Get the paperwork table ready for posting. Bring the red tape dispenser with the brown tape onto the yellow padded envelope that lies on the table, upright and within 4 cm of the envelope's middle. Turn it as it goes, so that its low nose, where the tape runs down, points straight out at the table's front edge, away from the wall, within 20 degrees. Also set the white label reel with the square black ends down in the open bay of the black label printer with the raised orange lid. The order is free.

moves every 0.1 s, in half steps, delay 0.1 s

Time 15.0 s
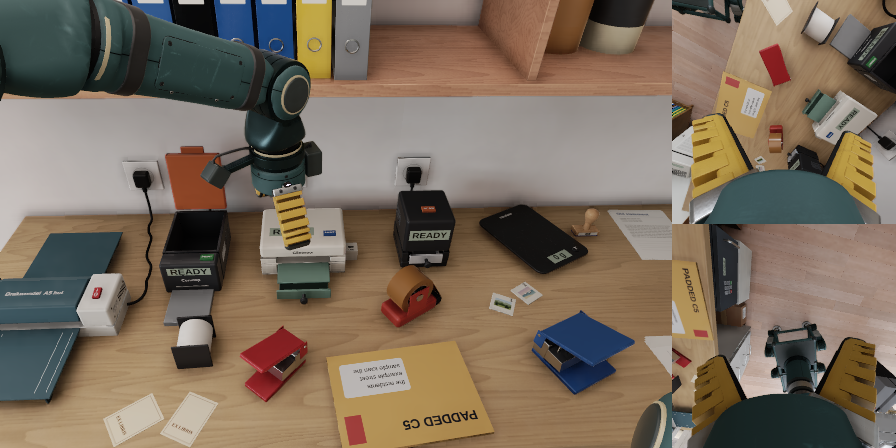C539 R552618282500600500541500409087e511532218 L480607383500600500459500591087e432528321

hold
L505504503
L513510506
L527522513501498498500
L544534521501496498500
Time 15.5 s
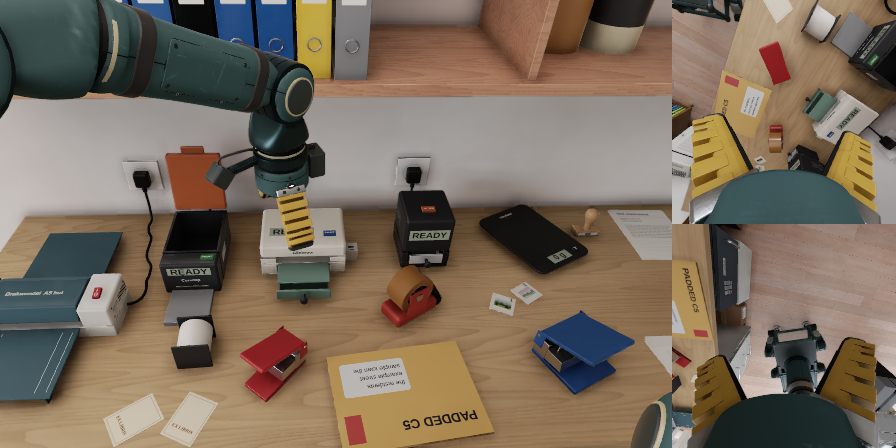C539 R552618282500600500541500409087e511532218 L481608384500600500459500591087e433529322

L561546528501494498500
L572554532502492497500
L579560537502492497500
L580562538502492497500
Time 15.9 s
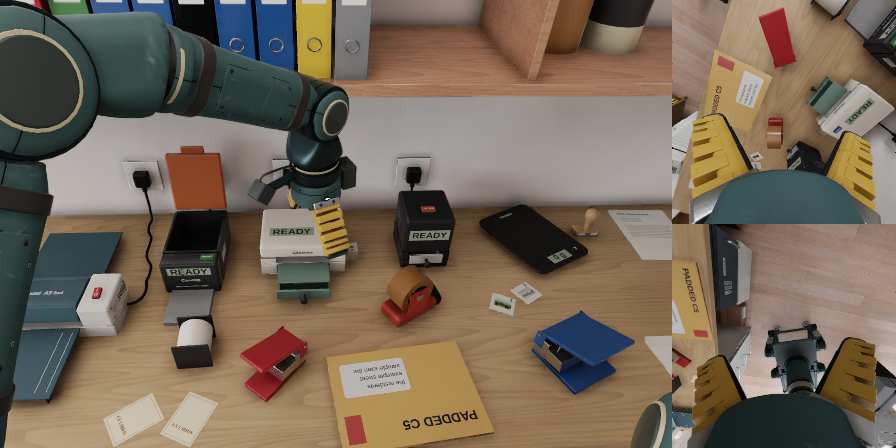C539 R552618282500600500541500409087e511532218 L494618390502600501455500589087e441535329

L582564539502494497500
L582564539503494495500
L580562538503492495500
L580560538502492497500
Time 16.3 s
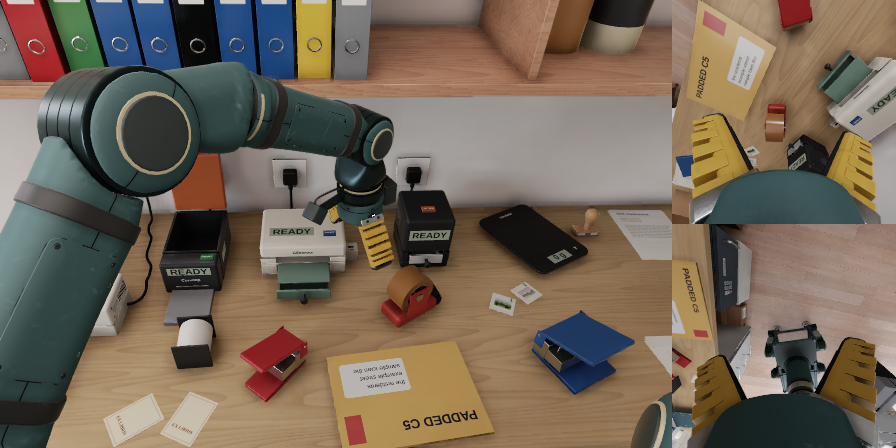C539 R552618282500600500541500409087e511532218 L511631398504600502451500587087e455549338

L579562540502492497500
L579562540503492495500
L573556535
L566548531504494498500
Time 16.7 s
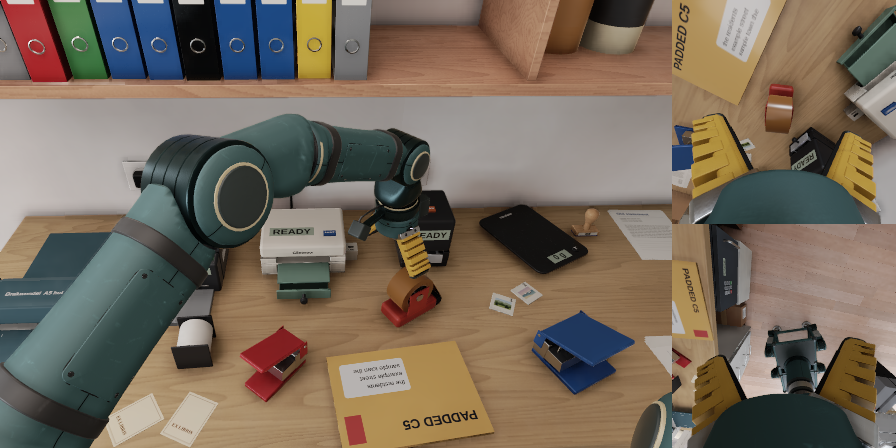C539 R552618282500600500541500409087e511532218 L527644406506600503446500584087e468567343

L551538524
L532526516502496497500
L518514509
hold
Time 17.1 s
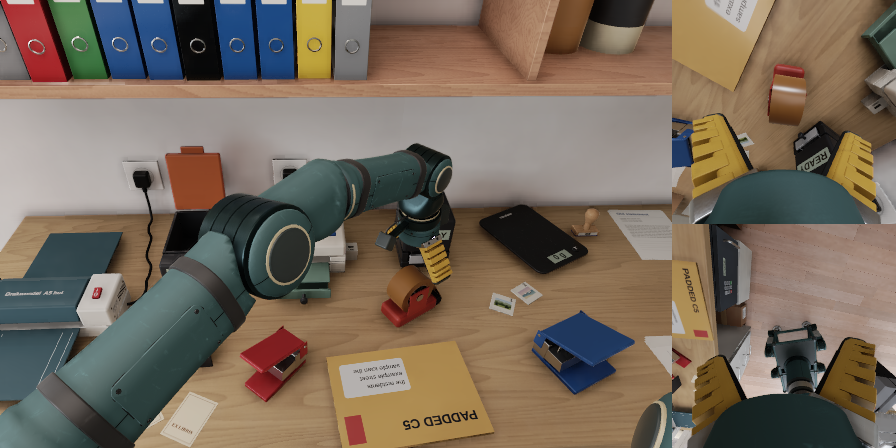C539 R552618282500600500541500409087e511532218 L536651410507600505443500582087e478586345

hold
hold
L500500500
L499510502
L499524502500500500492
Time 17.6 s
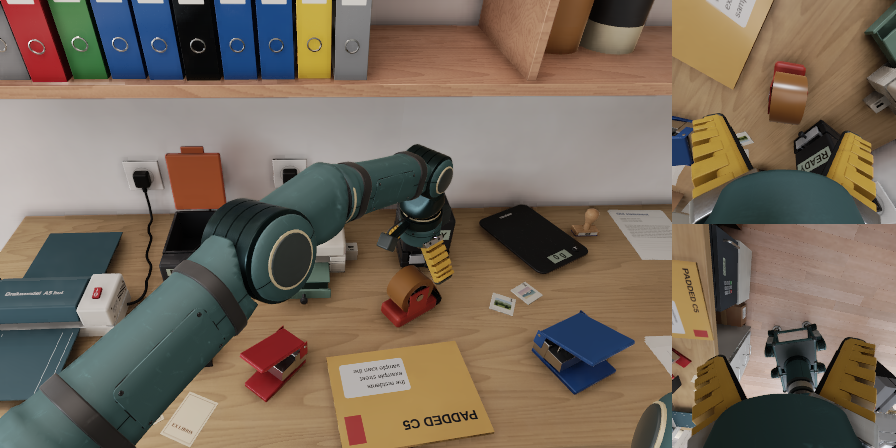C539 R552618282500600500541500409087e511532218 L536651410508600505443500582087e479587345

L499544502
L499556502500500500488
L499560502
L499554502
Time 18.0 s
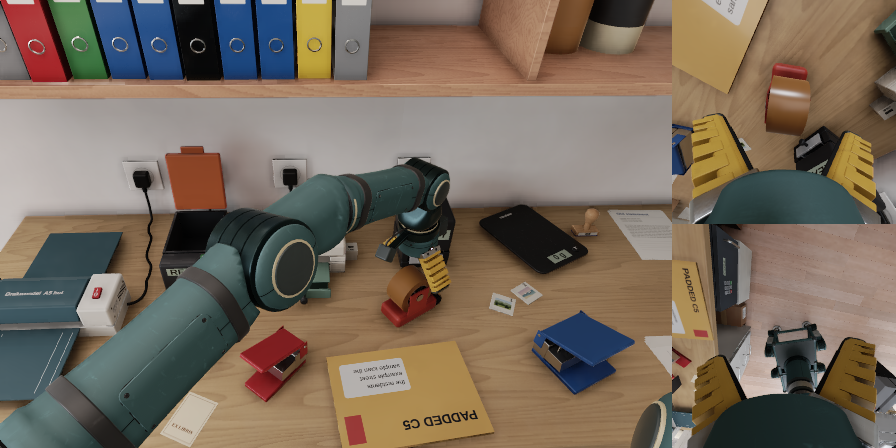C539 R552618282500600500541500409087e511532218 L536659410507600505443500582086e479591345

L499542502
L499528502
L500514500
hold
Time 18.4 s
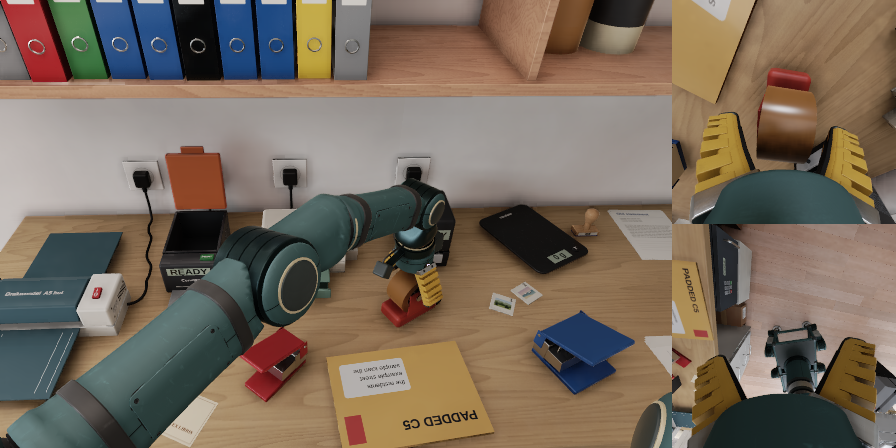C539 R552618282500600500541500409087e511532218 L536668411507600505443500582076e480598346

hold
L500500500500500500460
L500500500500500500460
L500500500500500500460
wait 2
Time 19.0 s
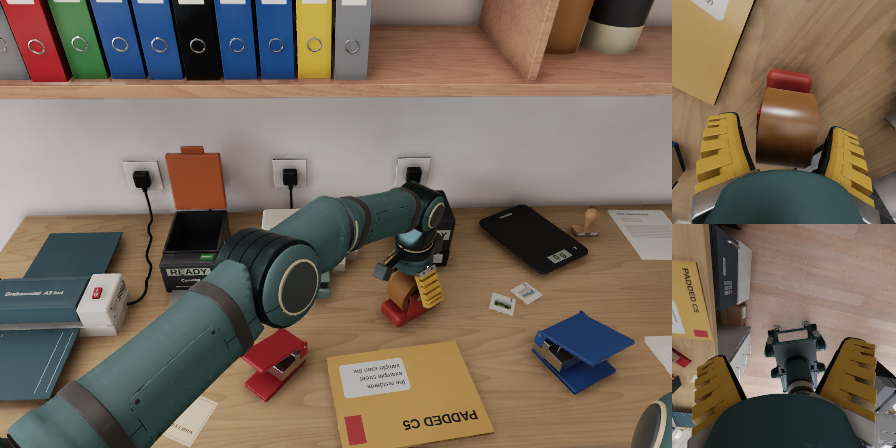C539 R552618282500600500541500409087e511532218 L536668411507600505443500582076e480598346

L500500500500500500460
L500502500500500500490
L500502500500500500490
L500502500500500500490
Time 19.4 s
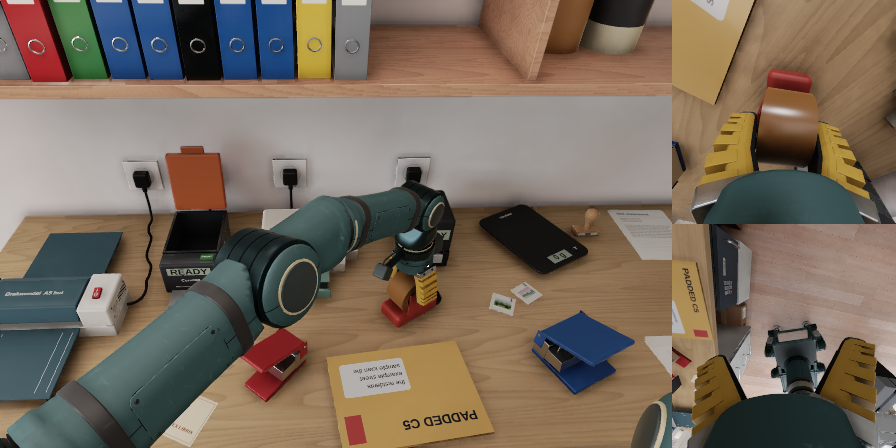C539 R552618282500600500541500409087e511532218 L536668411507600505443500582053e480598346

L500502500500500500490
hold
hold
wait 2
L500490500
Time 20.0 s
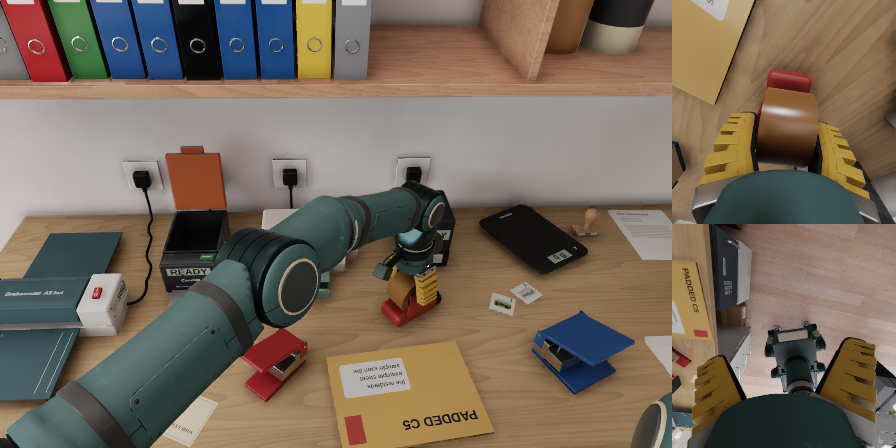C539 R552618282500600500541500409087e511532218 L536668411507600505443500582053e480598346

L501476498500502500500
L501456496500510500500
L499448487500518500500
L496462481500526500500
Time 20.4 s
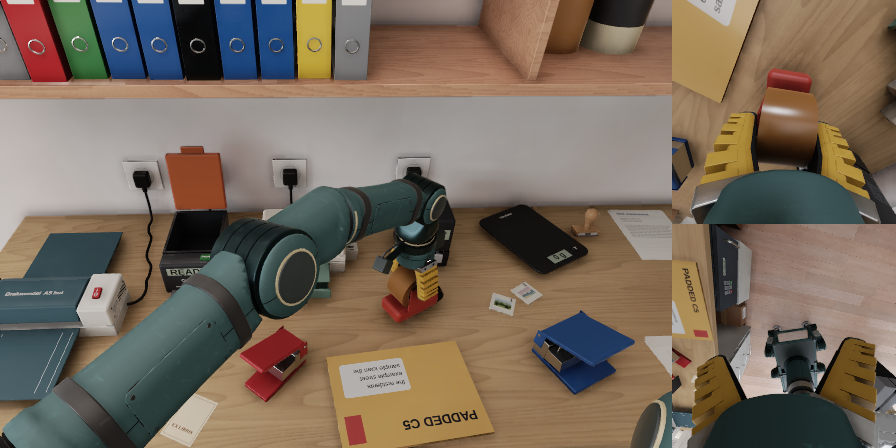C539 R552618282500600500541500409087e511532218 L536663410507600505447500585053e479594346

L496482476500534500500
L496496473500538500500
L496498473500538500500
L496496473500538500500
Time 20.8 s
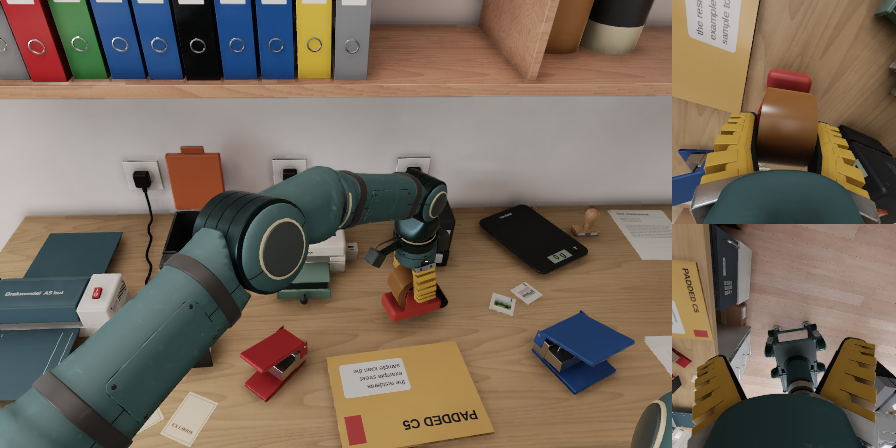C539 R552618282500600500541500409087e511532218 L535660404508600502472500596053e476583346

L496498473500538500500
L496498473500538500500
L497498472500538500500
L497496472500538500500
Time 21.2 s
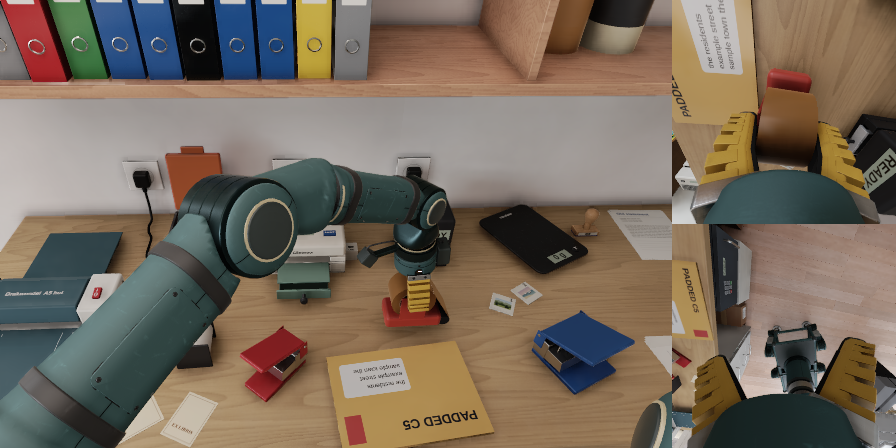C539 R552618282500600500541500409087e511532218 L535660399509600501496500600053e474579346

L497498472500538500500
L496498473500538500500
L496498473500538500500
L497498472500538500500
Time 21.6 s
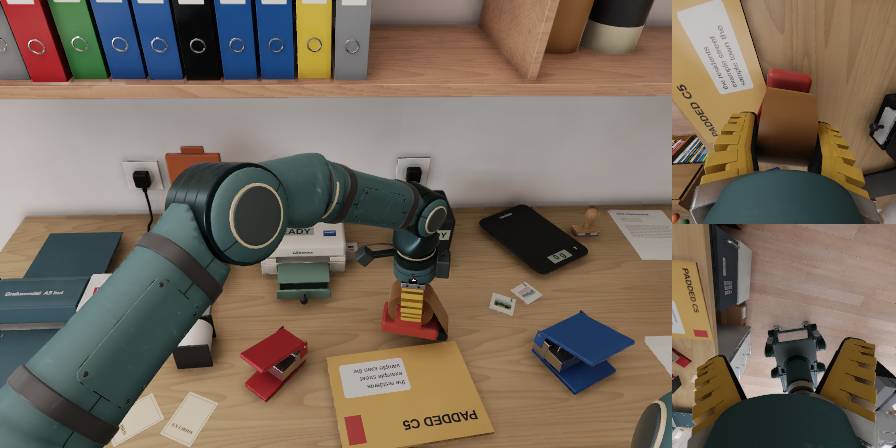C539 R552618282500600500541500409087e511532218 L534660394509600498523500597053e471575345

L497498472500540500500
L496498473500538500500
L496498473500538500500
L496498473499538502500
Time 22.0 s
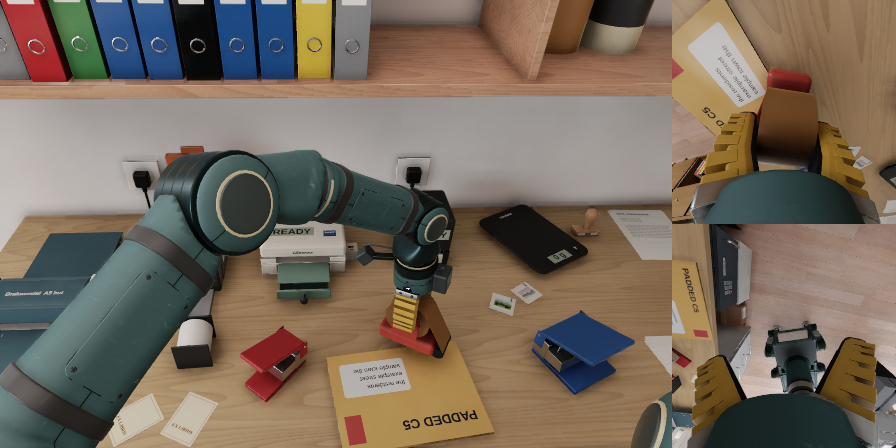C539 R552618282500600500541500409087e511532218 L533660388508600496552499586053e469571345

L497498472499540502500
L496498473500538500500
L497498472498538499500
L497498472500538500500
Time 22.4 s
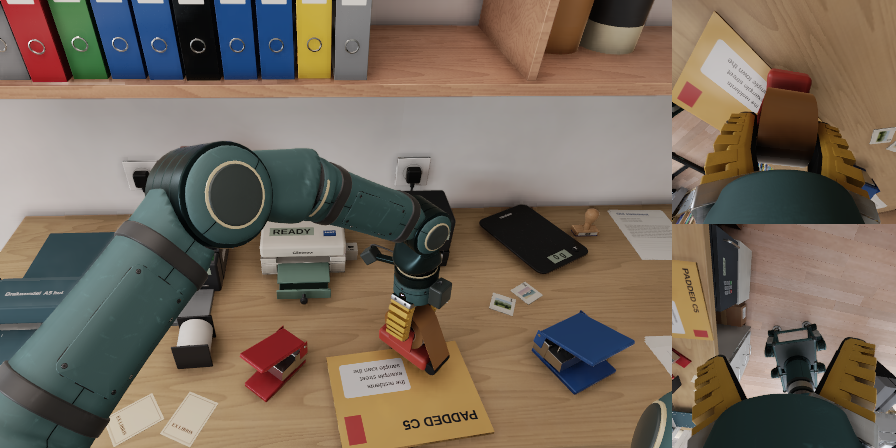C539 R552618282500600500541500409087e511532218 L532660383506600494571500570053e468570345

L496498473500538500500
L496498473500538500500
L494498472500538500500
L497498472500538500500
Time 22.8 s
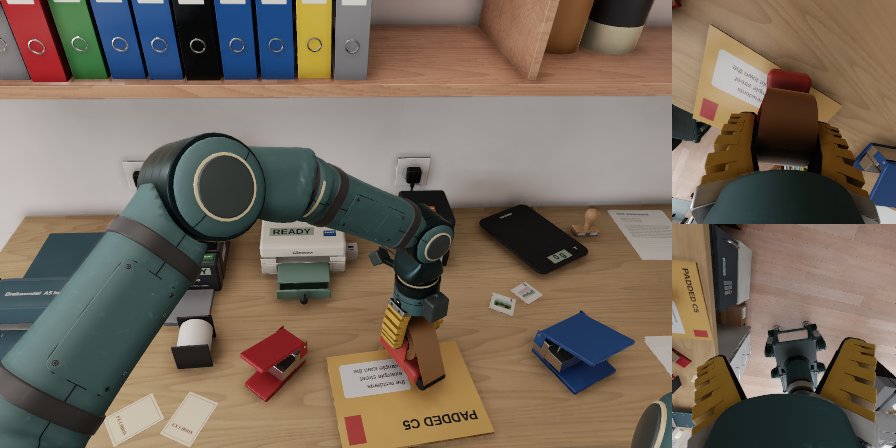C539 R552618282500600500541500409087e511532218 L531660377504600493587500548053e466568345

L497498472500538500500
L496498473500538500500
L496500473500538500500
L496504476500534500500
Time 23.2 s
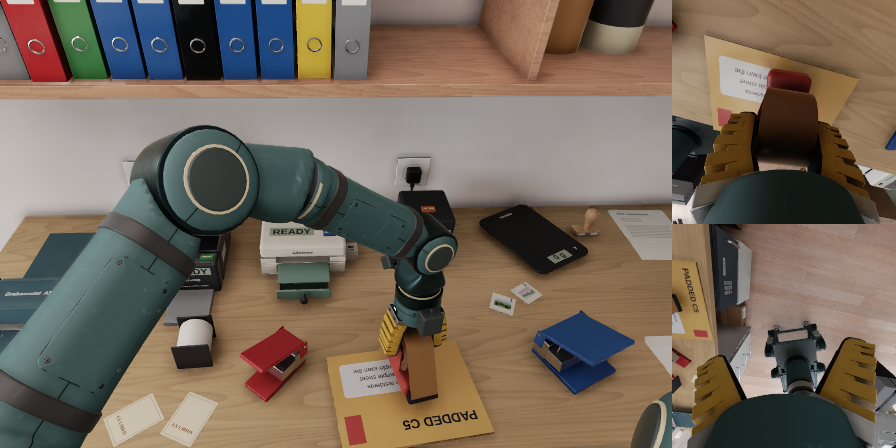C539 R552618282500600500541500409087e511532218 L531660371502600492597500523053e465566345

L499512480500528500500
L499520487500518500500e499514509
L499524494
L498516499
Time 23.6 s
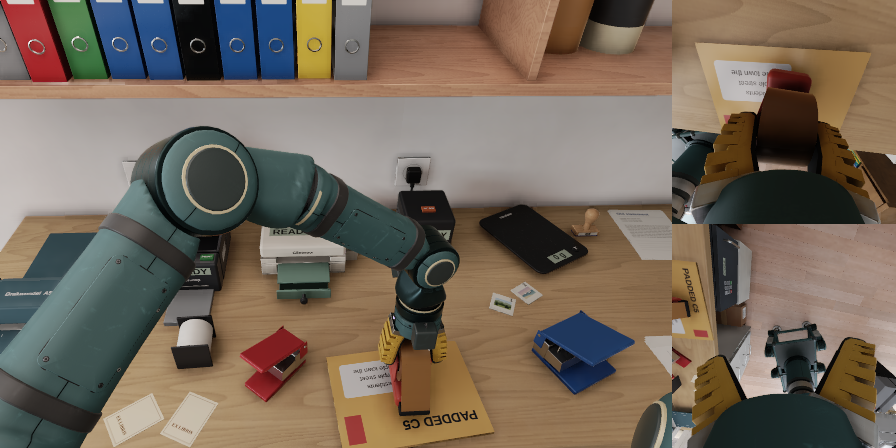C539 R552618282500600500541500409087e511532218 L530664368501600492600500506053e465568346

hold
hold
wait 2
L500500500
L500506500
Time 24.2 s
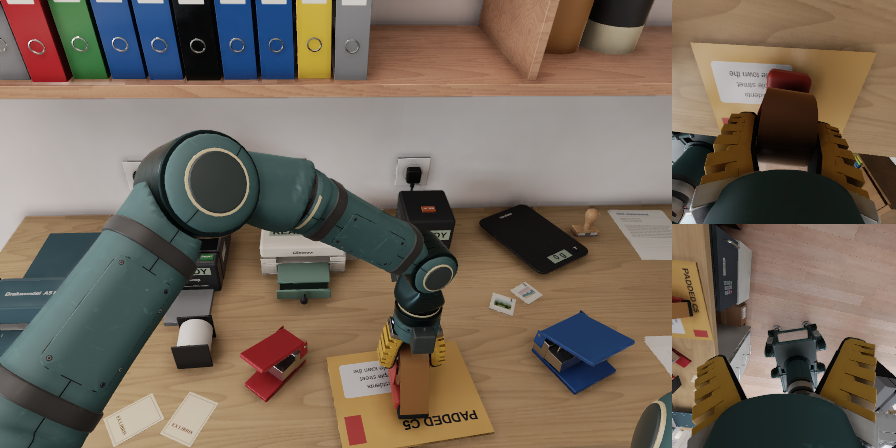C539 R552618282500600500541500409087e511532218 L530664368501600492600500506053e465568346

L500510500
L500510500
L500510500
L500510500
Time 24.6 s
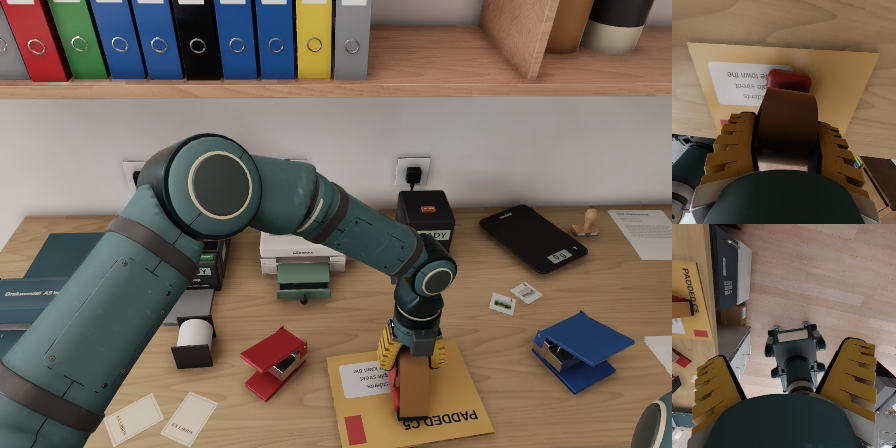C539 R552618282500600500541500409087e511532218 L530666368501600492600500506053e465569347

L500498500
hold
hold
hold
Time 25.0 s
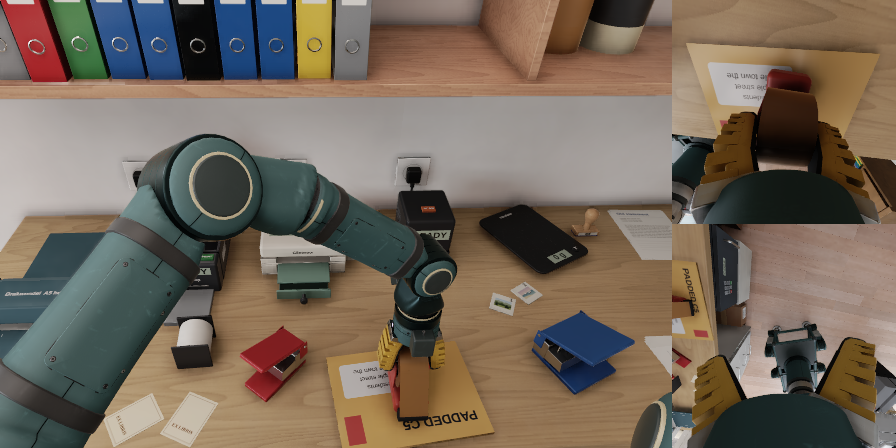C539 R552618282500600500541500409087e511532218 L530666368501600492600500506053e465569347

hold
hold
L500500500500500500520
hold
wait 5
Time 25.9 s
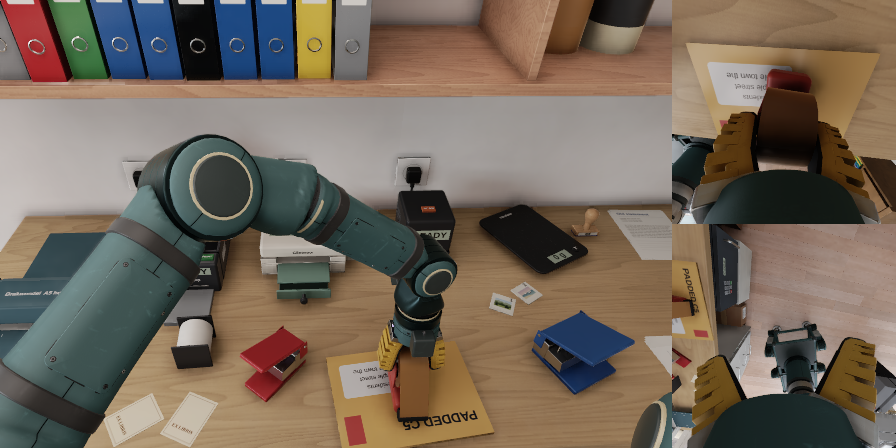C539 R552618282500600500541500409087e511532218 L530666368500600492600500506053e465569347

hold
hold
hold
hold
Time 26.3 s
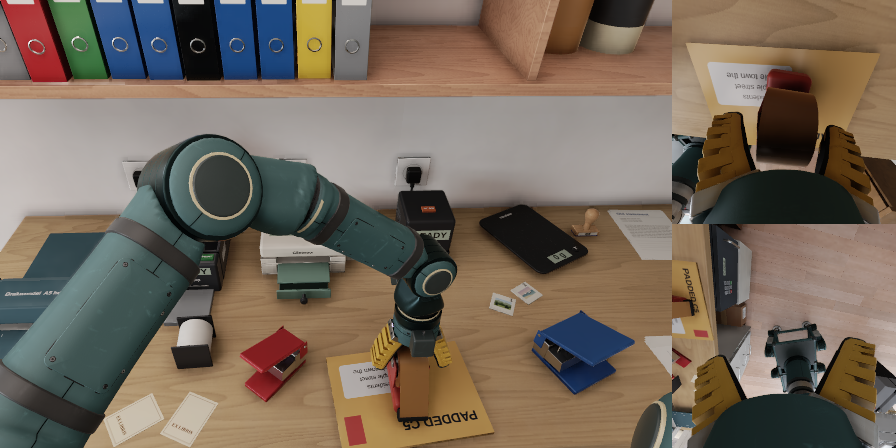C539 R552618282500600500541500409087e511532218 L530666368501600492600500506072e465569347

hold
L500488500
L499474502
L501452503
L496438502
L478428507
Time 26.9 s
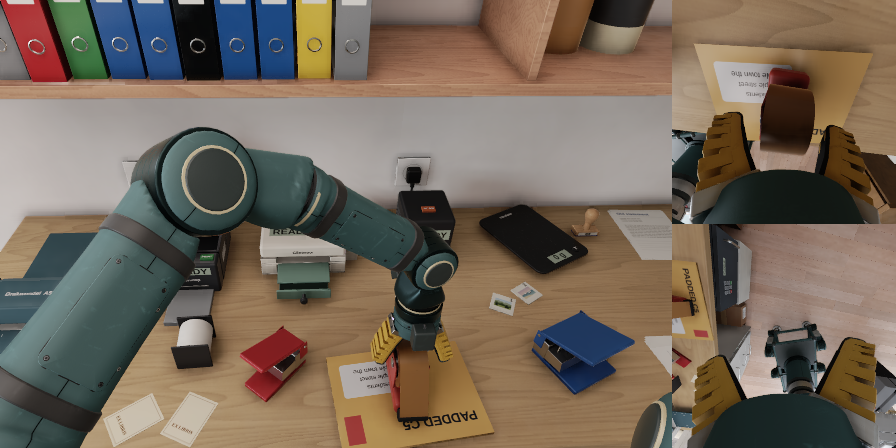C539 R552618282500600500541500409087e511532218 L530661368501600492600500506072e464567346

L452428512
L424456515501500498500
L404484516502498497504
L393502518502498497500
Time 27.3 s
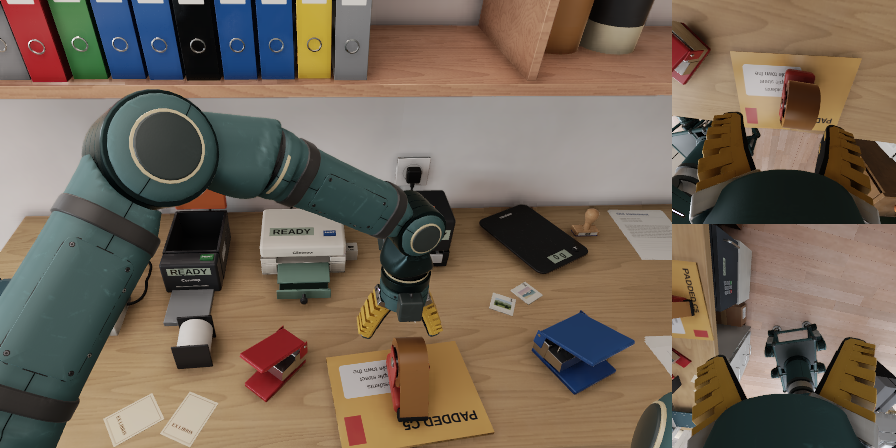C539 R552618282500600500541500409087e511532219 L522648370501600493600499506072e455556344

L394504517502498497506
L395506518502498497500
L393506518504498498500
L394504517504498498500
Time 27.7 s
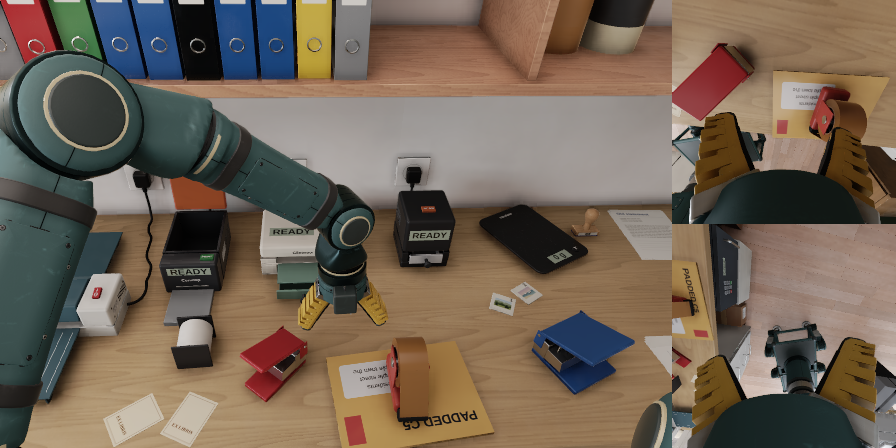C539 R552618282500600500541500409087e511532219 L500649374504600495600496508079e440549342

L396504516502498497503
L393506518502498497500
L394506517502498497500
L394504517504498498500
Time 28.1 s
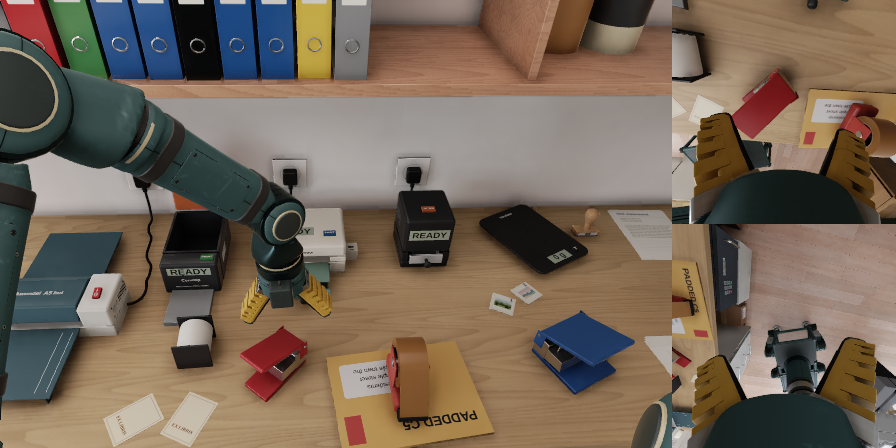C539 R552618282500600500541500409087e511532219 L478650377507600497599494509082e428543339

L394504517504498498503
L395504518504498498500
L395506518502498497500
L408504517
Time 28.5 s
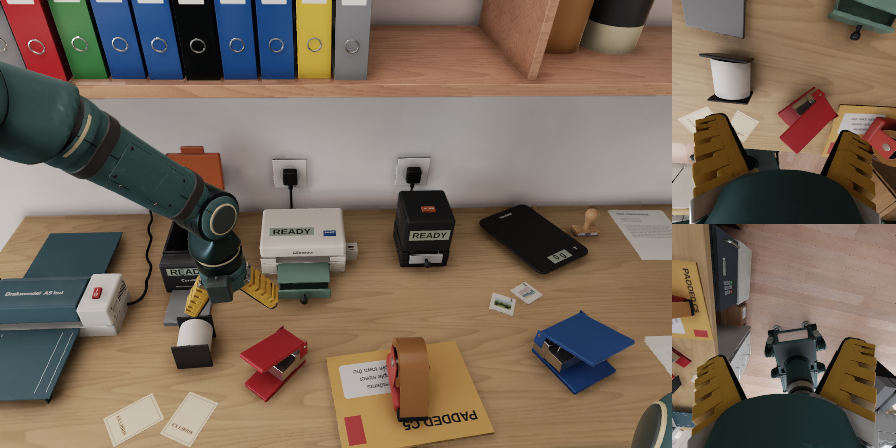C539 R552618282500600500541500409087e511532218 L456651381509600500599491510085e418540335

L422504514501498498500
L447502508
L465502506503500499500
L483500504
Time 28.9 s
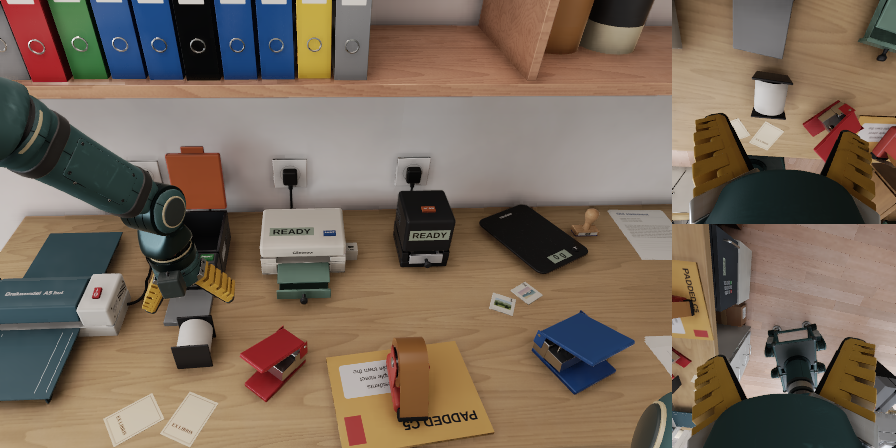C539 R552618282500600500541500409087e511532218 L440652384510599501599489511085e411540333

hold
hold
hold
L500510500
L500522500500500500497
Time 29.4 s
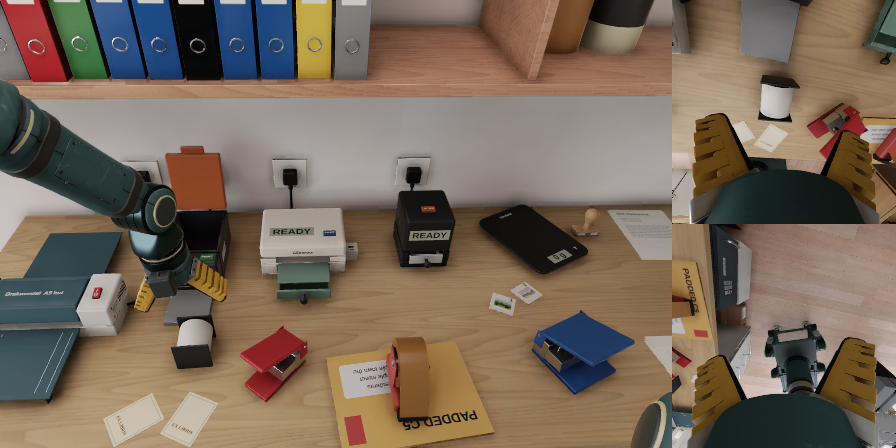C539 R552618282500600500541500409087e511532218 L438652384511599502599489511085e410539332

L501538498
L500550500
L499564497
L498570499500500500493
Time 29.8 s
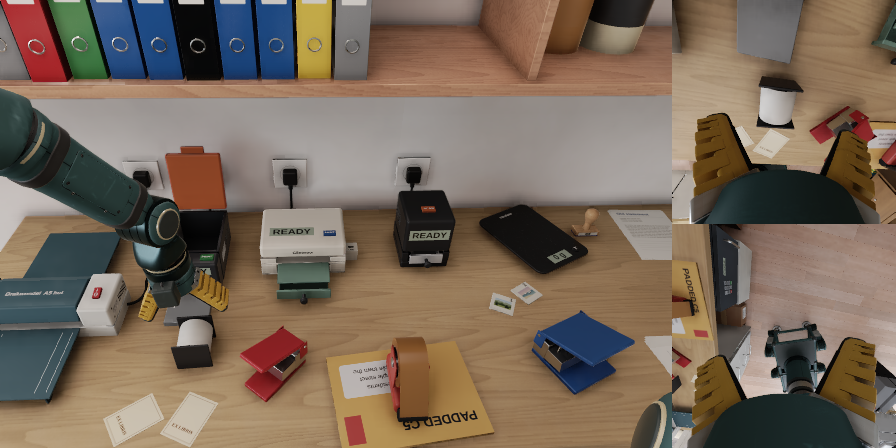C539 R552618282500600500541500409087e511532218 L438659384511599501599489511083e410543337

L500562500
L498552499
L501534498
L501524498
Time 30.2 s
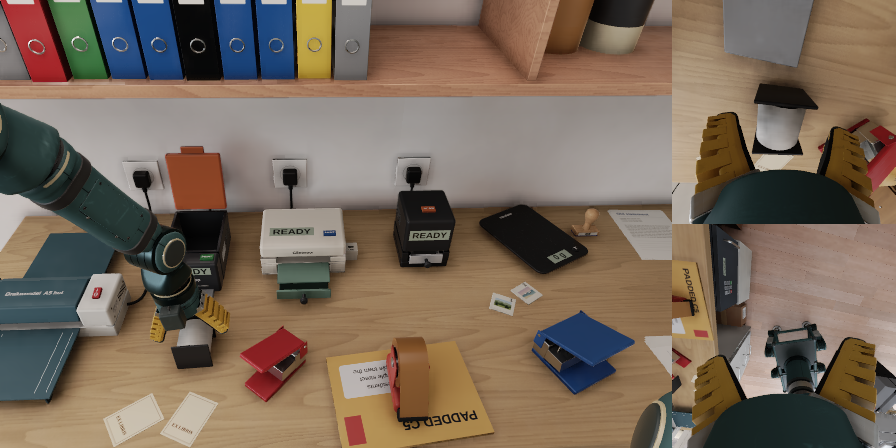C539 R552618282500600500541500409087e511532218 L437672384511599501599489511077e411552343

L500512500
hold
hold
L500500500500500500460
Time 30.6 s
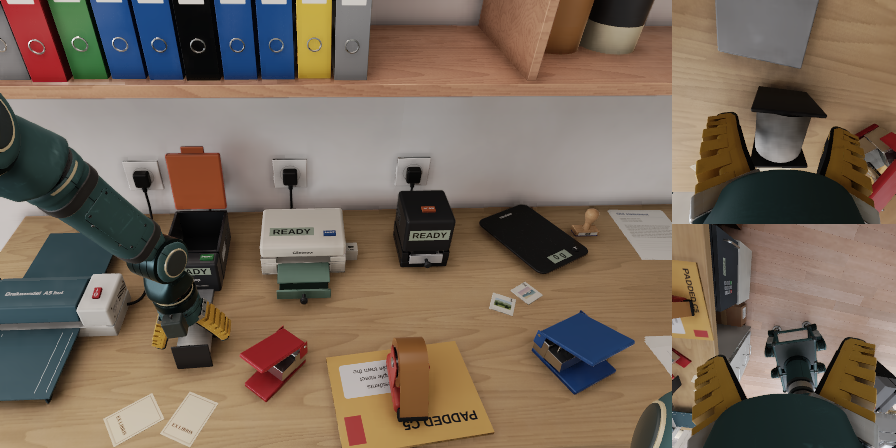C539 R552618282500600500541500409087e511532218 L437675384511599501599489511077e411554345

L500500500500500500460
L500500500500500500460
hold
L500500500500500500460
L500500500500500500490
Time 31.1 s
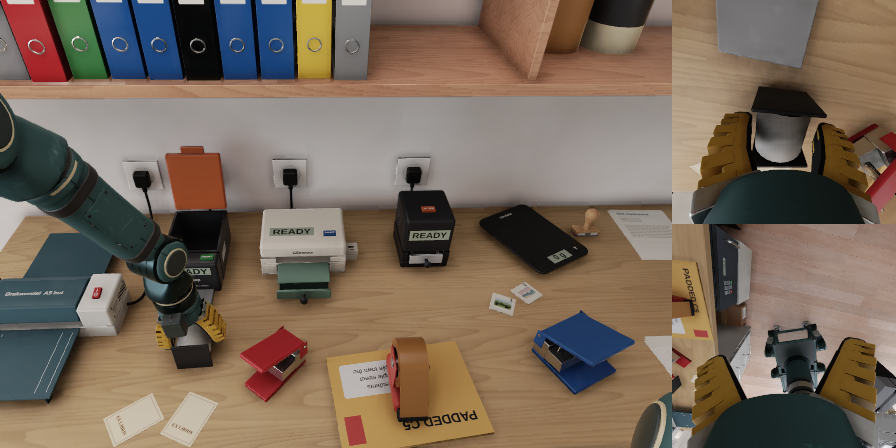C539 R552618282500600500541500409087e511532218 L437675384511599501599489511060e411554345

L500500500500500500490
L500500500500500500490
hold
hold
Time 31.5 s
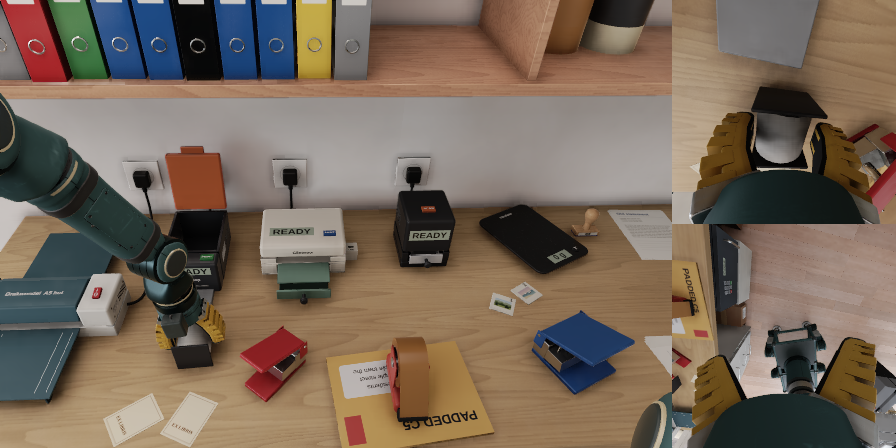C539 R552618282500600500541500409087e511532218 L437675384510599501599489511060e411554345

hold
hold
L500488500
L500472500
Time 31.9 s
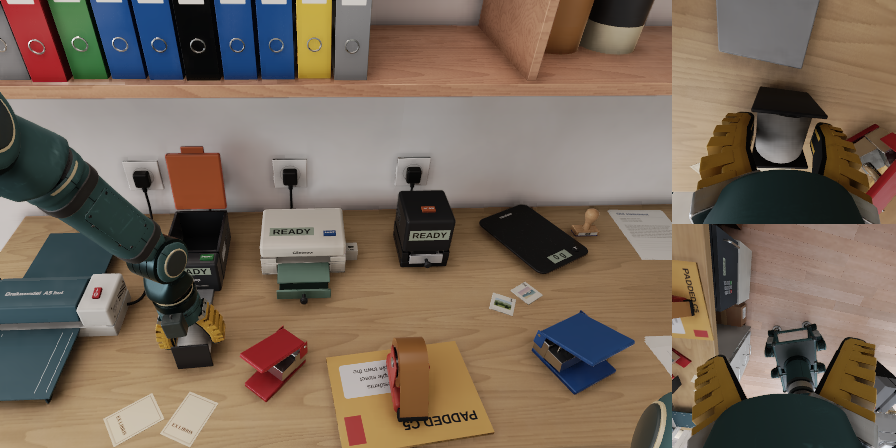C539 R552618282500600500541500409087e511532218 L437674384511599501599489511060e411553345

L500448500
L500428500500498500500
L497410508500490500500
L496408517500482500500
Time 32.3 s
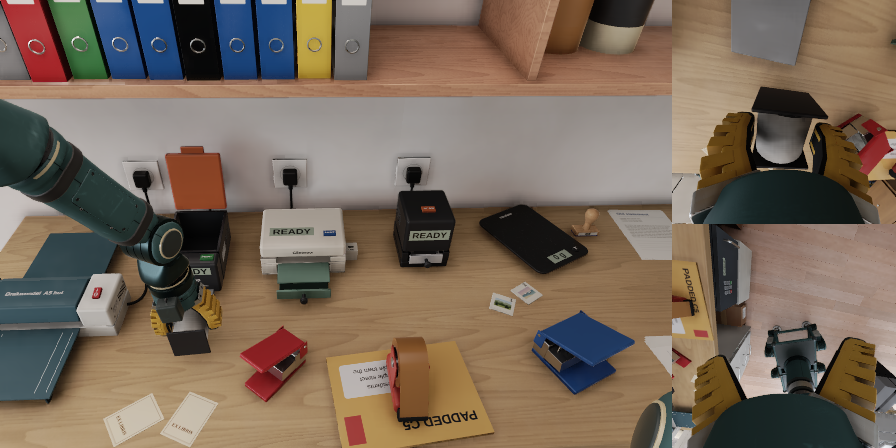C539 R552618282500600500541500409087e511532218 L437663384510599502599489512059e410547340

L493432526500472500500
L493466529498466499500
L491490532498462499500
L492496535500460500500
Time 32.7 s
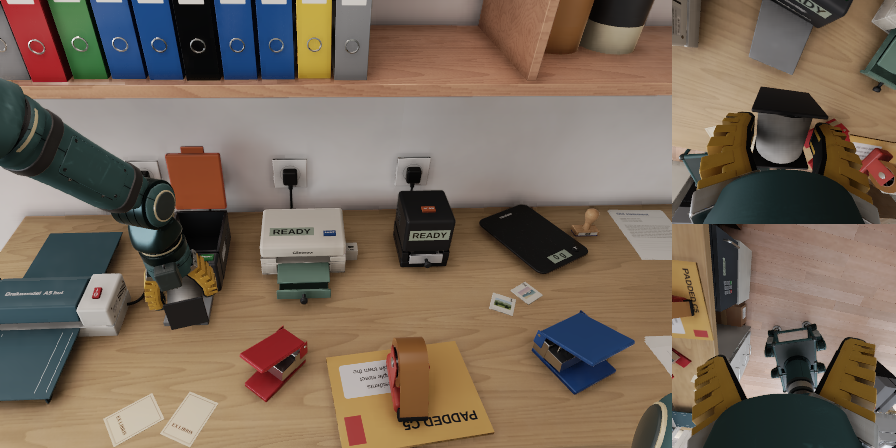C539 R552618282500600500541500409087e511532219 L436652389510599503594489532059e411541334

L493498533502460501500
L491500532500462500500
L490500534500462500500
L490498534500462500500
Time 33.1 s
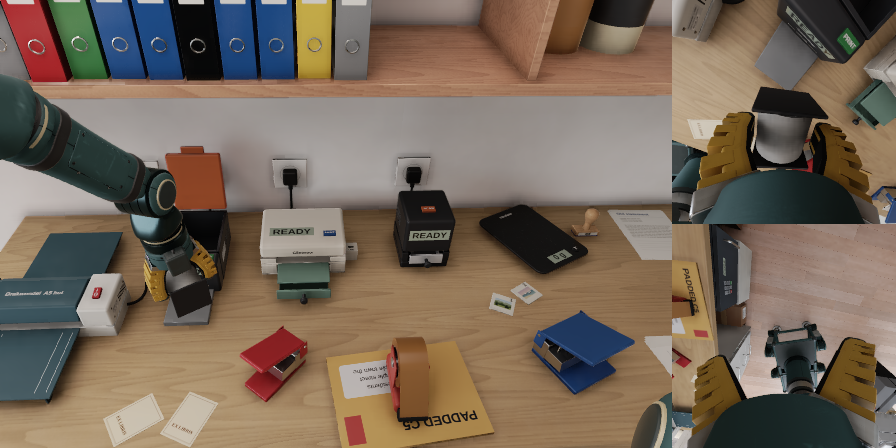C539 R552618282500600500541500409087e511532218 L434652397509599506580489559059e412543337

L491498532500462500500
L491498532500462500500
L493500533502462501500
L491498532502462501500
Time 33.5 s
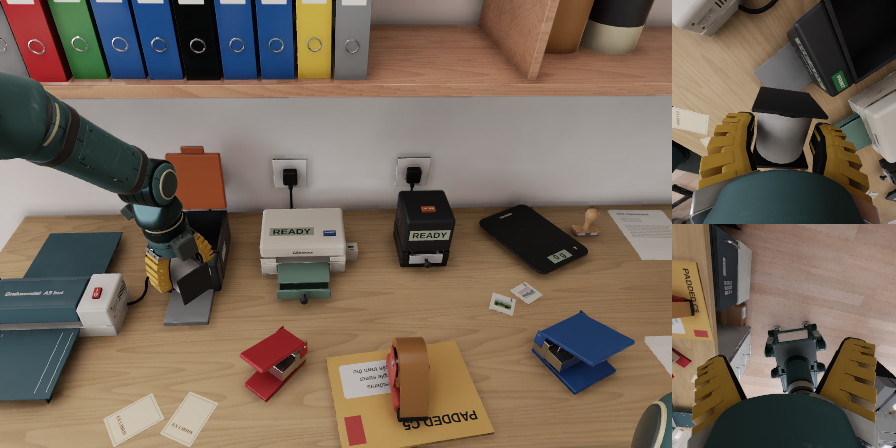C539 R552618282500600500541500409087e511532218 L432651403507599508563489577059e414545339

L491498532500462500500
L491498532500462500500
L490498534500462500500
L493498533500462500500
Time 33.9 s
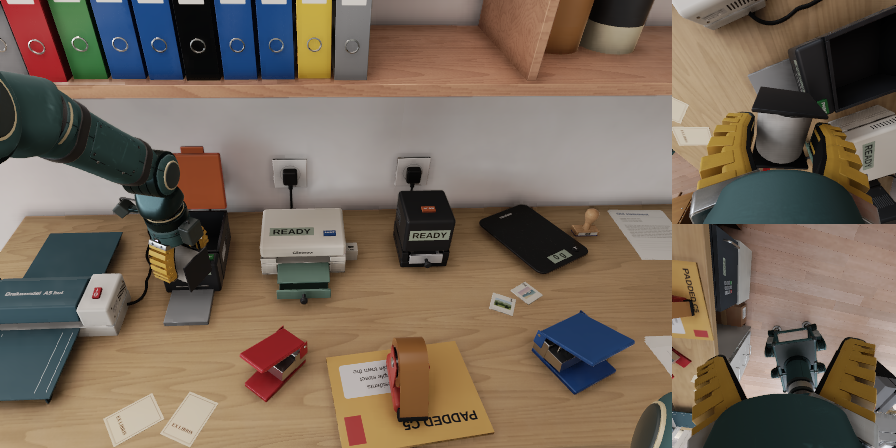C539 R552618282500600500541500409087e511532218 L431651410504599510540489591059e416547341

L491498532500460500500
L492500535502460501500
L490500548500462500500
L489498564500464500500
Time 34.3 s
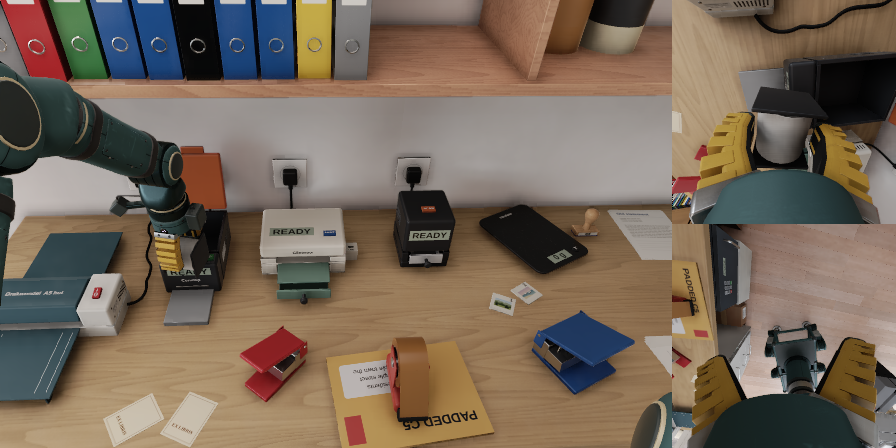C539 R552618282500600500541500409087e511532218 L429651417501599511514489598059e419551344

L489498586500470500500
L491500599502480501500
L492500597502490501500
L494500587
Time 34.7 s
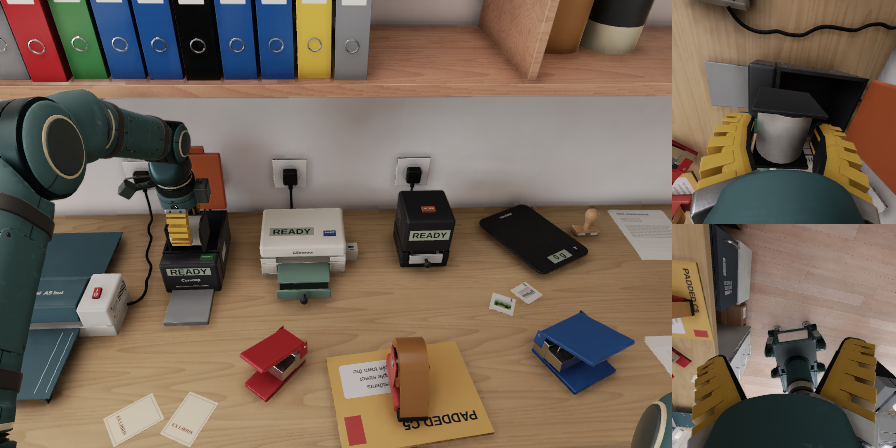C539 R552618282500600500541500409087e511532218 L427651434499599510495490599059e421563352

L495498563
L497498538
L498498518501500498500
hold
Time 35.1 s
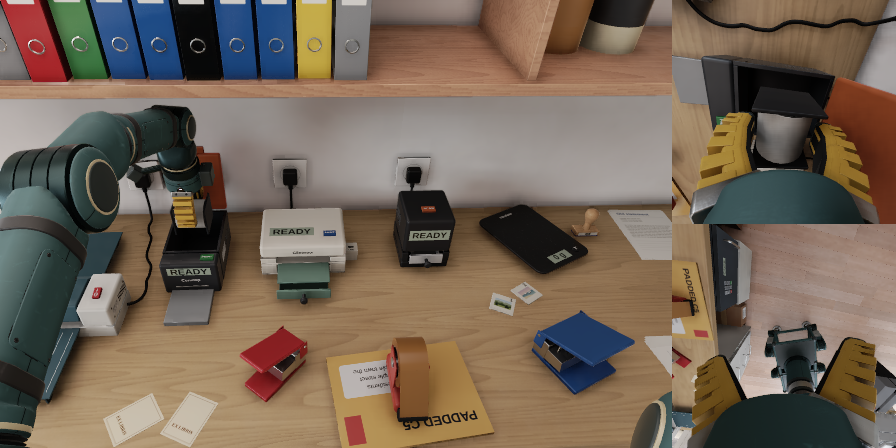C539 R552618282500600500541500409087e511532218 L426651446499599511495489599059e423579359

hold
hold
L500508500
L500522500
L500544500
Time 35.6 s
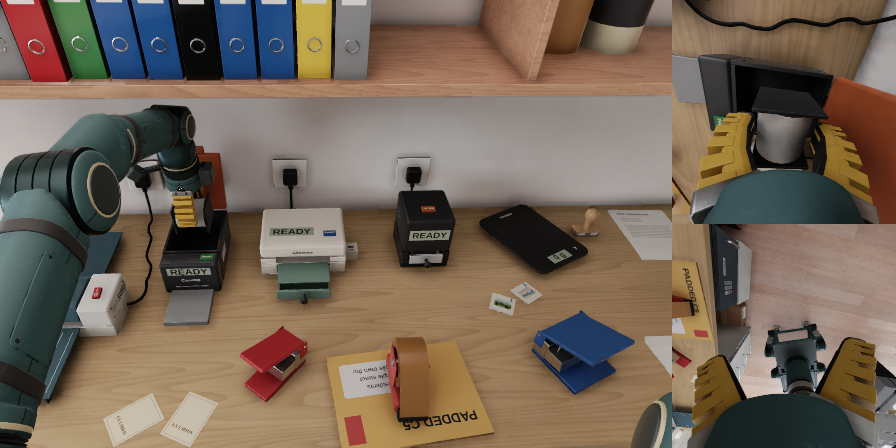C539 R552618282500600500541500409087e511532218 L426652446500599511494489599059e423581359

L502558501
L500566500
L500566500
L500554500
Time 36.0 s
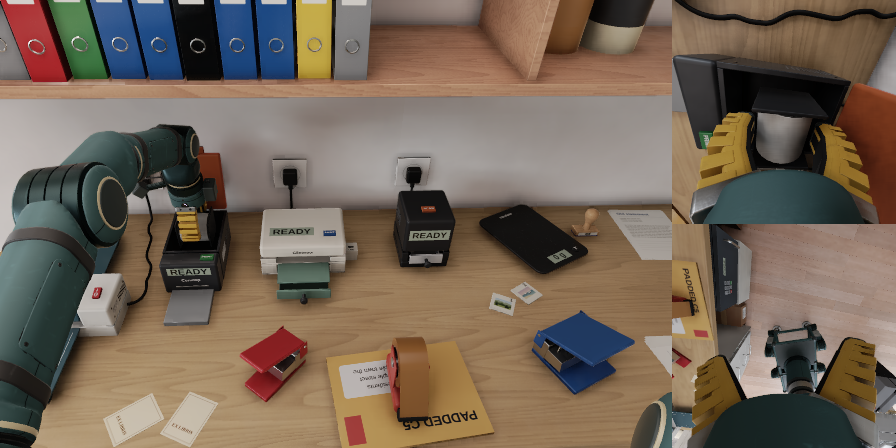C539 R552618282500600500541500409087e511532218 L426662446500599510494490599059e423587361

L500540500
L500526500
L498520499
L500510500
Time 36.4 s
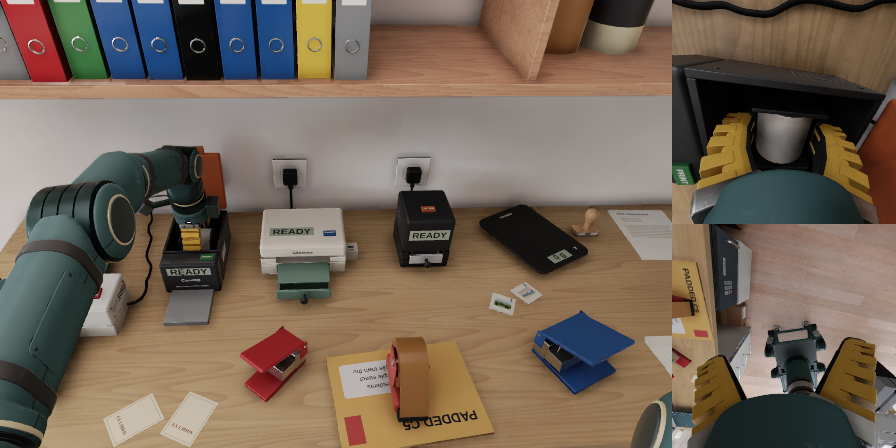C539 R552618282500600500541500409087e511532218 L426672446500599511494489599059e424594362

L500504500
hold
hold
L500500500500500500510
L500500500500500500505
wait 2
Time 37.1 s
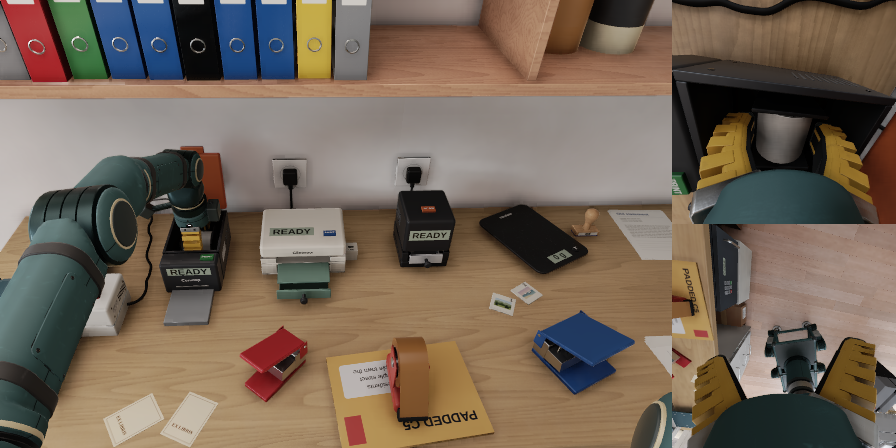C539 R552618282500600500541500409087e511532218 L426673446500599511494489599059e424595362

hold
hold
hold
hold
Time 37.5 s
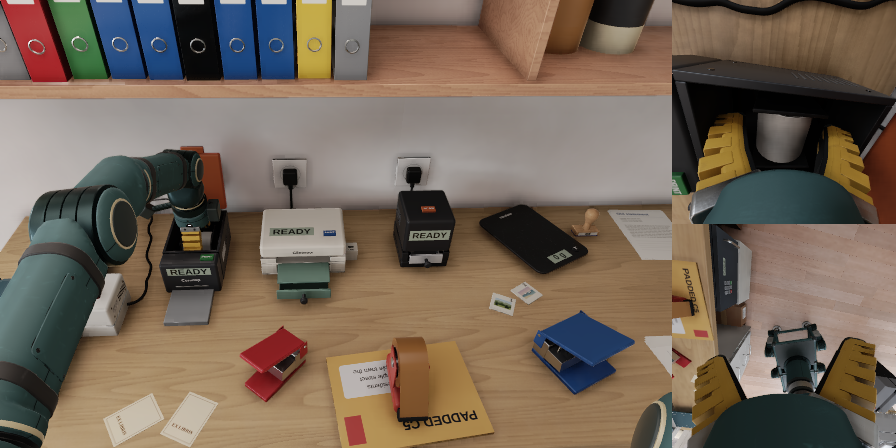C539 R552618282500600500541500409087e511532218 L426673446500599511494489599069e424595362

hold
hold
L500488500
L500474500
L500452500
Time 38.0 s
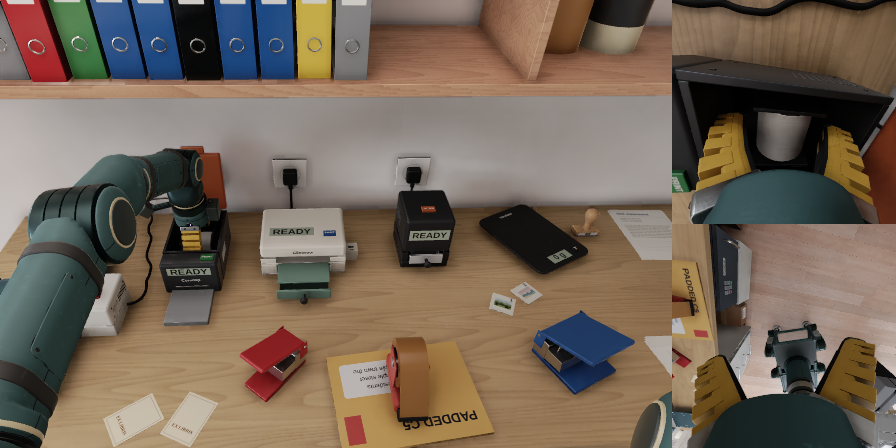C539 R552618282500600500541500409087e511532218 L426672446500599511494489599069e424595362

L501438496
L501434479
L503444454
L505464427
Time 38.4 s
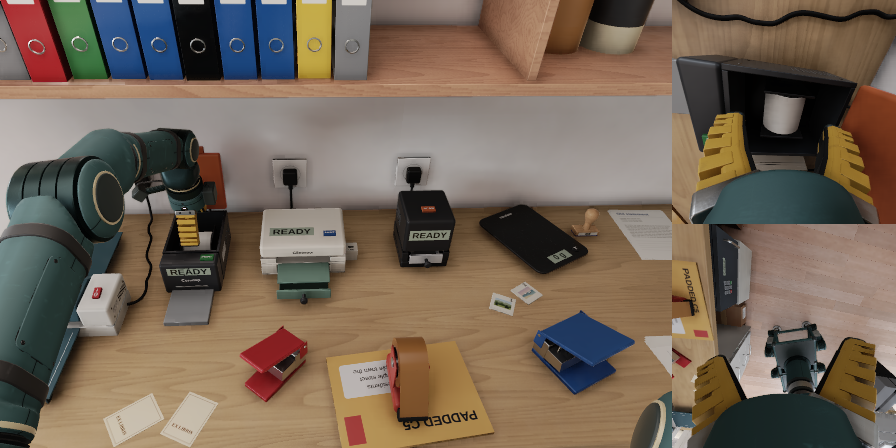C539 R552618282500600500541500409087e511532218 L426660444500599511494489599070e423584360

L506480406500500500507
L506486396
L506484392497500501514
L504480405497500501500
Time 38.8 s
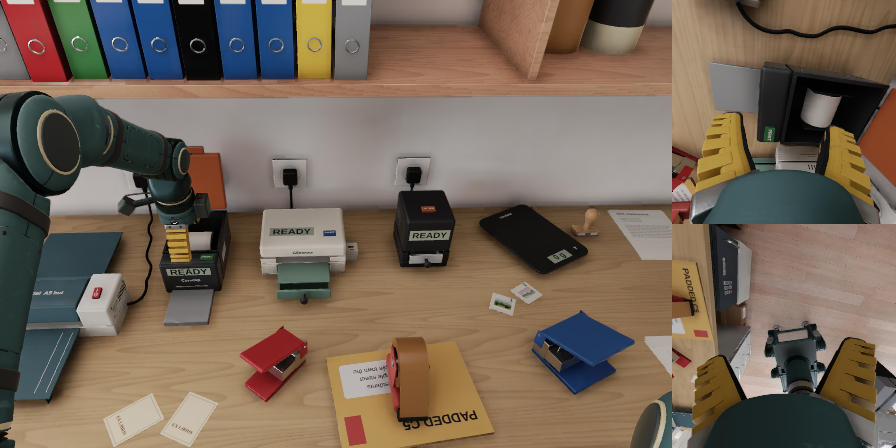C539 R552618282500600500541500409087e511532219 L427655424500599512494488599080e421561351

L506480421497500501503
L505484441
L503490462
L500496481
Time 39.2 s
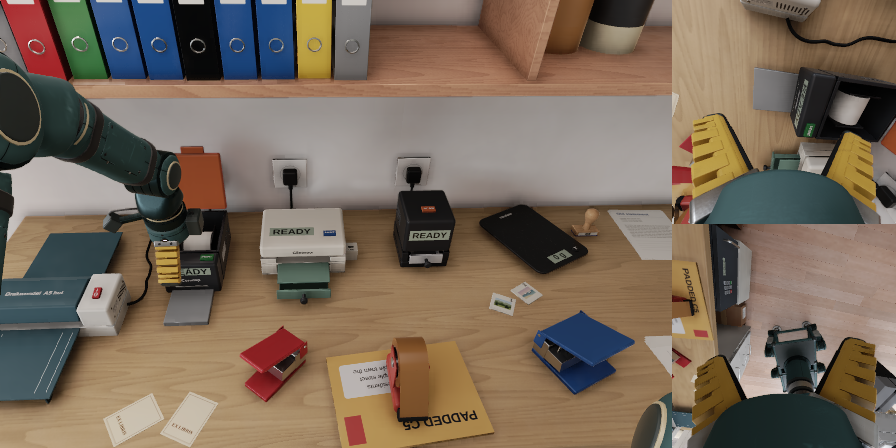C539 R552618282500600500541500409087e511532219 L428652410499599511494489599087e421548342

hold
hold
hold
hold
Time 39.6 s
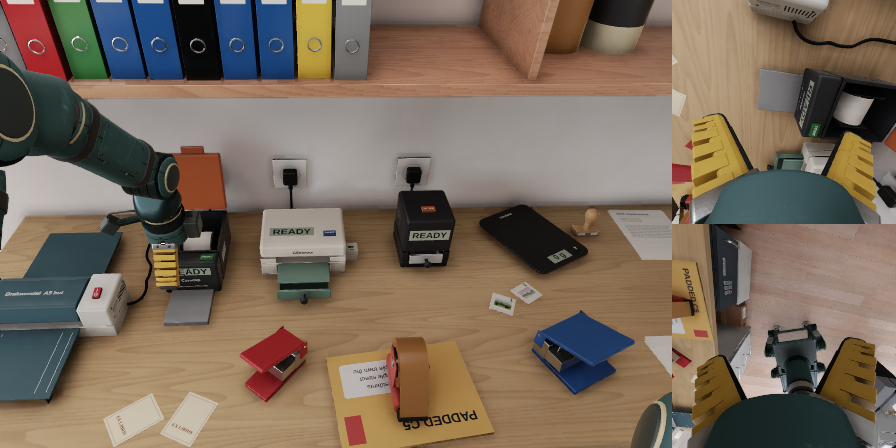C539 R552618282500600500541500409087e511532218 L428651408499599510494490599087e421546341

hold
hold
hold
hold
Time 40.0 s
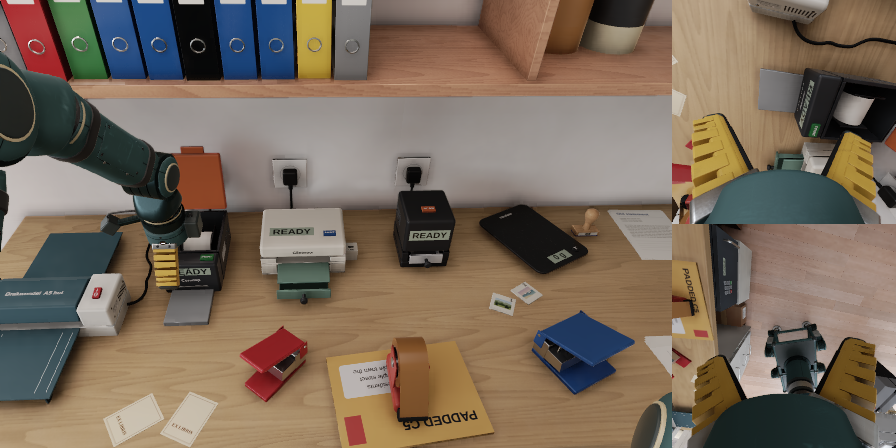C539 R552618282500600500541500409087e511532218 L428651408499599510494490599087e421546341

hold
hold
hold
hold
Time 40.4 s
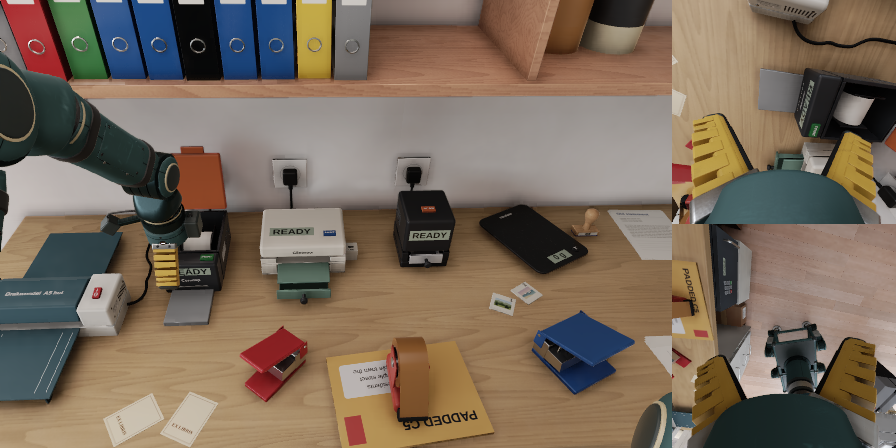C539 R552618282500600500541500409087e511532218 L428651408499599510494490599087e421546341

done
